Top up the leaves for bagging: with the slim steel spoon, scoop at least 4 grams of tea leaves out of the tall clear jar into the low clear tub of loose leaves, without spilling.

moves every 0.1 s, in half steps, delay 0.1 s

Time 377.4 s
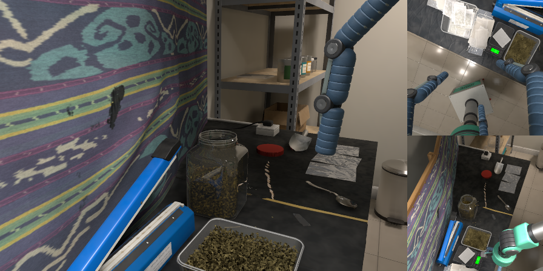C517 R535524297489599501438492578128e644373285

hold
R503502510503500499500
R508504524505500498494
R514510553510500497500
R520516585517500496489
R526522609522500494500
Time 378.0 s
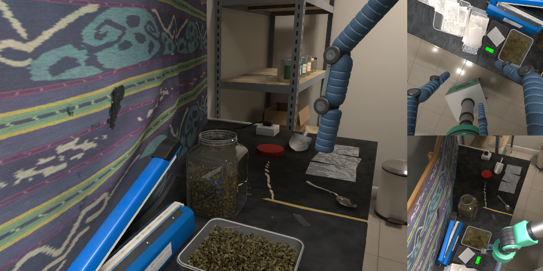C517 R537525306491599507438489578119e644373286

R529526621524500492495
R532526627526500493500
R531528628527500491494
R532528627527500491500
R529528628527500491494
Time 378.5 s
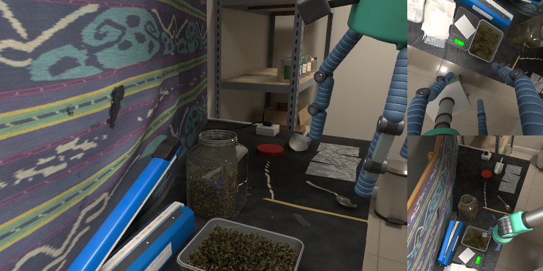C517 R546533339498596527437478574106e640376294

R531526628527500491500
R532530627527498491493
R530530626526498493500
R530530626524498492494
R530532626522498494500
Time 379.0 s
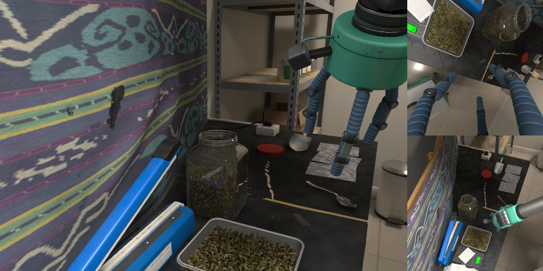C517 R553540370504589545434468568092e634384304

R530532626519498495492
R531536624517498494500
R529538623516498493492
R529540621510496496500
R529540621505496498490
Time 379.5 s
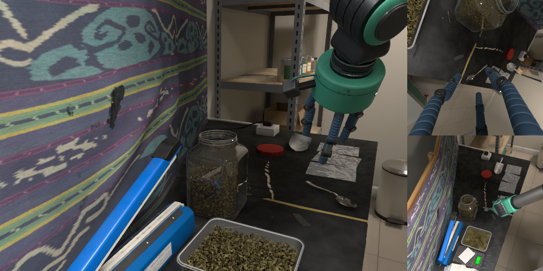C517 R561550404509581558431464562070e628395318

R531544618501496498500
R529548617494494498489
R527550612485494500500
R523550604478494502500
R522550592473494502494
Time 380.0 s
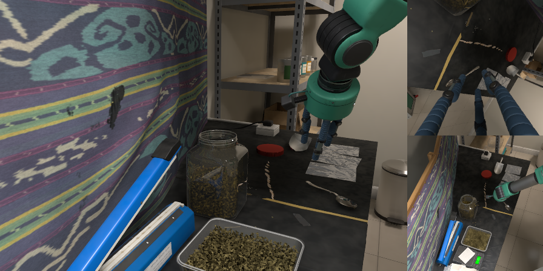C517 R569564439508585551427470562049e626405340

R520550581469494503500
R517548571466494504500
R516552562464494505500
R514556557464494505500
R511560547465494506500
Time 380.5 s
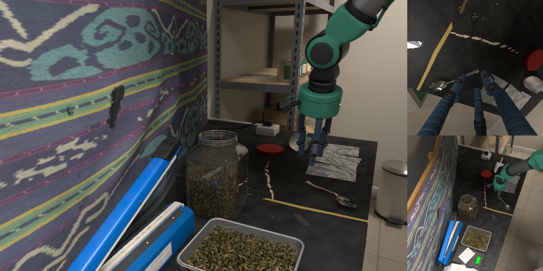C517 R574578459504597522425489565043e627416366

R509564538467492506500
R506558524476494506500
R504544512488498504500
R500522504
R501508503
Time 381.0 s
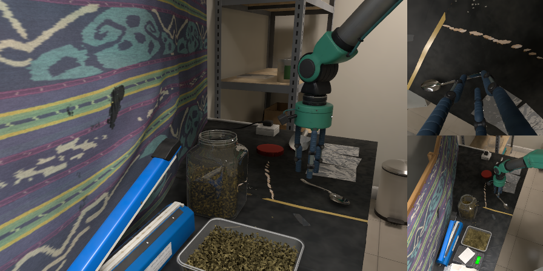C517 R576593467500600500422500563043e628436383

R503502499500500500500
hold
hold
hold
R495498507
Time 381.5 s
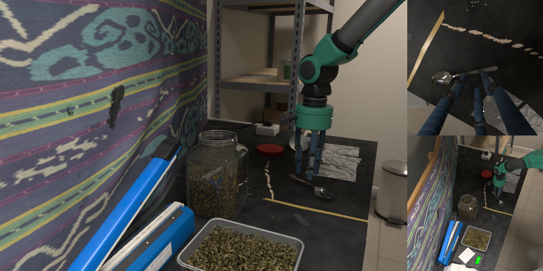C517 R576594467500600500422500563043e628437384

R490500513
R481500527
R472498538500502500500
R468498543
R470500542
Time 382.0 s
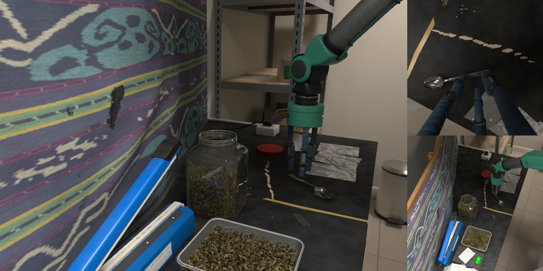C517 R571593473500600500423501563043e626442386

R479498532
R486500518
R494498509501502503500
R499498504
hold
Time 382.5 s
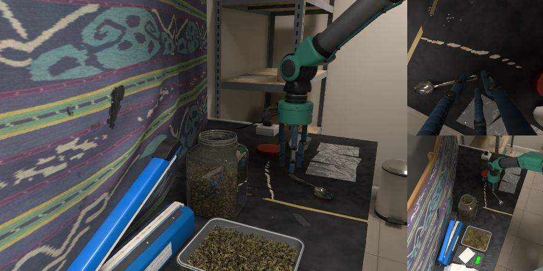C517 R567593480500600500423500564043e624450389

hold
R500500500
R497500497
R494502493
R495504491
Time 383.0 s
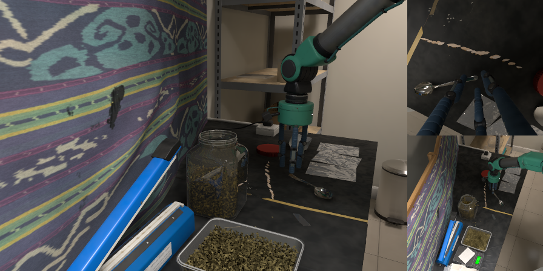C517 R567594479500600500423500564043e624450389

R494504493
R494504493
R494504493
R494504493501498498500
R494504493
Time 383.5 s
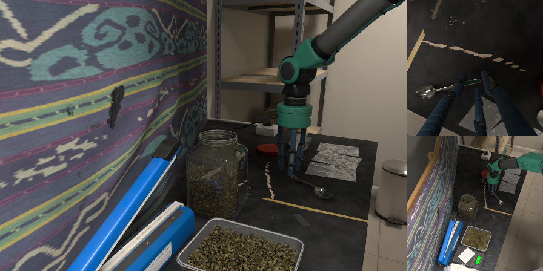C517 R565595477500600500423500564043e623450388

R493502491500500500500
R495502491
R494504493
R495506491
R495504491
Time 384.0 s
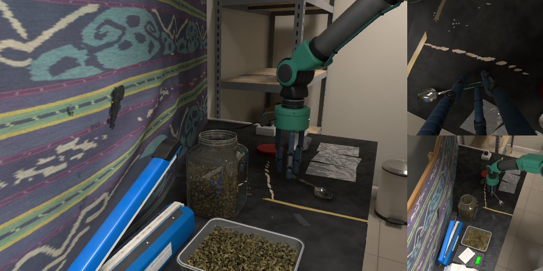C517 R564596475500600500423500563043e622450387

R494502493
R497506497
R501508498
R501506498
R500504500
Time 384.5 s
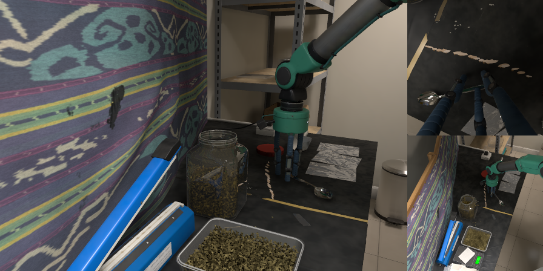C517 R563598474500600500423500564043e621451387

R500506500
R500506500
R501506498
R500500500
hold
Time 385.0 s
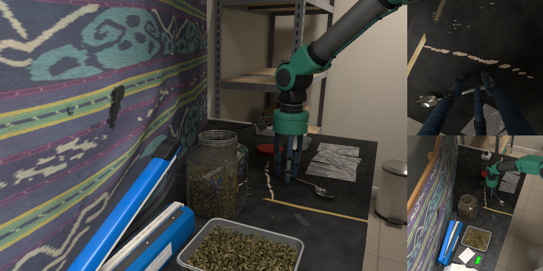C517 R562599474500600500423500564043e621452387

hold
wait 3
R501498498
R501496498
R500492500
R501488503
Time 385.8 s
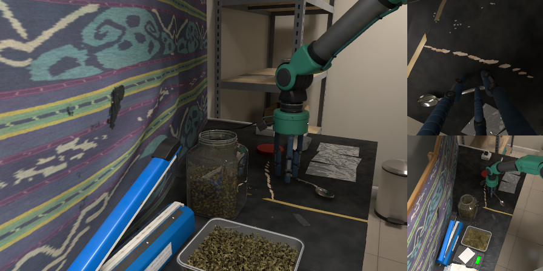C517 R563599474500600500423500564043e621451387

R503484503
R505480504
R510482513
R515484521
R516492524
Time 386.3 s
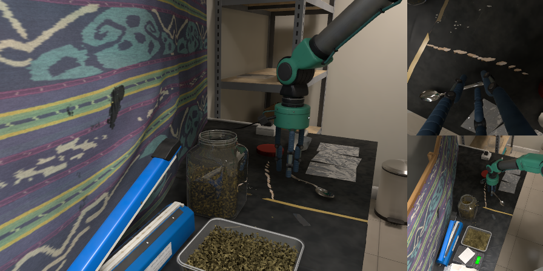C517 R563595475500600500423500563043e622449387

R513494520
R508496512
R505498504
hold
hold
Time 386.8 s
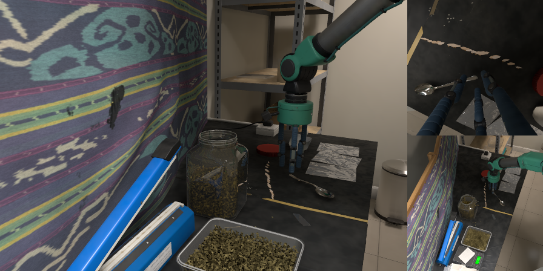C517 R567593479500600500423500564043e624450389

R501500498
R501502496
R503504493
R504504491500498500500
R502502490
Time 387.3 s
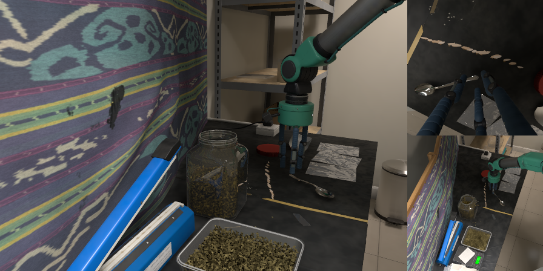C517 R567594479500600500423500564043e624449389

R502502490
R504504491
R506506491
R504506491
R504504491500498500500
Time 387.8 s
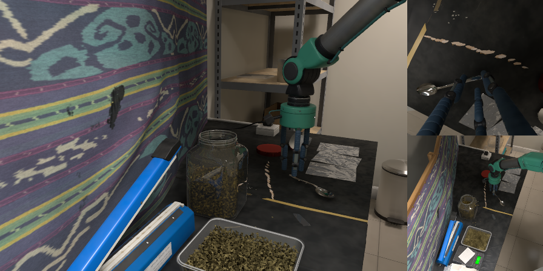C517 R568595476500600500422500563043e624448388

R504504491
R504504491
R502504490
R504504491
R504504491
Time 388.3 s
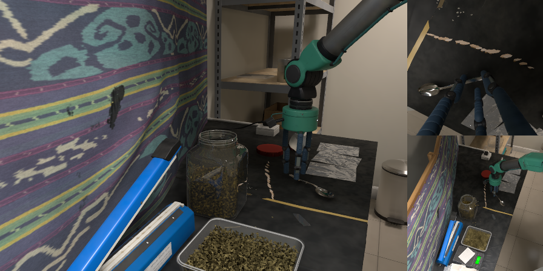C517 R569597473500600500422500562043e624447387

R502504494
R501506498
R500508500
R500508500
R500508500
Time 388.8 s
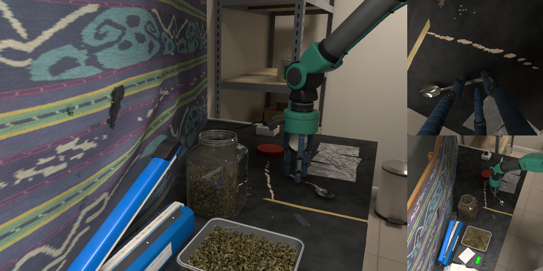C517 R569598472500600500422500562043e624447387

R500508500
R500506500
R500508500
R500510500
R500500500
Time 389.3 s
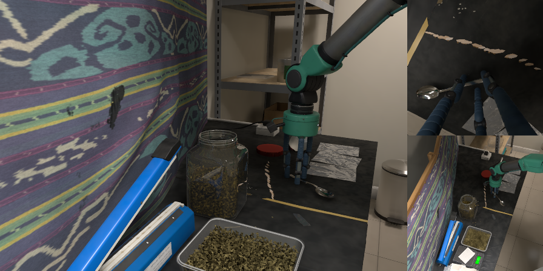C517 R569600472500600500422500562043e624448387

hold
hold
hold
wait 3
R500502500500498500490
R500502500500498500490
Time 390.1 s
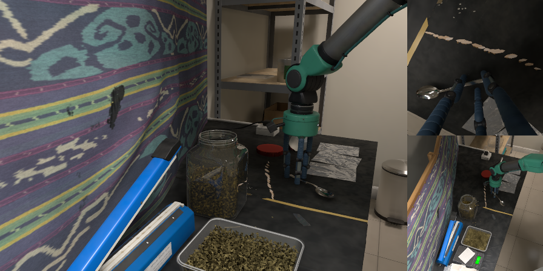C517 R569600472500600500422500562043e624448387

R501502498500500500460
R501502498500500500490
R500502500500500500467
hold
hold
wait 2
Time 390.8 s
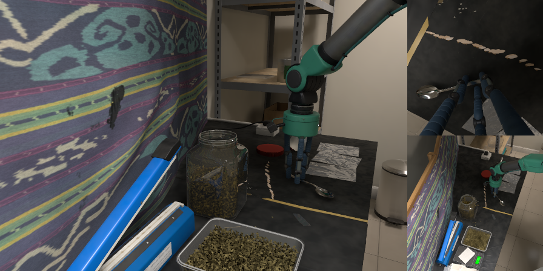C517 R569600472500600500421500562033e624448387

hold
hold
hold
R502500501498500499500
R501500503487500495500
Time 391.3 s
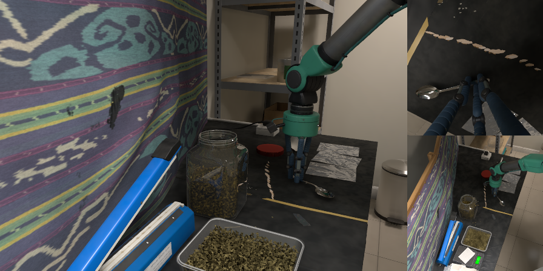C517 R569600472500600500421500562019e624448387

R499498504472500489500
R498498506467500487500
R498498506466500489500
R499494502477500493500
R502490501493500497500
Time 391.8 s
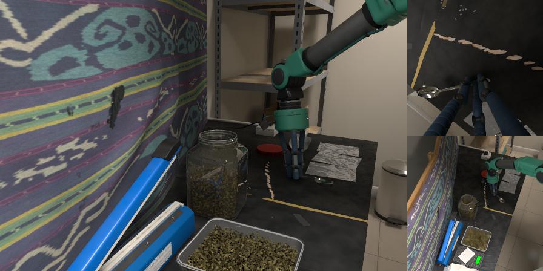C517 R569599474509597476422522559019e622466394

R501474496507500503500
R498456499517500507500
R501442496523500507500
R502438494525500508500
R502440494524500510500
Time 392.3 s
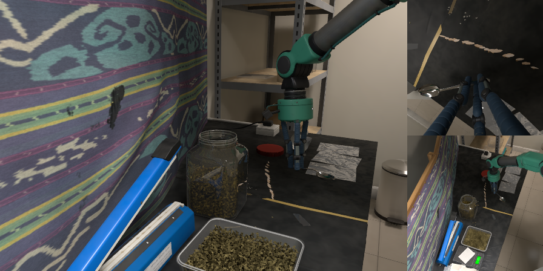C517 R569591473506599485422513561019e624453391

R501450496520500508500
R503470499511500504500
hold
R500500500
hold
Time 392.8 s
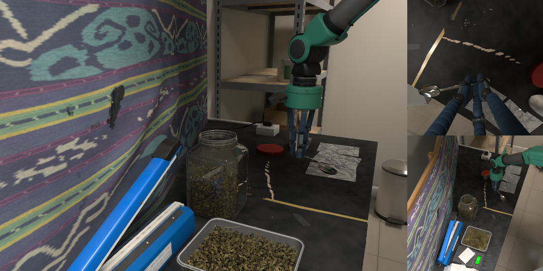C517 R570580472500600500421499562019e627435383

hold
hold
R494488498502496501500
R489474496506492502500
R479450487511484504500
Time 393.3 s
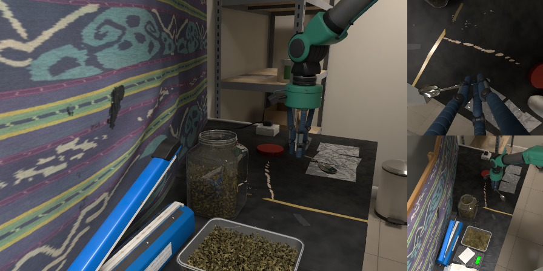C517 R569579472499600501420499560019e627434383

R471430482517478507500
R458408475522470511500
R451398472525462514500
R444394467523460518500
R440396466524458520500
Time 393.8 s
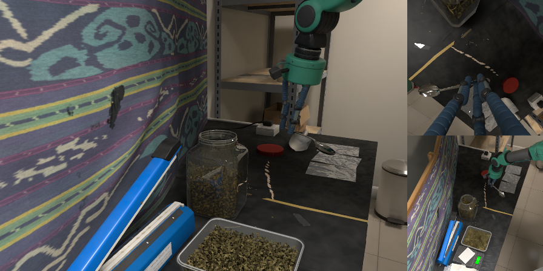C517 R558557466486597519408480534019e629414369

R439404465521458523500
R438412461520458525500
R439424463518460526500
R443436465514462525500
R442444468511462526500
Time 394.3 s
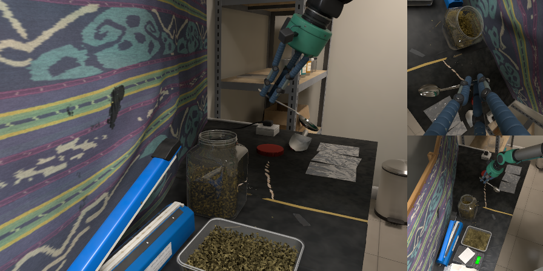C517 R541533456457586527410458492019e637397353

R440448466509462527500
R439452463508462529500
R434456459506460533500
R429460452505458536500
R427466452502456538500
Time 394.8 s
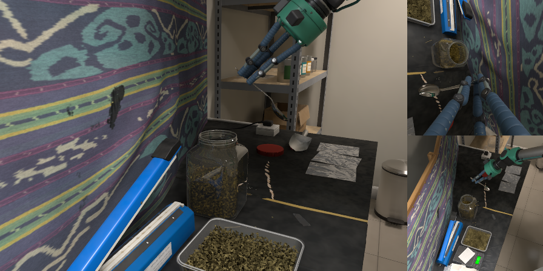C517 R524520445430570514432440458019e641399349

R425472451501456537500
R425482451497456535500
R429490452495458535500
R441496459494466532500
R455498467494474526500
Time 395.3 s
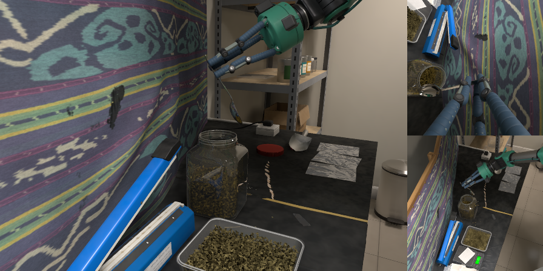C517 R505515432413546482473425440019e636413356

R470498477495482517500
R484500487496488509500
R494498493
hold
hold
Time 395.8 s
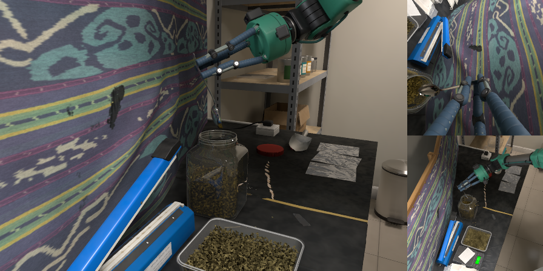C517 R499514427411536471488421440019e631423362

hold
R499508502499500502500
R501520503498500506500
R503540503496500509500
R503556503496500511500
R502570505494500515500
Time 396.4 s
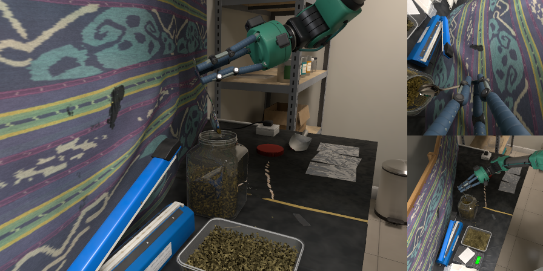C517 R499517428410533470491420441019e631427364

R503574508496500516500
R504572506496502511500
R501562503
R500548500
R500538500
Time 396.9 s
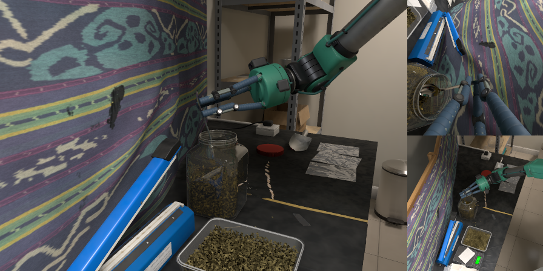C517 R500536429408522469499417444019e628443370

R501530498
R503528499501500498500
R506524502
R511522504
R511518504501500496500
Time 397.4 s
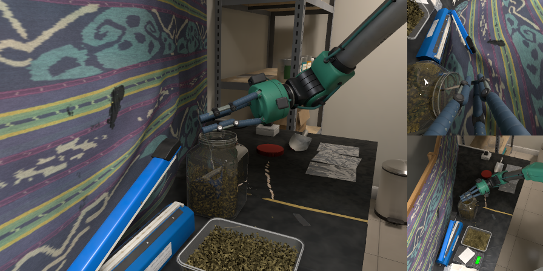C517 R500546429408522469499417444019e627449372

R510514502503500493500
R506510500505500487500
R502510501507500483500
R500508500507500481500
R502508501507500481500
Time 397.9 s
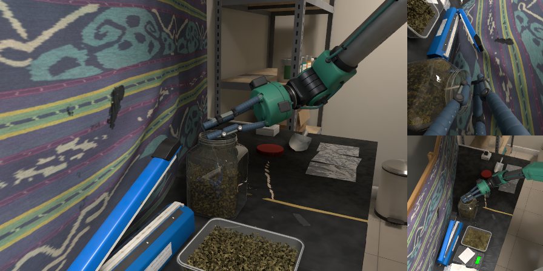C517 R502551430409529470493419442019e627447372

R504508501508500480500
R504508501508500480500
R503506499505500481500
R502502501505500481500
R500498500508500480500
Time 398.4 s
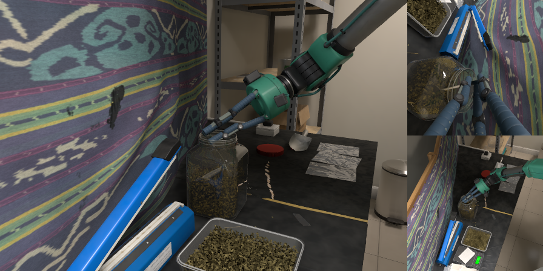C517 R503553430416546472480425437019e626440369

R496492499508500480500
R491486496506500479500
R483482493507500477500
R480478490510500476500
R480478492510500476500
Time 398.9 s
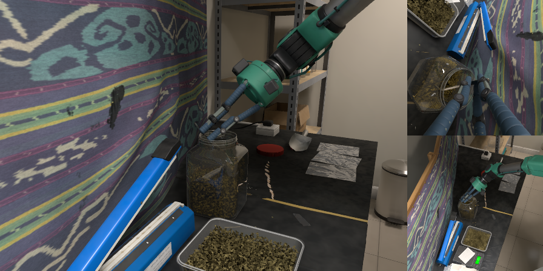C517 R501552430426563476467434432019e623433365

R478482491510500476500
R475490492510500476500
R470490488509500478500
R466488489508500480500
R463484485508500480500
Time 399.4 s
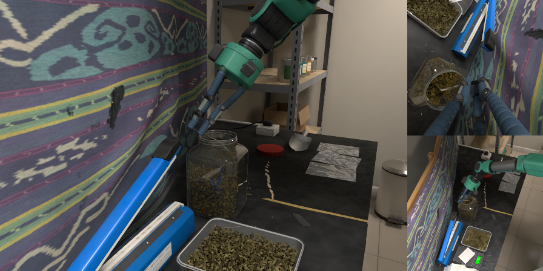C517 R494547427443580482453451427019e615427360

R461484485507500481500
R460474486506500485500
R465464486504500489500
R474452490503500493500
R485446494502500494500
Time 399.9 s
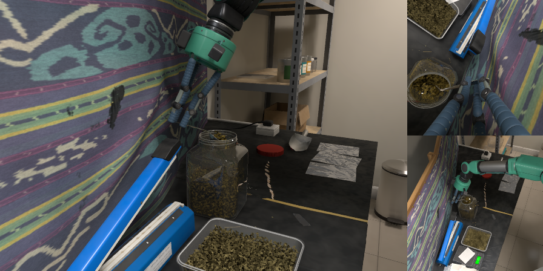C517 R484541423457589487446463424019e606427355

R493456497501500496500
R496472499501500498500
R498488499
R500494500
R500498500e500512500
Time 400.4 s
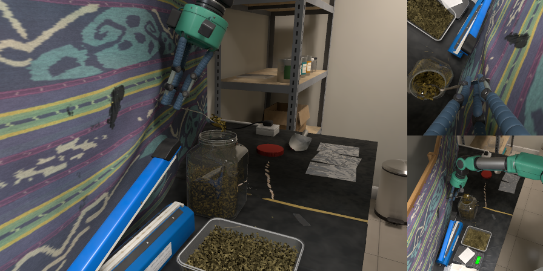C517 R481532422459591488445466424019e605424353

Re500508500
hold
hold
hold
R500500500501500498500
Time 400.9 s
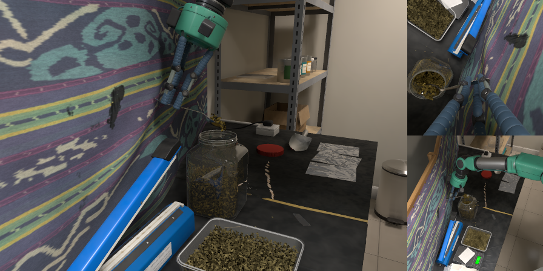C517 R481532422459591488445465424019e605425353

R500500500
hold
hold
hold
hold
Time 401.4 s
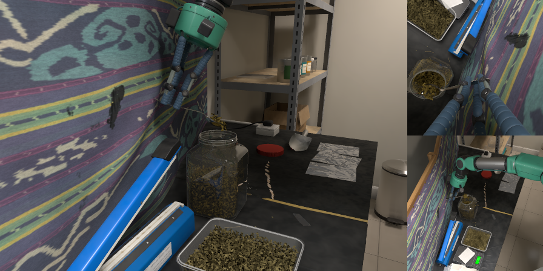C517 R481532422460591488445466424019e605426353

R500500489
R499502476501500498500
R499506454502500494500
R497510437501500492500
R496510423503500493500
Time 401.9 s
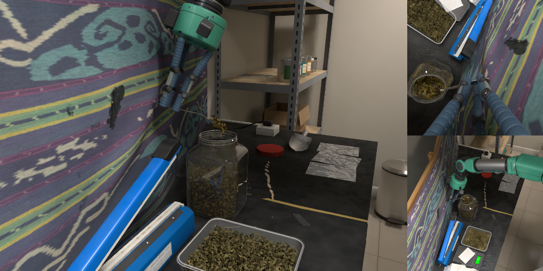C517 R481532419461591489444467424019e605423350

R496512417503500493500
R496516412501500492500
R496522412500500494500
R498528418500500496500
R500532418
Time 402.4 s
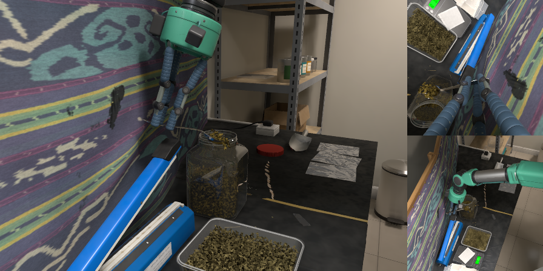C517 R480537397467594491442472423019e603417338

R501538421
R502540423499500502500
R502544423499500504500
R502546425499500504500
R504546424498498506500
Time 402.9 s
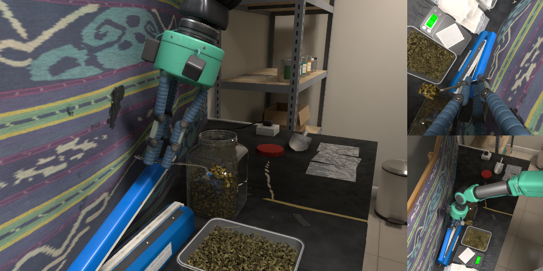C517 R480548373467594491442472424019e602414328

R507542428496500509500
R512536436493500517500
R518526454490500524500
R526514478487500532500
R530504495486500535500
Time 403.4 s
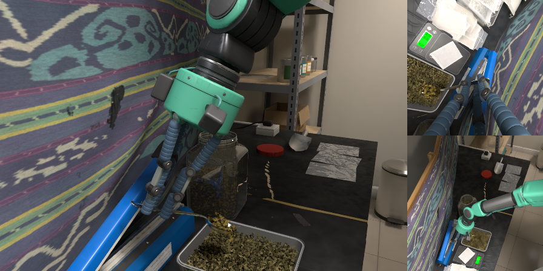C517 R482559355458590488445464424019e606414322

R529496503486500535500
R529496507485498537500
R538490513486498542500
R546486518484500545500
R552482521483500547500
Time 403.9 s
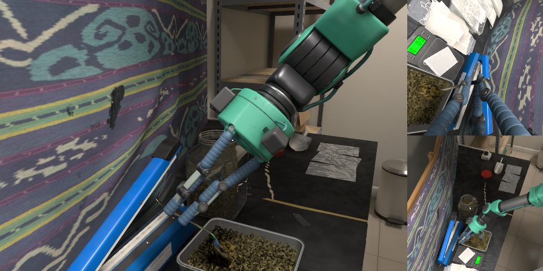C517 R491559355429567477464437431019e623422323

R556482522482500551500
R560480524481500553500
R560478524481500553500
R555480524483500549500
R553482523484500545500
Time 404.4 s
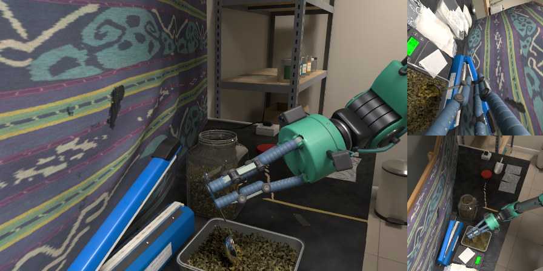C517 R506555360408525469496418443019e636438329

R546484520486502540500
R537486515489502532500
R522480509494500521500
R510476506496500511500
R502468505
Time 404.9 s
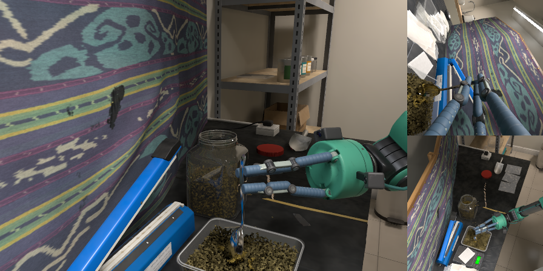C517 R517551364405493469522415452019e638450336

R499464504
R493456508501502496500
R488452515502506490500
R477436525504510484500
R468422537506514479500
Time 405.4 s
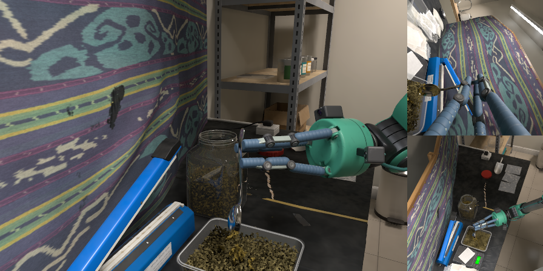C517 R516542366405493471521415452019e641442333

R461410549507518472500
R461408560505522470500
R462416580505528472500
R465432598503532475500
R472456614504534480500
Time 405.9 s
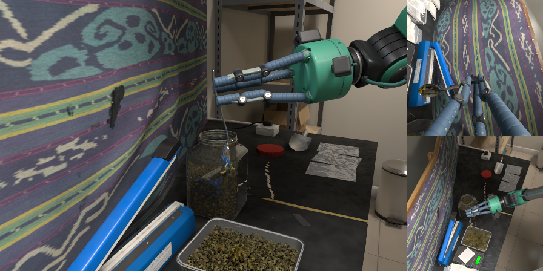C517 R506518382402518490490416447019e647419324

R478472620501536486500
R480484621501536487500
R482492617500534489500
R487500604499530491500
R493508590500524494500
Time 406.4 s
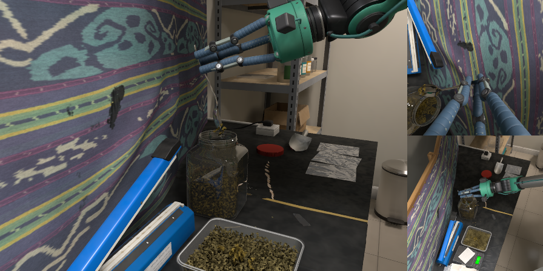C517 R500510410406531516465419452019e644414327

R496514576501518496500
R497518568501516498500
R498516549500512500500
R497512529
R499506514
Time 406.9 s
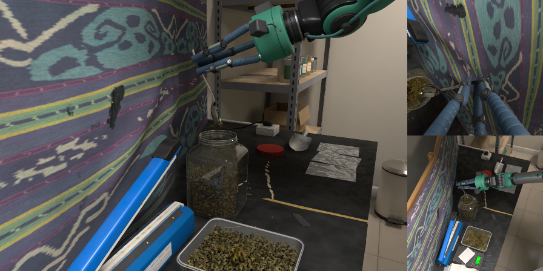C517 R498513433412535533453421461019e640419333

R500502504500502500500
hold
R500498500
hold
hold
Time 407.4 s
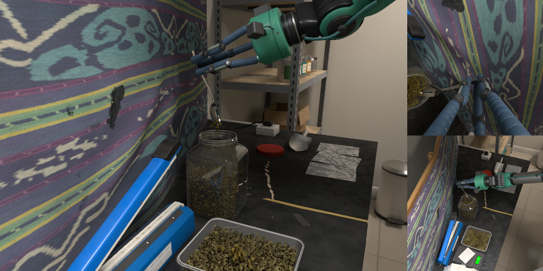C517 R498514435413535534453421461019e639420333

hold
hold
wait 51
R502508501499500502500
R502520501500500504500
R504538501499500508500
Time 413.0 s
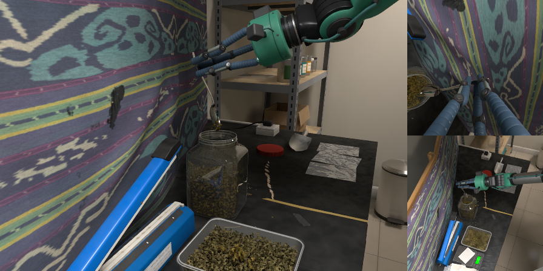C517 R498515435413535534453420461019e639421334

R508554501497500514500
R510568502498502516500
R509576504497502518500
R507572503494502515500
R505566504492500510500
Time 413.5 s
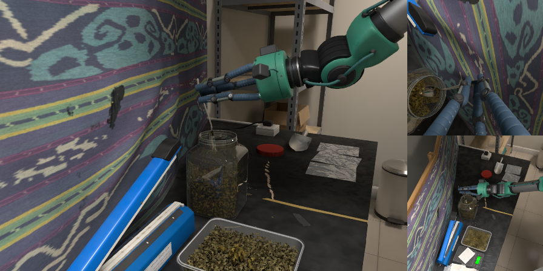C517 R500532436409524534463414465019e638435337

R502550501494500504500
R500540500495500502500
R501532496498500499500
R502530494
R505524493
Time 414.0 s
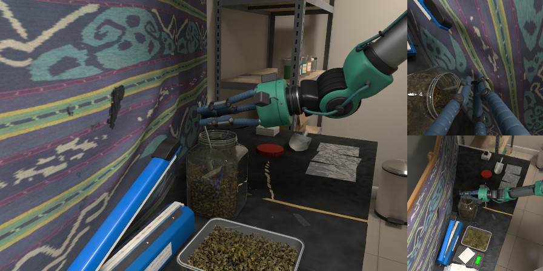C517 R500544436408523533466411468019e635444341

R509520493503500499500
R509520495501500496500
R507516494500500494500
R504512495499498487500
R503510497498498482500
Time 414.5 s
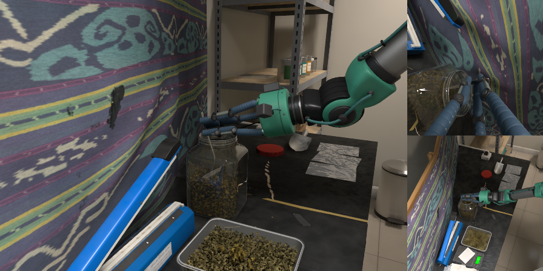C517 R502550434409526533463413467019e635446341

R503508499497498480500
R501506498499498480500
R501504498500498478500
R501502498502500479500
R498500499500500478500
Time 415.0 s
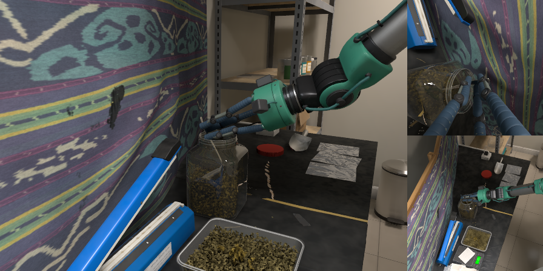C517 R502552434415542532448421467019e634440341

R496496500499500480500
R492490503497500480500
R490484503497500480500
R483480506495500479500
R478482506491500479500
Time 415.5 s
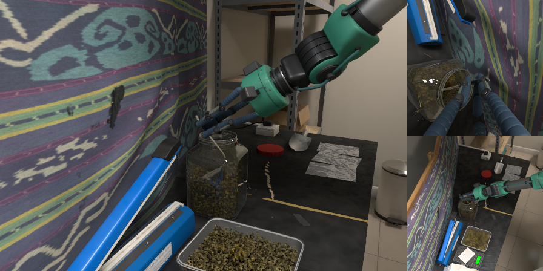C517 R501550434423556531436430467019e629429342

R480486507491500479500
R483492506493500480500
R483494506493498480500
R483494506492498482500
R481494505492500482500
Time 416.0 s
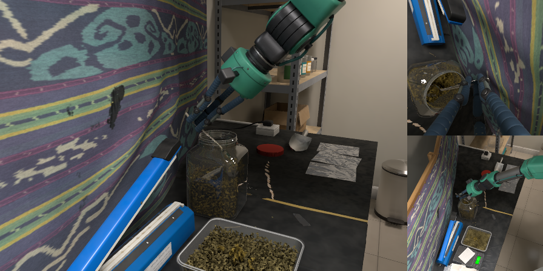C517 R495547436435571527424441471019e616413350

R479492505494498483500
R478490502497490481500
R477490499495484481500
R474490496495482481500
R472490493497480481500
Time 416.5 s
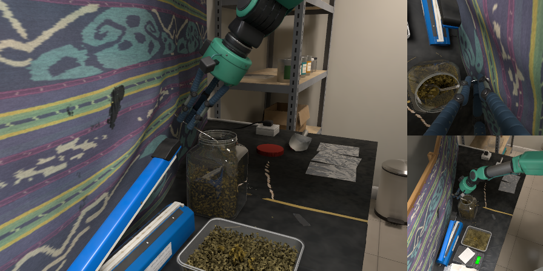C517 R489546436448584517417455468019e608412354

R475486486497476486500
R475480482497474490500
R478478480498472493500
R481476477500472496500
R488468476499472497500
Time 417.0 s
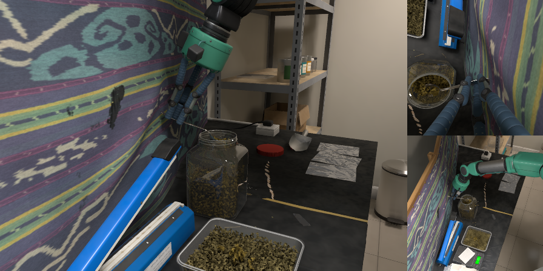C517 R482542432456590504422464449019e603419356

R495462474499472497500
R499462476500474496500
R497468480500478496500
R497476486499486497500
R498486493498492499500
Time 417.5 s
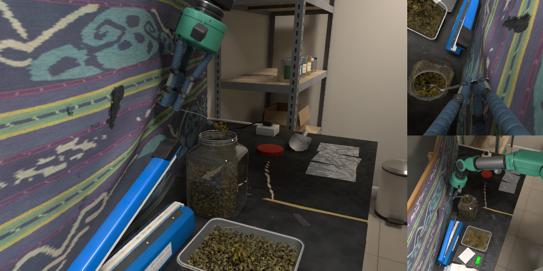C517 R481533426459591494435466432019e603418355

R501494498500496500500
R500498500
hold
hold
hold
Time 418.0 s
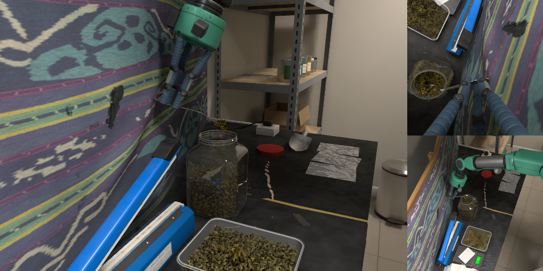C517 R481532425459591493436466431019e603418355

hold
hold
hold
hold
hold
hold
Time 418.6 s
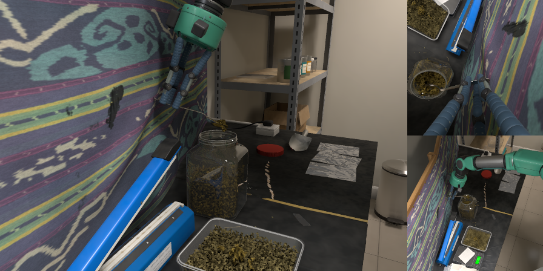C517 R481532425459591493436466431019e603418355

hold
hold
hold
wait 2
R502500490501498498500
R501502475
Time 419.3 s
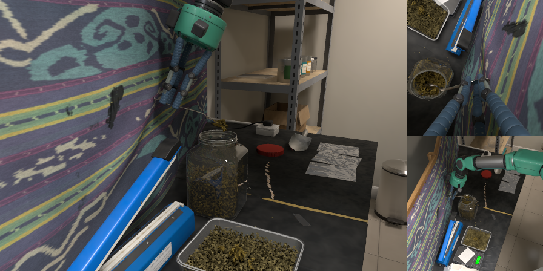C517 R481532425459591493436466431019e603418355

R501506453502498494500
R502508434503498493500
R500514418501496492500
R502516415501496492500
R504522413501496492500
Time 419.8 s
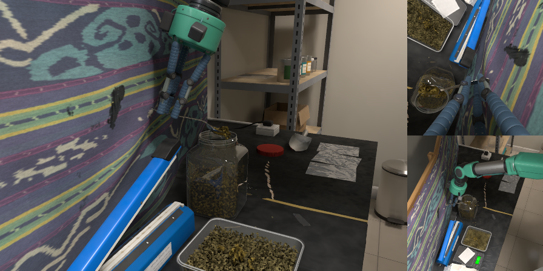C517 R481535409464593494437471428019e602412347

R506526414500496494500
R506536419
R506542420500496500500
R507546423499496502500
R508548426499498504500
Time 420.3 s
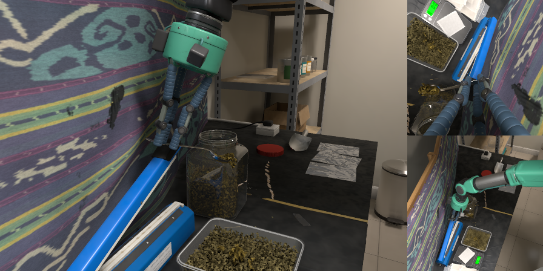C517 R482543388467594494438473426019e600407336

R508550426496498505500
R510548426497496507500
R516544433495496513500
R519536445492498520500
R523520468490500524500
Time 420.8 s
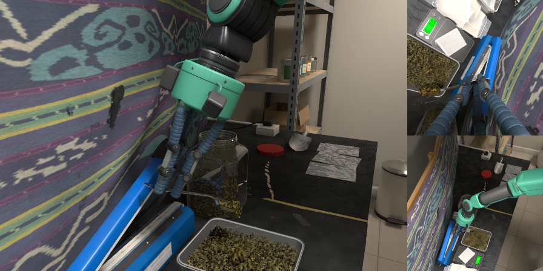C517 R485557368461592491442467425019e599405330

R522508487489500528500
R524500499490498530500
R527498502489498532500
R529496503489500534500
R535490510487500538500
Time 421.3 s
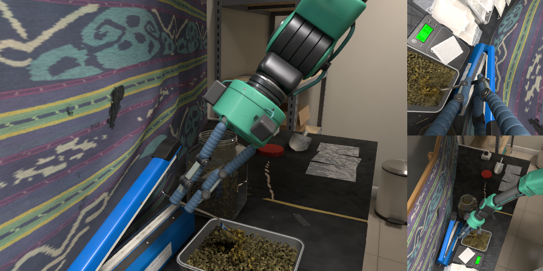C517 R491560363439577483453447429019e607405333

R544486515485500544500
R552484521483500549500
R558480523484500552500
R560480524483500554500
R560480522483500554500
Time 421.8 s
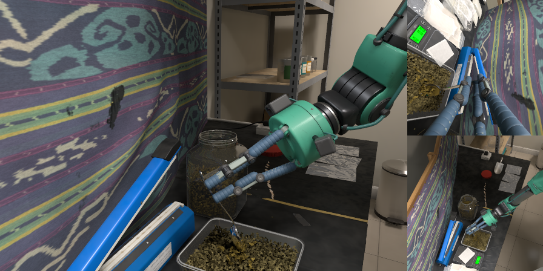C517 R506556368412540474483423439019e617414344

R558482521484500552500
R555482519485500548500
R545484518486498540500
R536484512489498532500
R525482508493500523500
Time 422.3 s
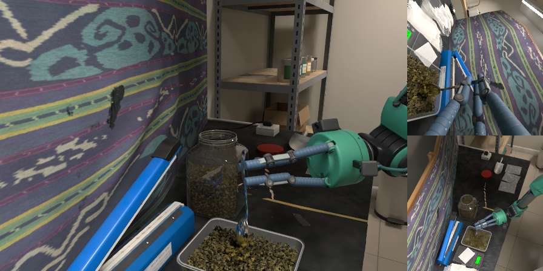C517 R520552373404499471516415450019e621432359

R513476505495500513500
R503470503
R499464504500498500500
R493458506502496494500
R485448511504494491500
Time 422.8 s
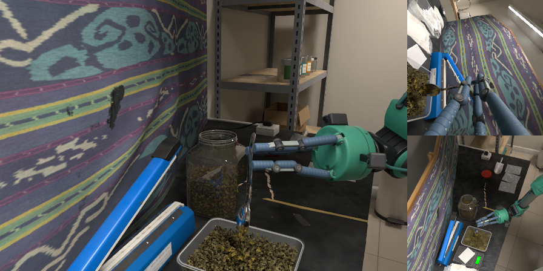C517 R522545374405492471522415452019e623433360

R475432520508490484500
R467418528511488478500
R461402538510486474500
R457402548511482472500
R458414569515476474500
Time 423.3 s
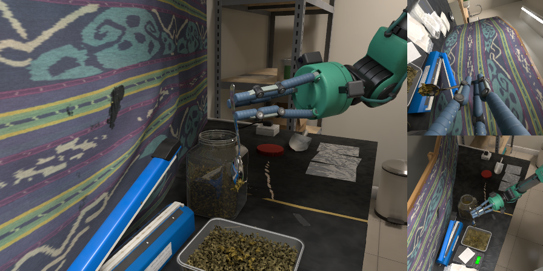C517 R513523381408511461512416447019e629414354

R464434587513472477500
R471460594511472483500
R477476592509474488500
R481488587507478494500
R483498581504482495500
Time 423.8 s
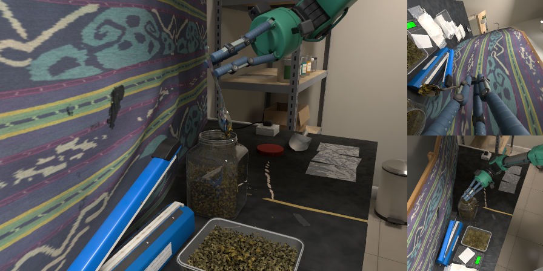C517 R505510405425531442512420441019e627414363

R487508577503486497500
R491516572503490499500
R493516555502492501500
R495512535500496500500
R496504516
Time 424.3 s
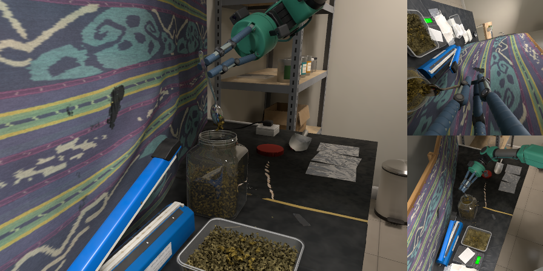C517 R502514423434535433517421441019e621435378

Re501512503
R500500500
hold
hold
R502498501500498500500
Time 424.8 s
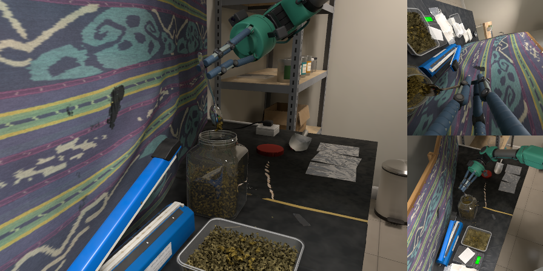C517 R502514425434535434517421441019e620438379

hold
R500504500
R500512500499500502500
R501530503496500505500
R503552503493500508500
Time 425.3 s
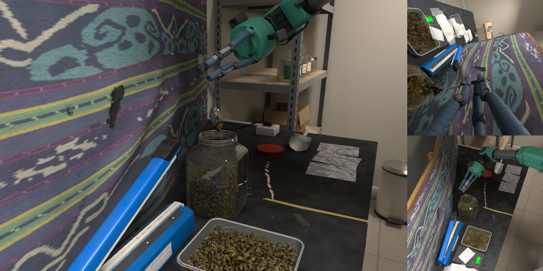C517 R502516425434534433518421442019e620439380

R502568505490500509500
R502574505488500508500
R503574503491500507500
R502568501496502505500
R500554500
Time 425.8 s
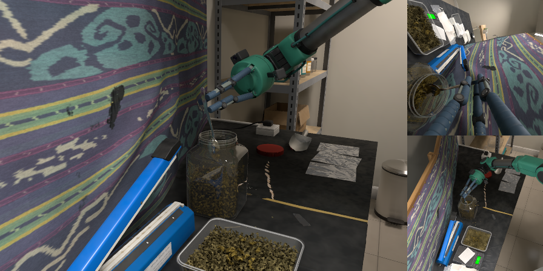C517 R503535426433524430524418449019e618456385

R500542500
R500534500
R501530498
R504526501
R508522507
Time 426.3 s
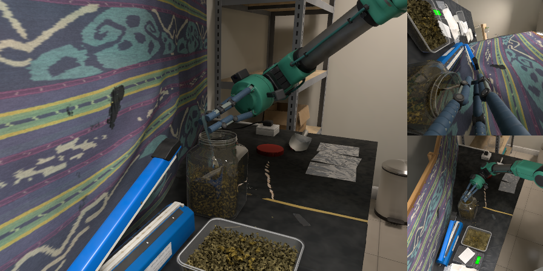C517 R503546426432523430524418449019e617464387

R509518510
R508514507504500495500
R505510504510500491500
R503506503513500488500
R500508500516500487500
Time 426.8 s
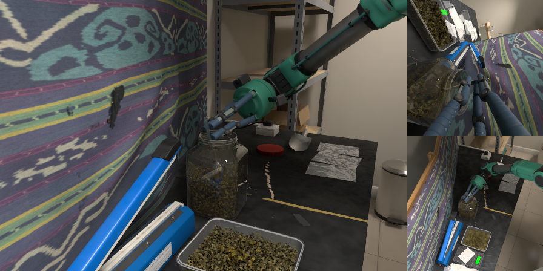C517 R504550428433529432521419445019e618466388

R500510500516500487500
R500506500517500485500
R502504501515500484500
R500498500515500484500
R499494497517500485500
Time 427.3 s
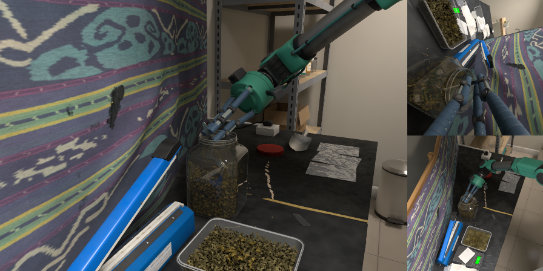C517 R504552428438546437511425434019e617457385

R494486493516498487500
R490478487514498486500
R486478486515500484500
R483482483517500483500
R482486480520500482500
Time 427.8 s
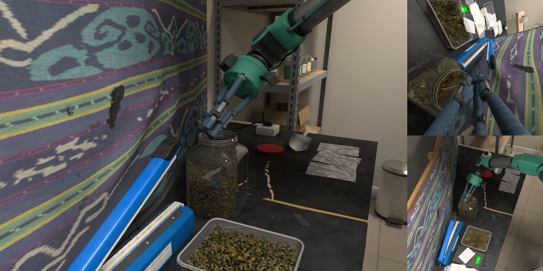C517 R502548425445563444502435424019e615446378

R480492479523500479500
R483494478523500479500
R480494479523500479500
R477492476521500480500
R476486473520500482500
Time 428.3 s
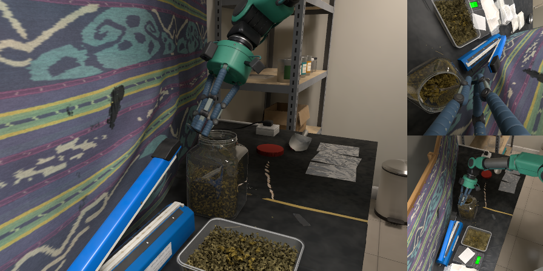C517 R497546419458581459492452413019e609434368

R475480471517500485500
R473468470513500488500
R479456477510500491500
R487446484507500494500
R494448493504500495500
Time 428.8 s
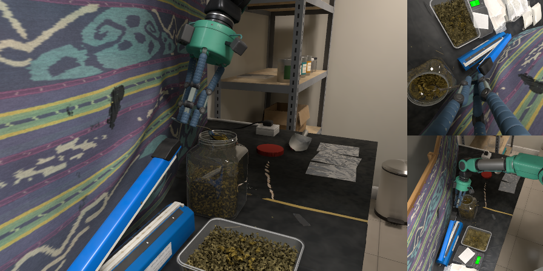C517 R490540413468590470487464408019e604427357

R495464496
R497486497
hold
hold
hold
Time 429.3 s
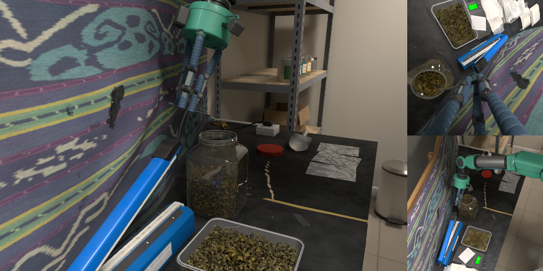C517 R489532412470591471486466407019e604423355

hold
hold
hold
hold
hold
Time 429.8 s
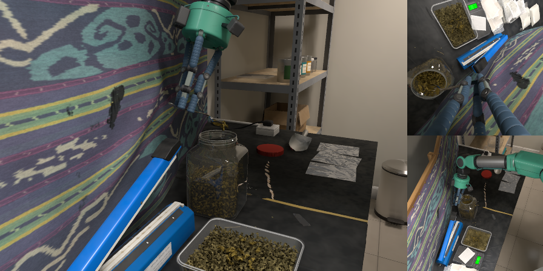C517 R489532412470591471486466407019e604423355

hold
hold
hold
hold
hold
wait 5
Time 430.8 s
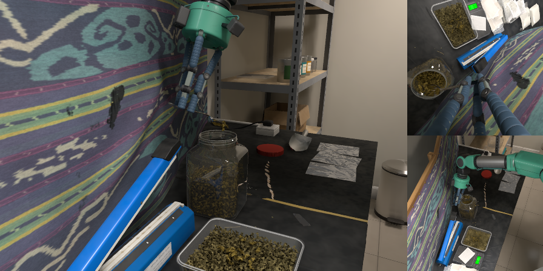C517 R489532412470591471486466407019e604423355

hold
hold
hold
hold
hold
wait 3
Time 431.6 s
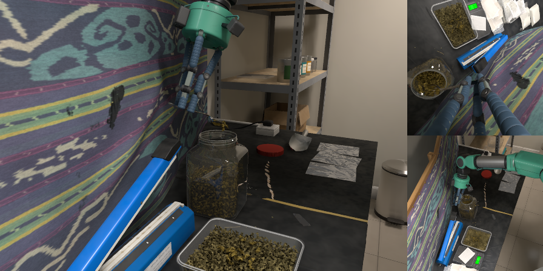C517 R489532412470591471486466407019e604423355

hold
hold
hold
hold
hold
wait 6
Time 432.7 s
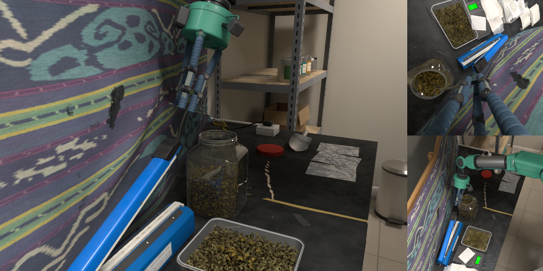C517 R489532412470591471486466407019e604423355

hold
hold
hold
hold
hold
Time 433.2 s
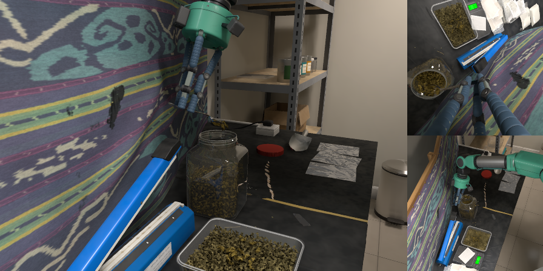C517 R489532412470591471486466407019e604423355

hold
hold
hold
hold
hold
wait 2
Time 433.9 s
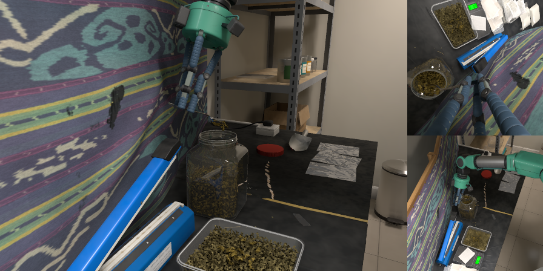C517 R489532412470591471486466407019e604423355

hold
hold
hold
hold
hold
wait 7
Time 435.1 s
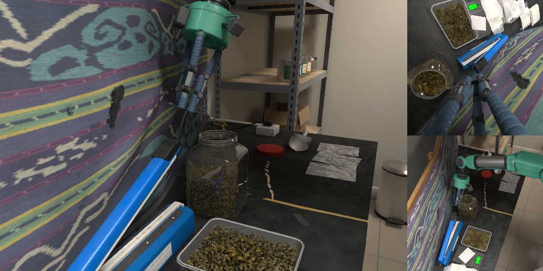C517 R489532412470591471486466407019e604423355

hold
hold
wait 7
R502496501499502502500
R503494503498504506500
R505488509494506510500
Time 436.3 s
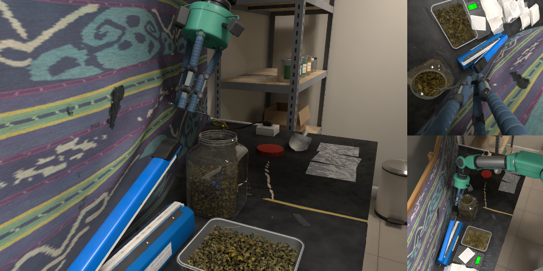C517 R489532412469591471486466407019e605423355

R508486512490510515500
R510480517486514520500
R511476521484516524500
R513474522483518528500
R515474523482518529500
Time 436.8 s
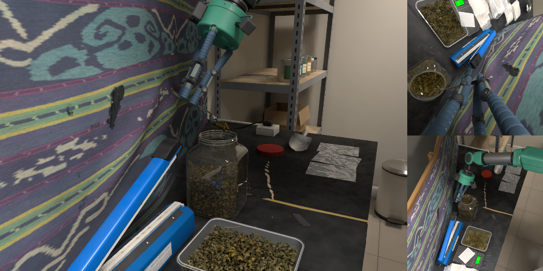C517 R491527415452581467482454413019e612419358

R516472526481518527500
R514474525481518527500
R514474525482518529500
R514472525482518529500
R514474525481518527500
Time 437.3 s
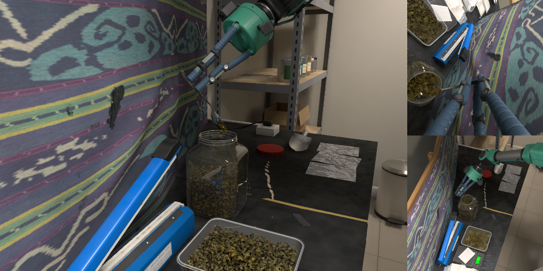C517 R495521421430562465482437425019e622417362

R515480523481518527500
R513494522480516524500
R512512520479512522500
R509534516476508518500
R507548514473504515500
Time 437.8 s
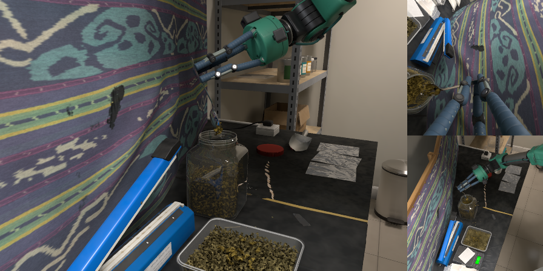C517 R499517428412535468489419442019e628421367

R504558512474504511500
R506562513474504511500
R504560512472502506500
R500562511472500500500
R500554506476500495500
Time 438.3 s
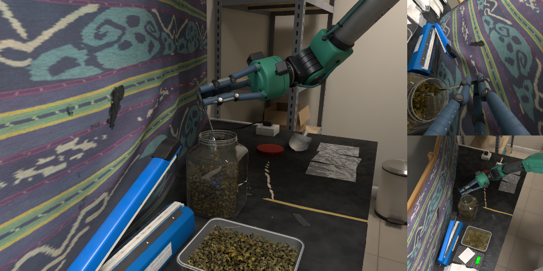C517 R500532432408517465496407465019e625439377

R500546504479502494500
R500538500487502495500
R501534492
R504526489503500497500
R506524490506498496500
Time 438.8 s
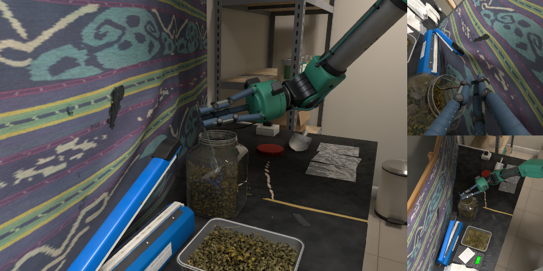C517 R500544433408515463492402480019e623450381

R507522492509496493500
R511518494513494490500
R512512496513494488500
R509510499515496489500
R505508498517496490500
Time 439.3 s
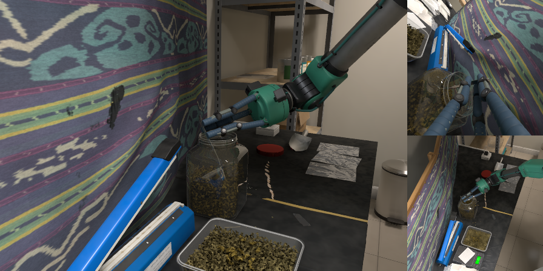C517 R502550431411525461486405470019e623448381

R503504497517496490500
R501502498517496490500
R501502498517496490500
R501504498519496490500
R503502499519498490500
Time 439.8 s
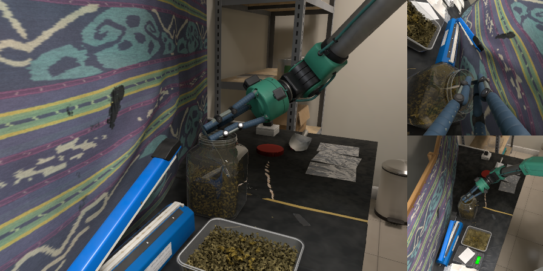C517 R503552430415539463480413455019e623442378

R503502499517498490500
R503502499517498490500
R500502500519498490500
R501500498519498490500
R499498497517498490500
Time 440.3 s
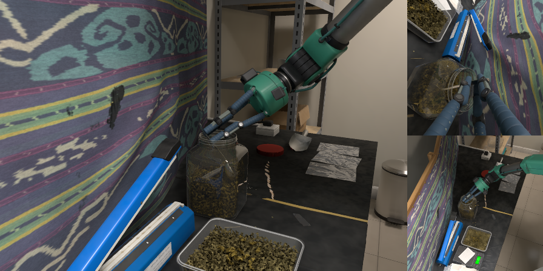C517 R503553430420551469474424441019e623435373

R494492498516500487500
R489486496513500484500
R483480493511500478500
R481478493510500476500
R480480492510500476500
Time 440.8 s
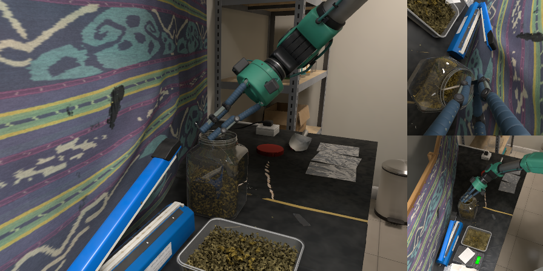C517 R501551429428565476465436431019e621428367

R478484491510500476500
R476490490510500476500
R472488489510500476500
R466488489508500480500
R461486485507500481500
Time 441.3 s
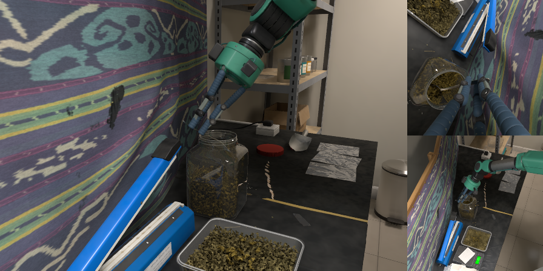C517 R495547427444581482453451426019e614423361

R461484485507500483500
R461474485506500485500
R462464487504500489500
R473452492504500491500
R485446494502500494500
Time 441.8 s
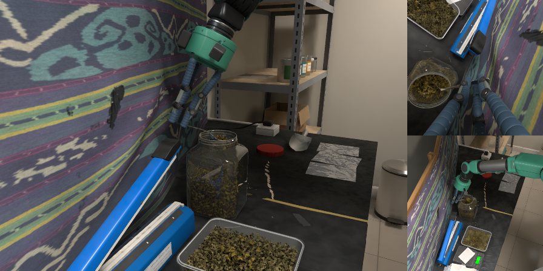C517 R484541423457589487446463424019e605424356

R493456495501500496500
R497470497
R498486499
hold
R500500500
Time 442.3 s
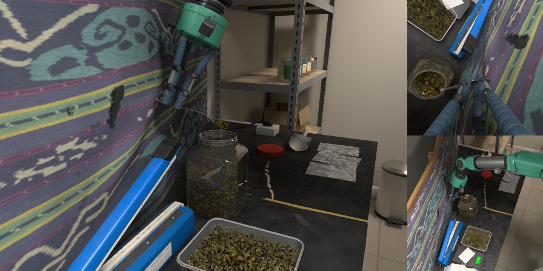C517 R482531422460591488445466424019e604421354

hold
hold
R502500490501500498500
R503502477501500496500
R504504457502500494500
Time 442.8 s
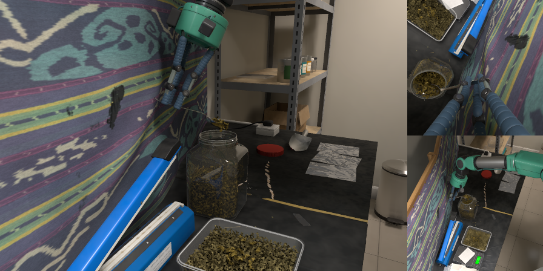C517 R482532421460591488445466424019e604421353

R505508438502500494500
R507510423503500493500
R509512418501502492500
R508514415501502492500
R510518414500500494500
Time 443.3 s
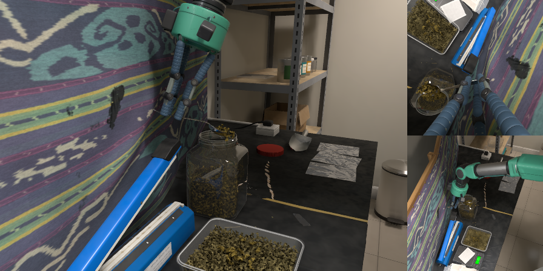C517 R483534404465593491443471423019e604413343

R510524416
R511528418499500497500
R512534421
R514536422
R515540424499500502500
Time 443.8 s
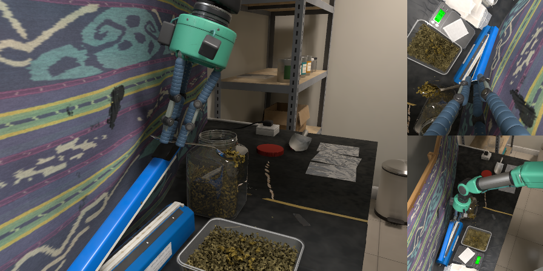C517 R486542381468594491442473424019e605406332

R512540425499500504500
R512544425499500504500
R512542425497498503500
R518540428496498509500
R520538433494500515500
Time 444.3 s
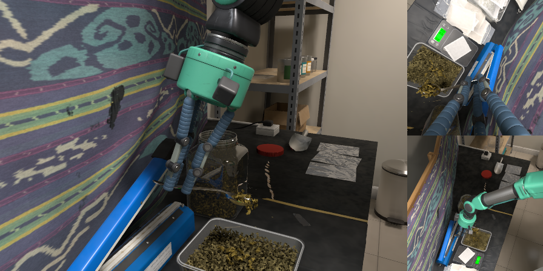C517 R489553360465593490443471424019e605405324

R524526451492500520500
R527514476490500526500
R529504492488500530500
R528500500487500533500
R528496505486500535500
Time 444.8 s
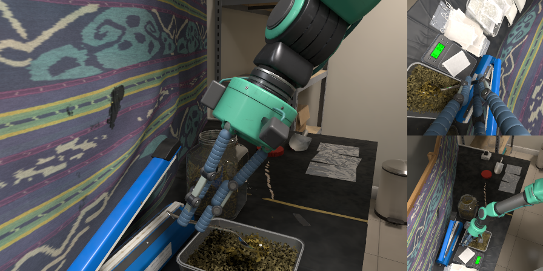C517 R495560349450585485449457426019e614406321

R533494509487500538500
R540490514486500542500
R548484519484500545500
R555480524483500549500
R558480523482500551500
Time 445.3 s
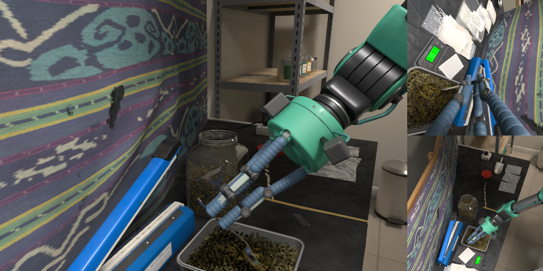C517 R506558351422557475471431434019e630417324

R557480525482500551500
R558480523482500551500
R554482521483500549500
R550484520485500544500
R541486516488500536500
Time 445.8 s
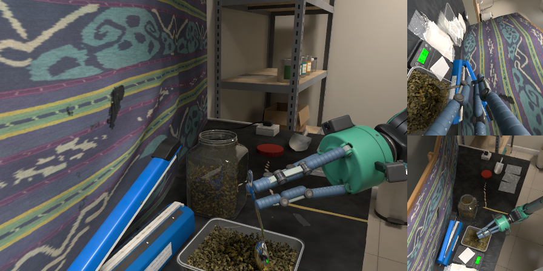C517 R522554357406514469505416447019e638433334

R533488513491500529500
R520482508495500519500
R509472506
R501466503
R497464503
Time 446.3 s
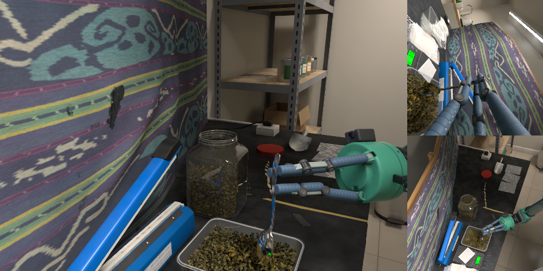C517 R529549360405491469523415452019e639442339

R489458511501500496500
R483452517504500491500
R472434528507498483500
R462420537507500477500
R457412548508500475500
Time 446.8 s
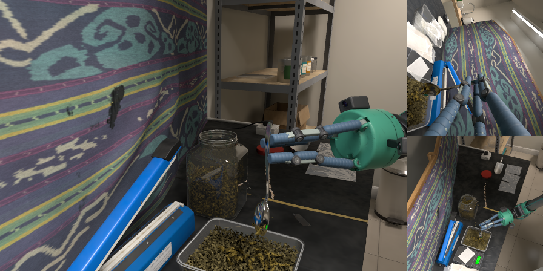C517 R525536364405498469518415450019e642430336

R456412558510500476500
R453422576510500476500
R454434589509500478500
R457454603507500481500
R460472611505500487500
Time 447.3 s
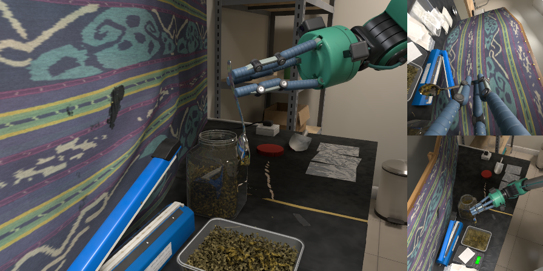C517 R513515382407522469499417444019e644413335

R463484615504502491500
R467488612504502491500
R472494599503502493500
R476504587504504495500
R479514575503504497500
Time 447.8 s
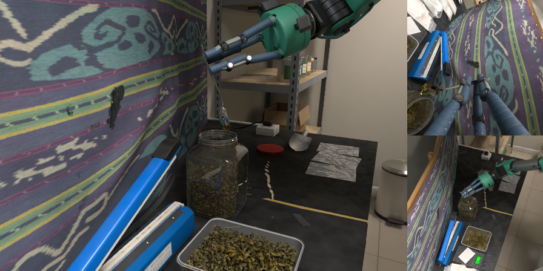C517 R503510409411532469492420441019e637418350

R483516564
R489516549
R494510532
R496504516
R499500504501500498500
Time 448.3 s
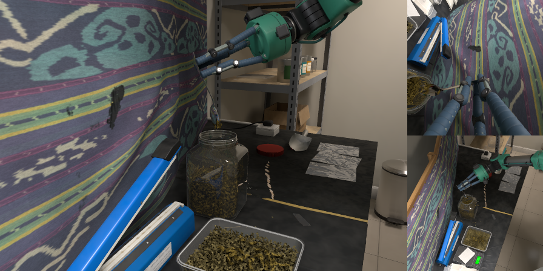C517 R499514428411535470489421440019e632427360

R501500498
hold
hold
hold
hold
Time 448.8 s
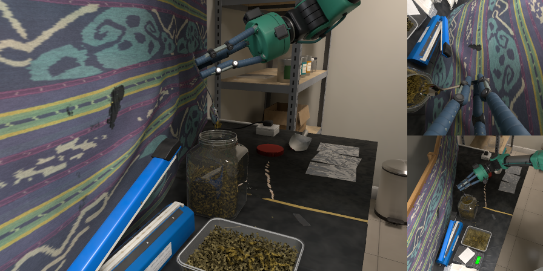C517 R499514428411535470488421440019e632427361

hold
R503506499501500503500
R504516500503500508500
R511534500505500515500
R516548498507498520500
R519560497510498523500e500546517
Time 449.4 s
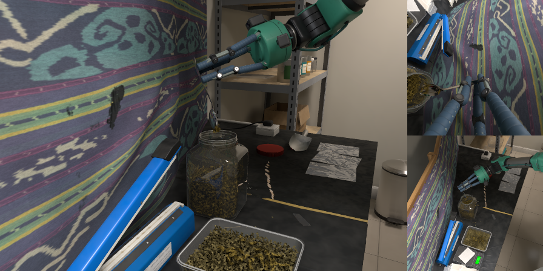C517 R500518428410531471493422438019e633430361

R519566497514498525500e497550523
R517568496516498524500
R513568494519500518500
R507558494518500514500
R505550493518500509500
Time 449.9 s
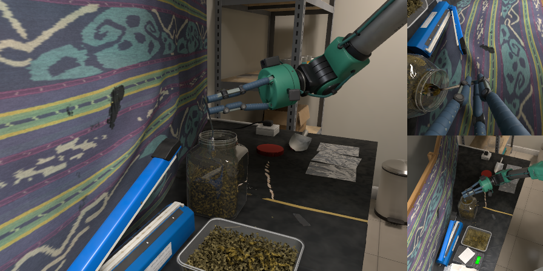C517 R504536427405516472509432428019e632444366

R500540500512502503500
R499530504
R495524507500502494500
R495522507500504489500
R494516504502504484500
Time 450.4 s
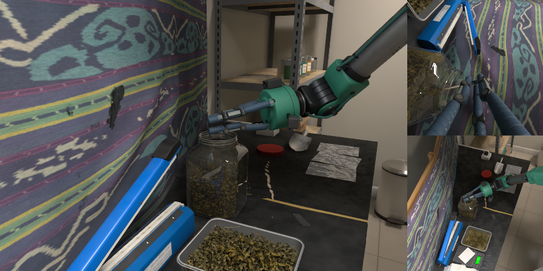C517 R504547427405516474510438422019e631451367

R496512505501506481500
R496508505501506481500
R497508503499506480500
R499510502497504480500
R499508502495504479500
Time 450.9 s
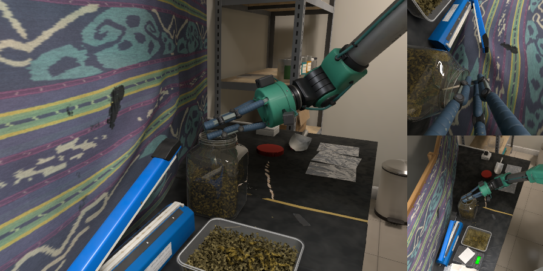C517 R503550429407531479497438422019e630446365

R499506504493504480500
R499506502492502482500
R501506503492502482500
R503504503490502481500
R503504503490502481500
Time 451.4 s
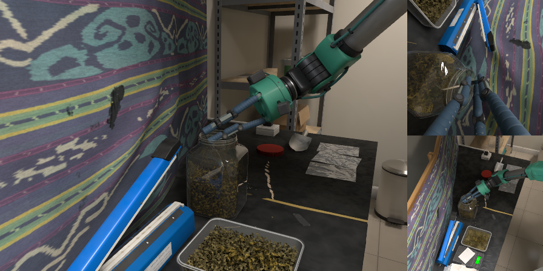C517 R503553429414546479483435426019e628440365

R506506502490502483500
R502498501492500482500
R498490499495500481500
R491484496500500478500
R483482493504500478500
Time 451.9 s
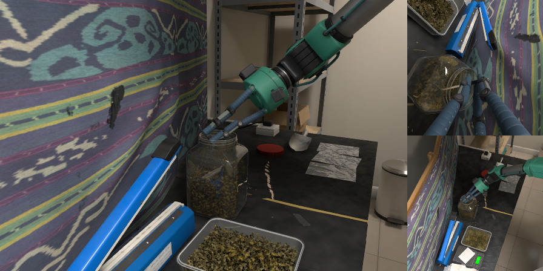C517 R503553430421557476472433432019e626436366

R480478492507500477500
R480480492507500477500
R478484491508500475500
R476490490510500474500
R470488490510500476500
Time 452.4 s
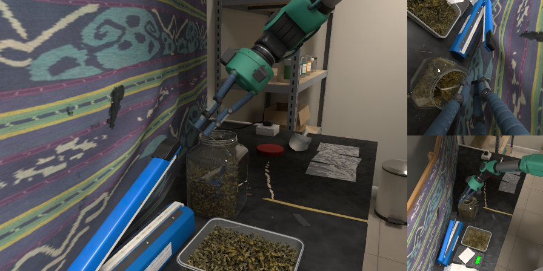C517 R498548428436574479458444429019e619429361

R466486489508500480500
R463488485507500481500
R461484485507502483500
R458472486506500485500
R462464487505500487500
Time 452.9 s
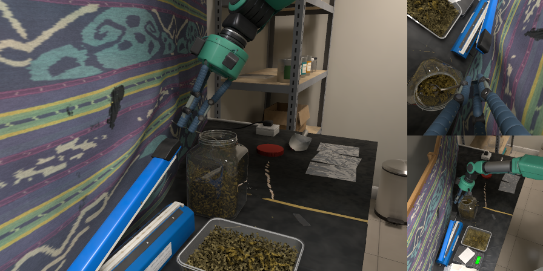C517 R488545424452587485448458425019e610428357

R475454488504500491500
R486444492502500494500
R493454497501500496500
R496474499501500496500
R497488501
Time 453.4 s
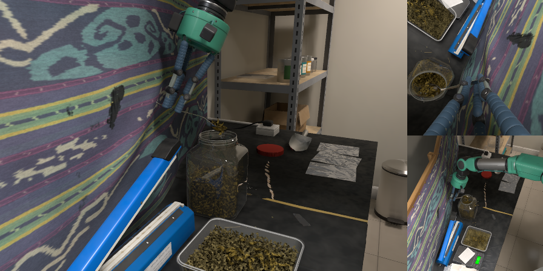C517 R482533422459591488445465424019e605426353

hold
hold
hold
hold
hold
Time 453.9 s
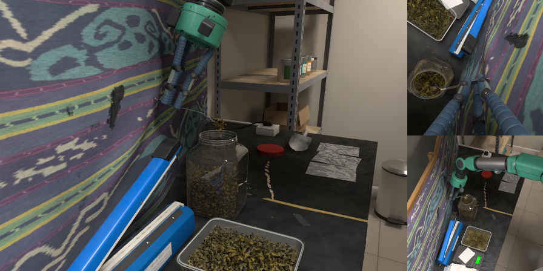C517 R482532422460591489445466424019e605425353

hold
hold
hold
hold
hold
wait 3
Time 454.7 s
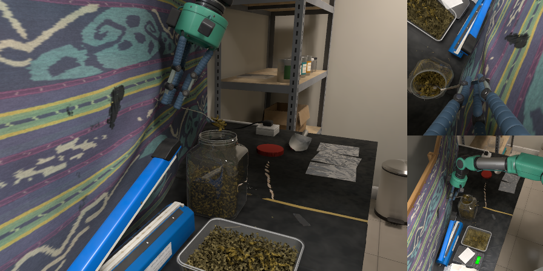C517 R482532422460591489445466424019e605425353

hold
hold
hold
hold
hold
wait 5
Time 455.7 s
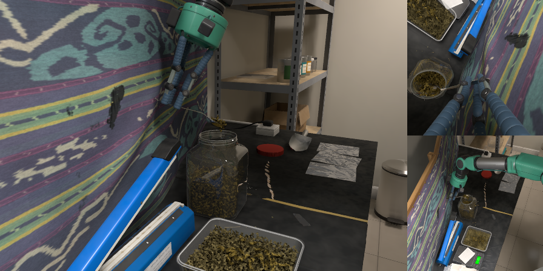C517 R482532422460591489445466424019e605425353

R503500488
R503502475501500498500
R507504455502500494500
R507508438503498493500
R512512421504498491500
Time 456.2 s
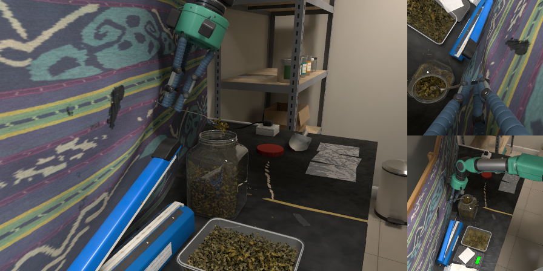C517 R482533417461592489444467424019e605422350

R514514415502500490500
R514518415
R515526418500500496500
R516536420
R516540422
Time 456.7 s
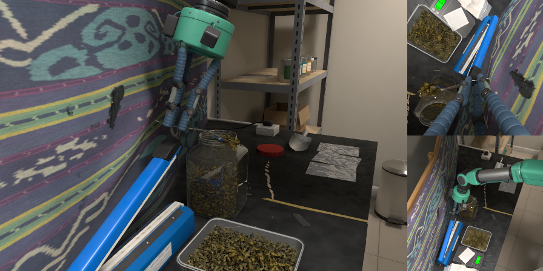C517 R486538395467594491442472423019e607414338

R517544425499500502500
R516546427
R518548428497500503500
R517550429496500505500
R520546433496500511500
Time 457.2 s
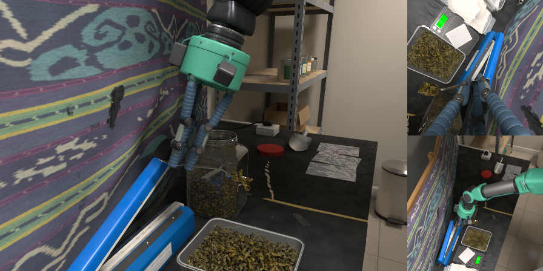C517 R490550374466593491443471423019e608410329

R526540439493500517500
R531528461490498524500
R531512482487498532500
R531502497487500533500
R531498504486500535500
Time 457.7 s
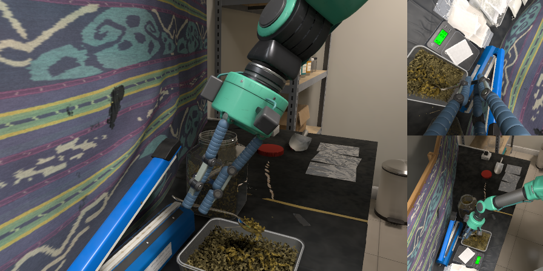C517 R496560361452586485448459425019e617411325

R533494509485500537500
R538490513486500542500
R545486516484500545500
R554484521483500549500
R557480525482500551500
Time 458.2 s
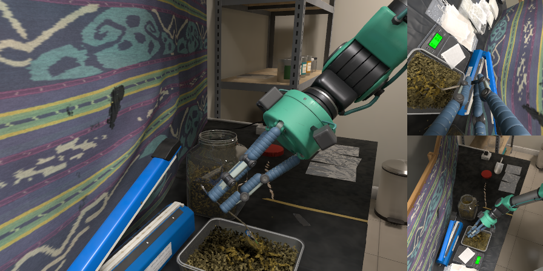C517 R506559362426563476467434432019e633422327

R558480523481500553500
R560480524481500553500e517566550
R557480525482500551500e502560559
R549484522484500545500e494556558
R544484520487500538500e494552549
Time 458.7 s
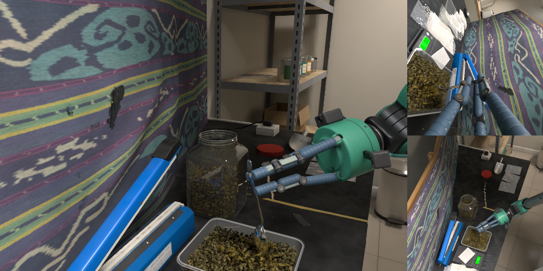C517 R523554368406515469505416446019e641437338

R533486515491500529500
R524484510494500521500
R513476505496500511500
R503468503
R497460503
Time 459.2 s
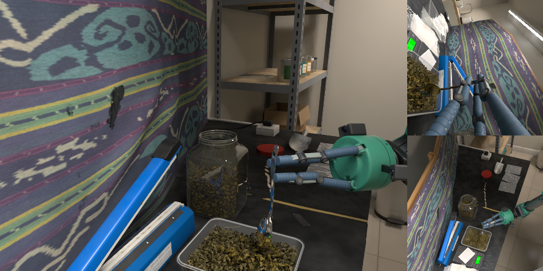C517 R531550372405491469524415453019e641445345

R491460505501500496500
R481448514504500491500
R472436521506500485500
R460418529509500478500
R453408537508500473500
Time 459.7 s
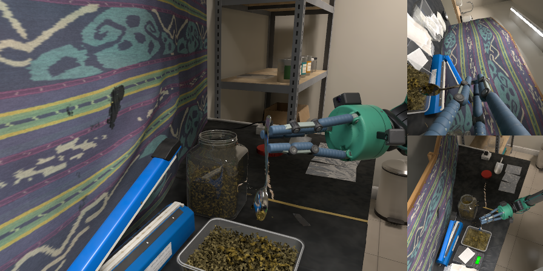C517 R528539374405496469520415451019e644434341

R449408553509500471500
R447418569510502474500
R446434586509504478500
R450454599507504481500
R453472608506504485500
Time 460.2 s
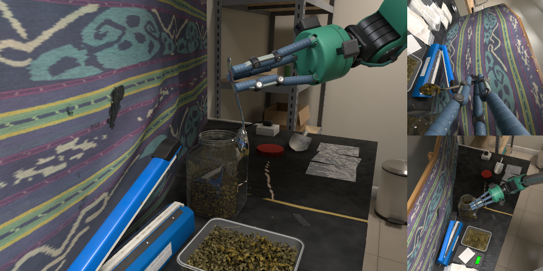C517 R513514391407522470498417444019e645415338

R455484607505504487500
R462496597504504491500
R469506584502504494500
R476514572
R482518562503504499500
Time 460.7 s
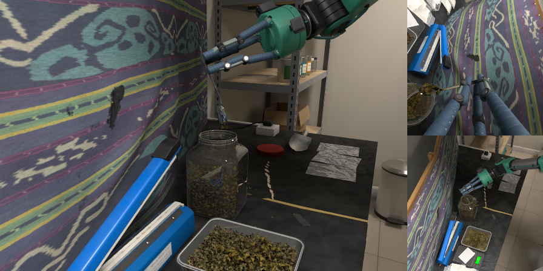C517 R503511416410533472489420441019e637421352

R486516546
R492508527
R497504512500502500500
hold
hold
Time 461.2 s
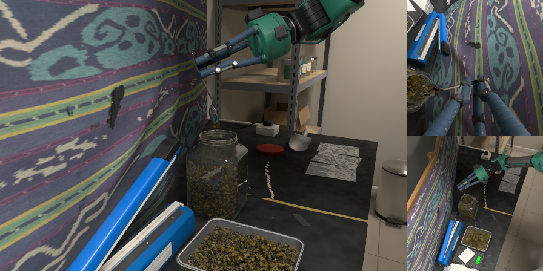C517 R498514429410535474487421441019e633427359

hold
hold
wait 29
R500506500497502501500
R501516503494502504500
R502532505488502508500
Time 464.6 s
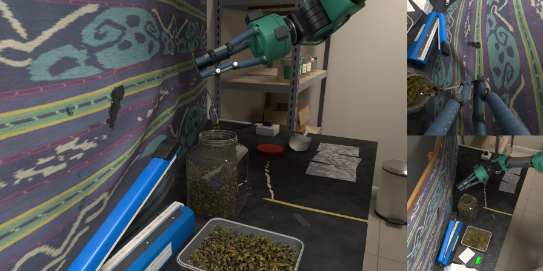C517 R499515429409534475486420442019e633427359

R501546509485504511500
R501558509480504513500
R503562510477506515500
R503566510476506512500
R501564509476504508500
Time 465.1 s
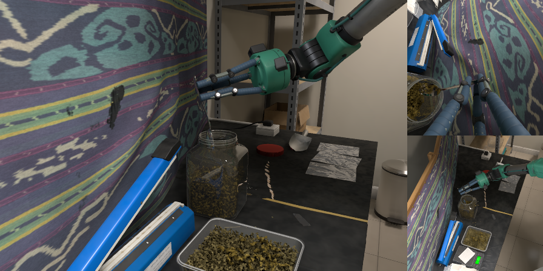C517 R499529431406520473493410457019e631440365

R501558509478502500500
R502550507480502496500
R500536500489500496500
R500532496496500494500
R501526492497498492500
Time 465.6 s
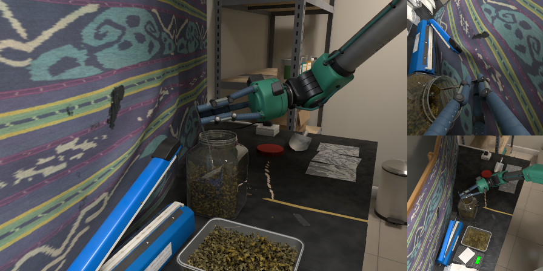C517 R499542433405515471493404472019e628453372

R503524493497498490500
R508524497498496488500
R514522497499496487500
R518520498501496487500
R516516498506496490500
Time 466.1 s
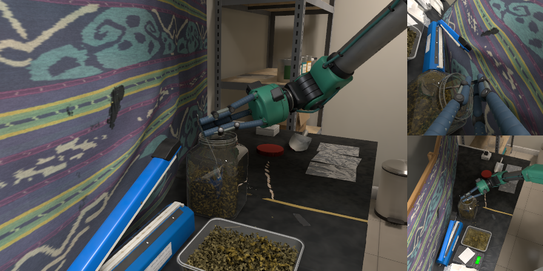C517 R501550431408523469484405474019e627454372

R510510497513496490500
R503506497515496489500
R501502496517496490500
R501502498516496491500
R501502498516496491500
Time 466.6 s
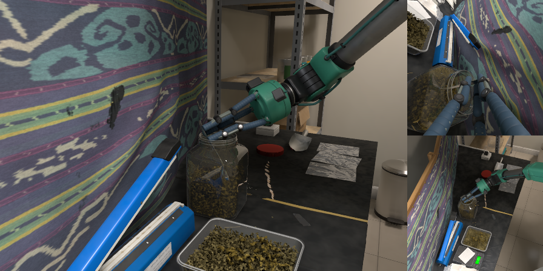C517 R503552431412535469477410463019e628450371

R498502499517496490500
R501500498517498490500
R501500498519498490500
R501504498518498492500
R500502500516498491500
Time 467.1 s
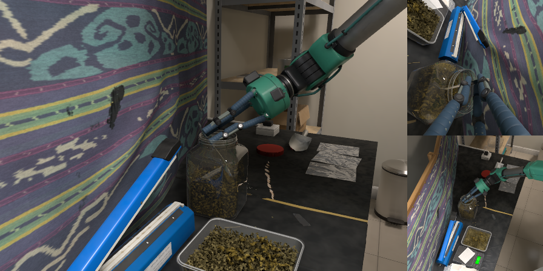C517 R503553430416548474471420447019e628444367

R501502498517498490500
R498496499517498490500
R496492499516500487500
R494490498515500484500
R487482495511500483500
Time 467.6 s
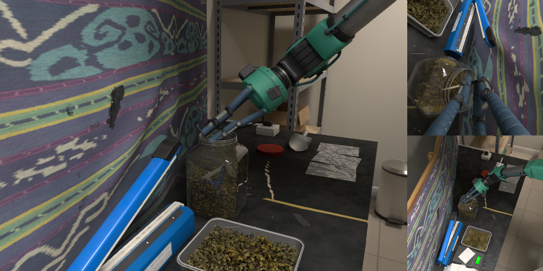C517 R502553430422559481464432436019e627438363

R483478495507500481500
R481478495507500477500
R480482492508500475500
R478488491508500475500
R475494492508500475500
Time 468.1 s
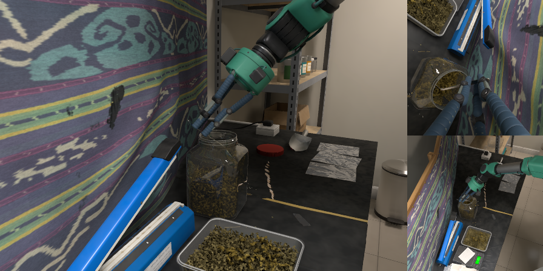C517 R497548428435575486453445431019e622430358

R471490493508500475500
R467488491506500479500
R463486490507500481500
R460482486507500483500
R460472486505500487500
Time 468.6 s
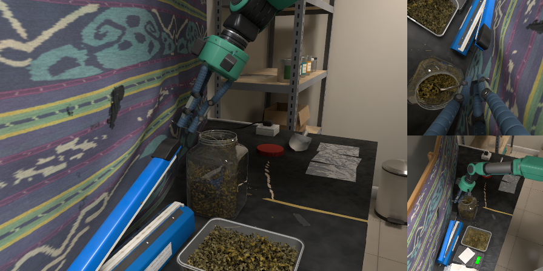C517 R488546426452587491443461428019e612428355

R466462489504500491500
R476452490503500493500
R483446493502500494500
R493458497500500494500
R497474501
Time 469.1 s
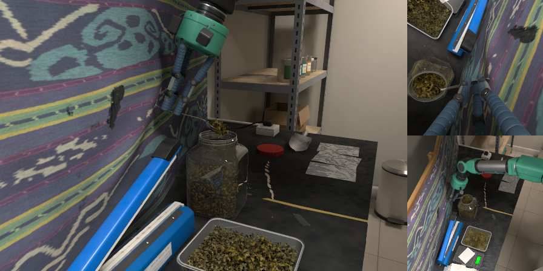C517 R481535423458591493440467427019e606427352

R498490499
hold
hold
hold
hold
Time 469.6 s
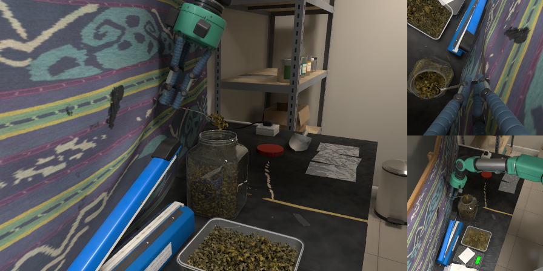C517 R481532423460591493440468427019e605426352

hold
hold
hold
hold
hold
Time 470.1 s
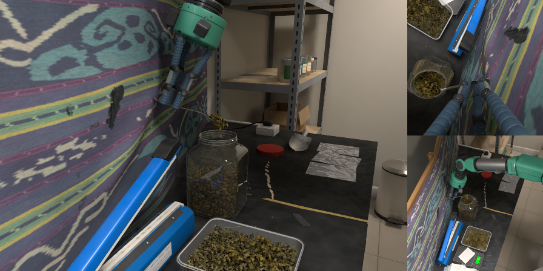C517 R481532423460591493440468427019e605426352

hold
hold
hold
hold
hold
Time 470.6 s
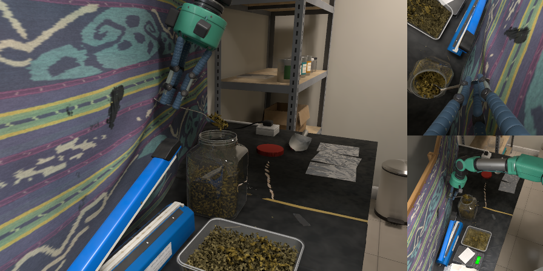C517 R481532423460591493440468427019e605426352

hold
hold
hold
hold
hold
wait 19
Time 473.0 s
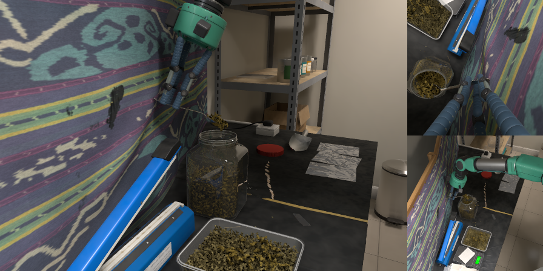C517 R481532423460591493440468427019e605426352

hold
hold
hold
hold
hold
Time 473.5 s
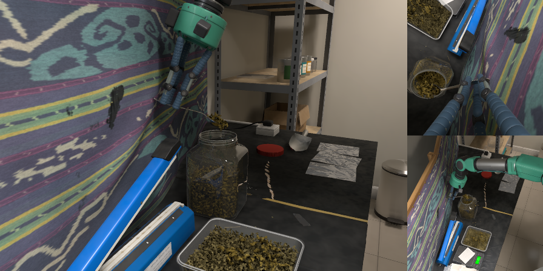C517 R481532423460591493440468427019e605426352

hold
hold
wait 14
R500500494
R501502486501500498500
R500504472501500496500
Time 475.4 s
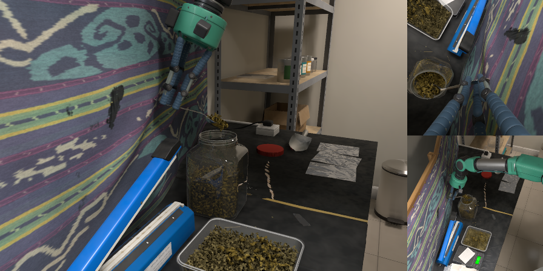C517 R481532423460591493440468427019e605426351

R498506461502500494500
R499508448503498493500
R500508440503498493500
R500512434501500492500
R499512433501500492500
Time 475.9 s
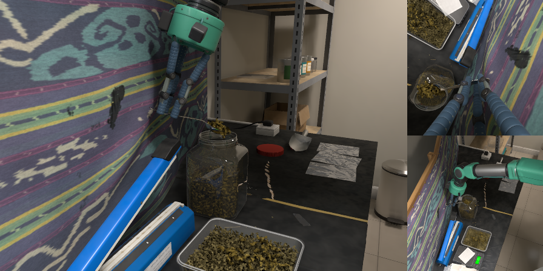C517 R481534411464593495439472426019e604422345

R499514433501498492500
R500518435502498494500
R500524434501498496500
R502528434500498496500
R502534434
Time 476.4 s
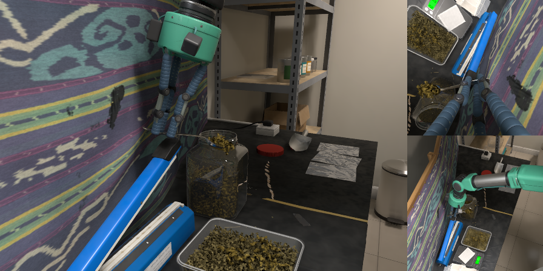C517 R481540391470595496438477424019e603417335

R502538434
R502540434
R502540436
R503542437
R503542437500498500500
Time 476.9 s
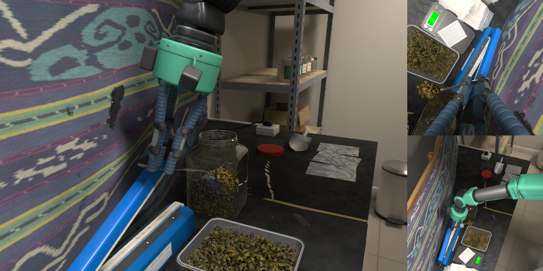C517 R481551373471596496438478424019e602416327

R505540438
R505540439499500504500
R511534446495500513500
R515524461492498520500
R521510480490498526500
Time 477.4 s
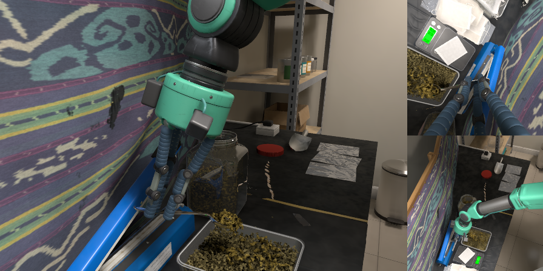C517 R483562357465593494441473424019e602416321

R523500496487500532500
R525494503487500533500
R527492508489500534500
R530492510487500538500
R538486513486500542500
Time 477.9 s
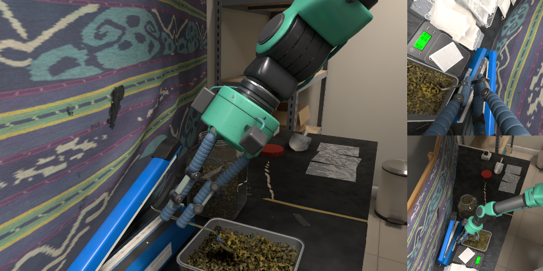C517 R489562356440578485452449428019e616419321

R546482518484500545500
R552480521483500547500
R558478523484500552500e556550522
R558478523483500554500e530540538
R553480523485500550500e512538546
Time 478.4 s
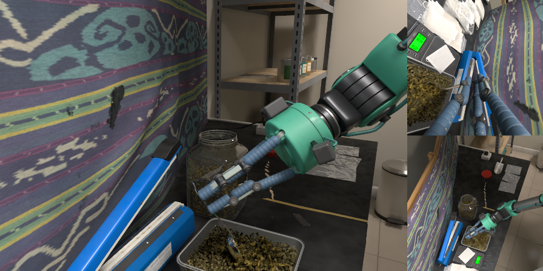C517 R502558360416548476476426437019e636432324

R551480522486500546500
R548482519486500542500
R543484517487500538500
R535484516489500532500
R531486514491502529500
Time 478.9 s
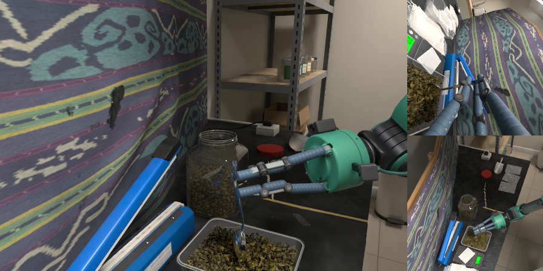C517 R516553365404506472509415448019e639443333

R524486510494502521500
R515480506496500516500
R507472503
R504468501
R500470500
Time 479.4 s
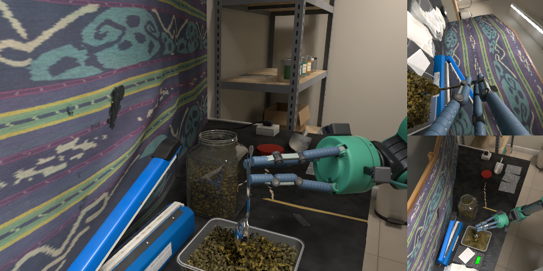C517 R520548367404492473521415452019e640449336

R499480502
R500490500
Re468472532
Re469474535
Re474480528
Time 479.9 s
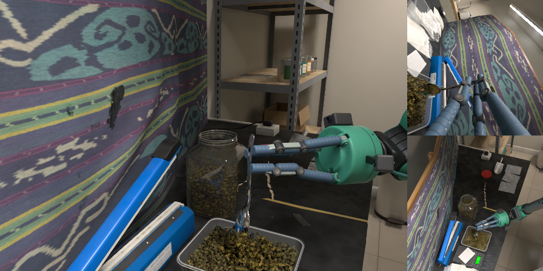C517 R520544367404492473521415452019e641445335

Re476482527
hold
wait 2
R500500500
Re484488519
Re475482525
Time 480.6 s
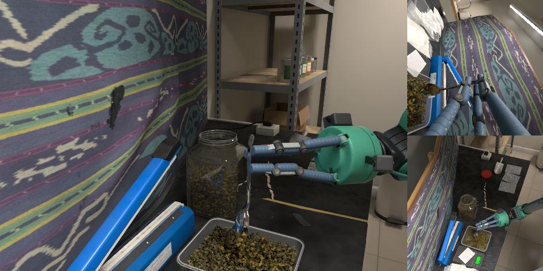C517 R520545367404492473521415452019e640444336

Re483486521
hold
hold
hold
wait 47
R503498508501500496500
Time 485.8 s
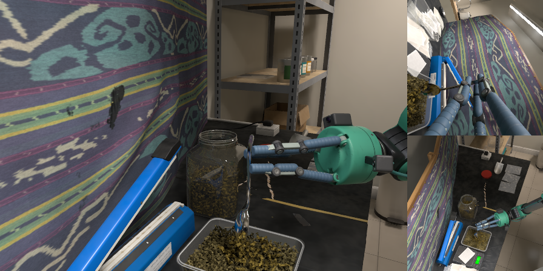C517 R520545367404492473521415452019e639443338

R509500516504500491500
R516500530507500481500
R524502544511500472500
R530502559515498461500
R538506573517498451500
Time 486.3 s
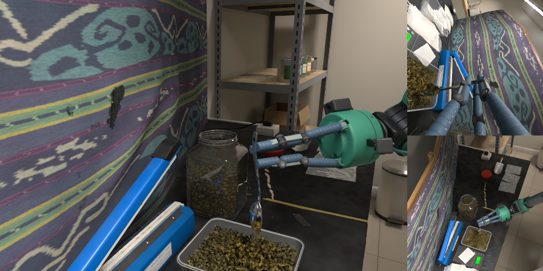C517 R525545375404510473507416446019e643436338

R542506579519500447500
R543510582519502447500
R542514579517508446500
R540514578515516446500
R540514574514524448500
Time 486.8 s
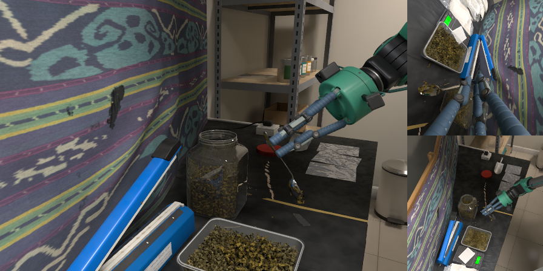C517 R535548394417551479473429435019e649418339

R537516570511528451500
R534518565508532454500
R533518563505536455500
R529518552503534460500
R523516546501530466500
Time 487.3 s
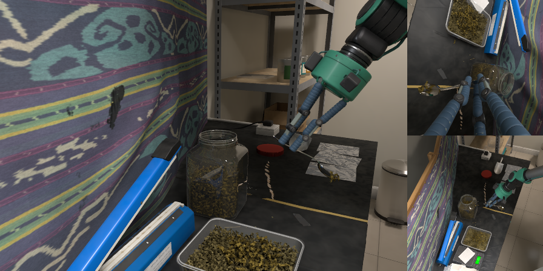C517 R545553413444583502430455444019e645404339

R524516542498528467500
R524518542495528468500
R522520541494528467500
R527522545492532465500
R533526552491536462500
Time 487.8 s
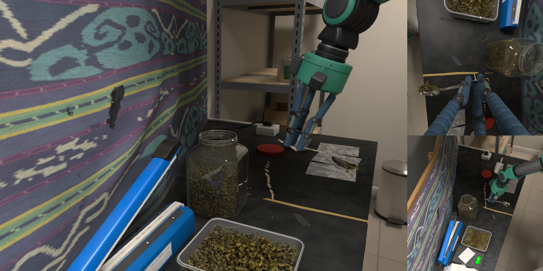C517 R552557426473596510408478467019e634400347

R535532559488540465500
R537536564487546469500
R538542567488548476500
R539546569490550483500
R540552572493552491500
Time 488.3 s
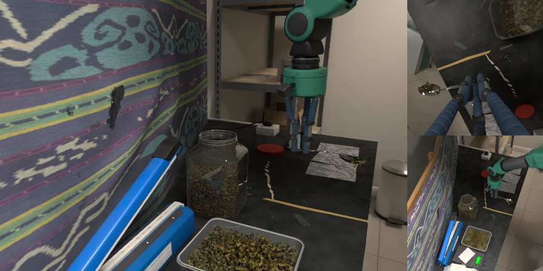C517 R562566442504600502400504507019e624415362

R540554574499554497500
R536552568502552501500
R531552562502546501500
R525554546502534501500
R516556530502524501500
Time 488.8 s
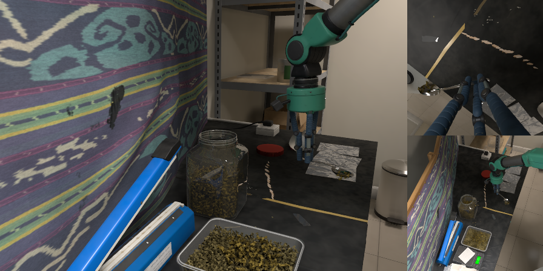C517 R572582463507600494417509555018e626434379

R509556516502514501500
R502558507
R499546502
R501532498
R501520498
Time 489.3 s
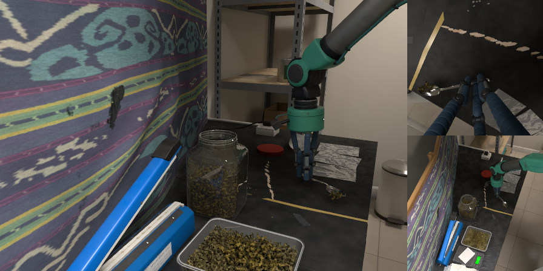C517 R574596466506600494422508562018e625445384

R499514497
R498512499
R500504500
hold
hold
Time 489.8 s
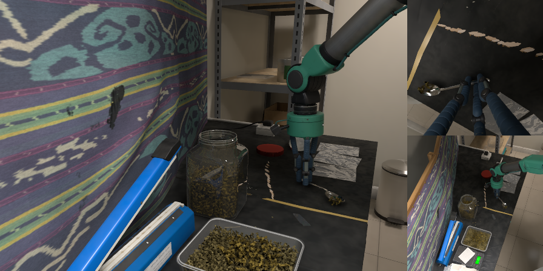C517 R574599466506600495422508562018e625448385

hold
hold
hold
R500498500500500500524
hold
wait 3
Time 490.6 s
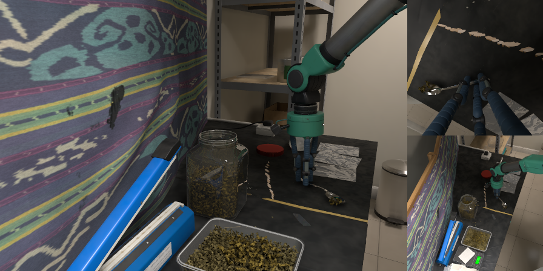C517 R574599466506600495422508562033e625448385

hold
R500494500
R500484500
R500466500
R501446498
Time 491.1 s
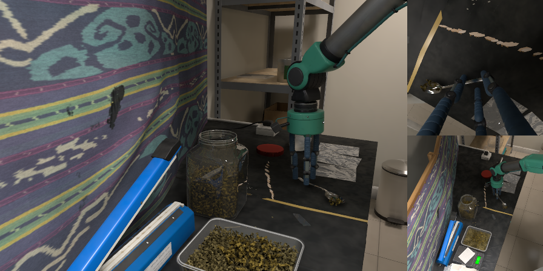C517 R574598466506600495422508562043e625447385

R501432498504500500504
R503426497510500502500
R508424490518500503515
R511420487527500502500
R511418483533500502523
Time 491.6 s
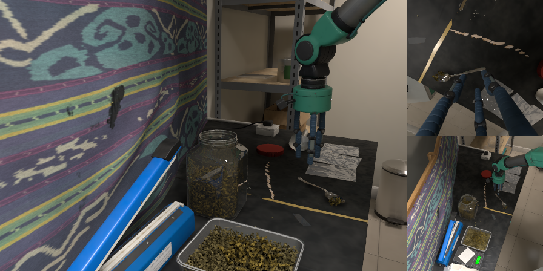C517 R575578465504600506422500563054e629430377

R513420484537500504500
R516422482537500504511
R514420482537500504500
R512426485533500502508
R510434485529500503500
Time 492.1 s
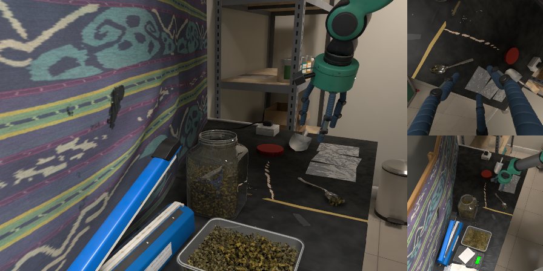C517 R579558461500593537423477559079e636406356

R506450490523500503503
R505466493514500501500
R501482496509500499500
R501494498
hold
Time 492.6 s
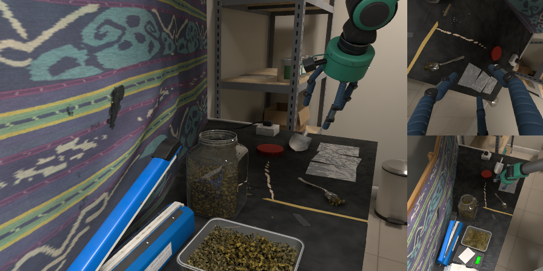C517 R580546458498584554423464553090e642399344

hold
hold
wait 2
R502498501
hold
hold
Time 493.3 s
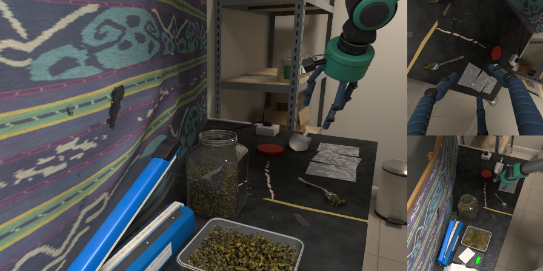C517 R580546458498584554423465553090e642399343

hold
hold
hold
hold
hold
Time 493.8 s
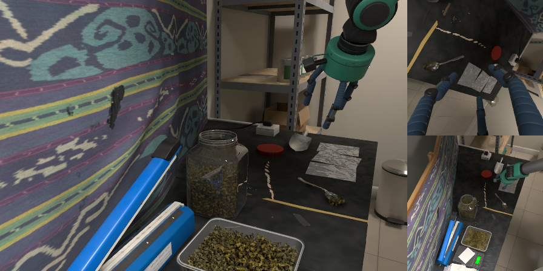C517 R580546458498584554423465553090e642399343

hold
hold
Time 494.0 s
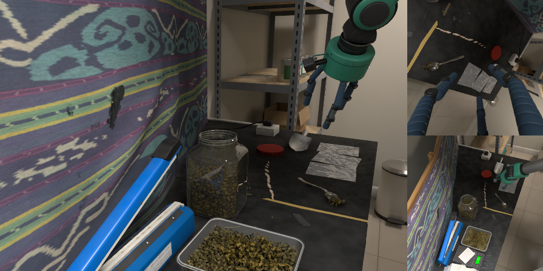C517 R580546458498584554423465553090e642399343

hold
hold
hold
hold
hold
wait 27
done
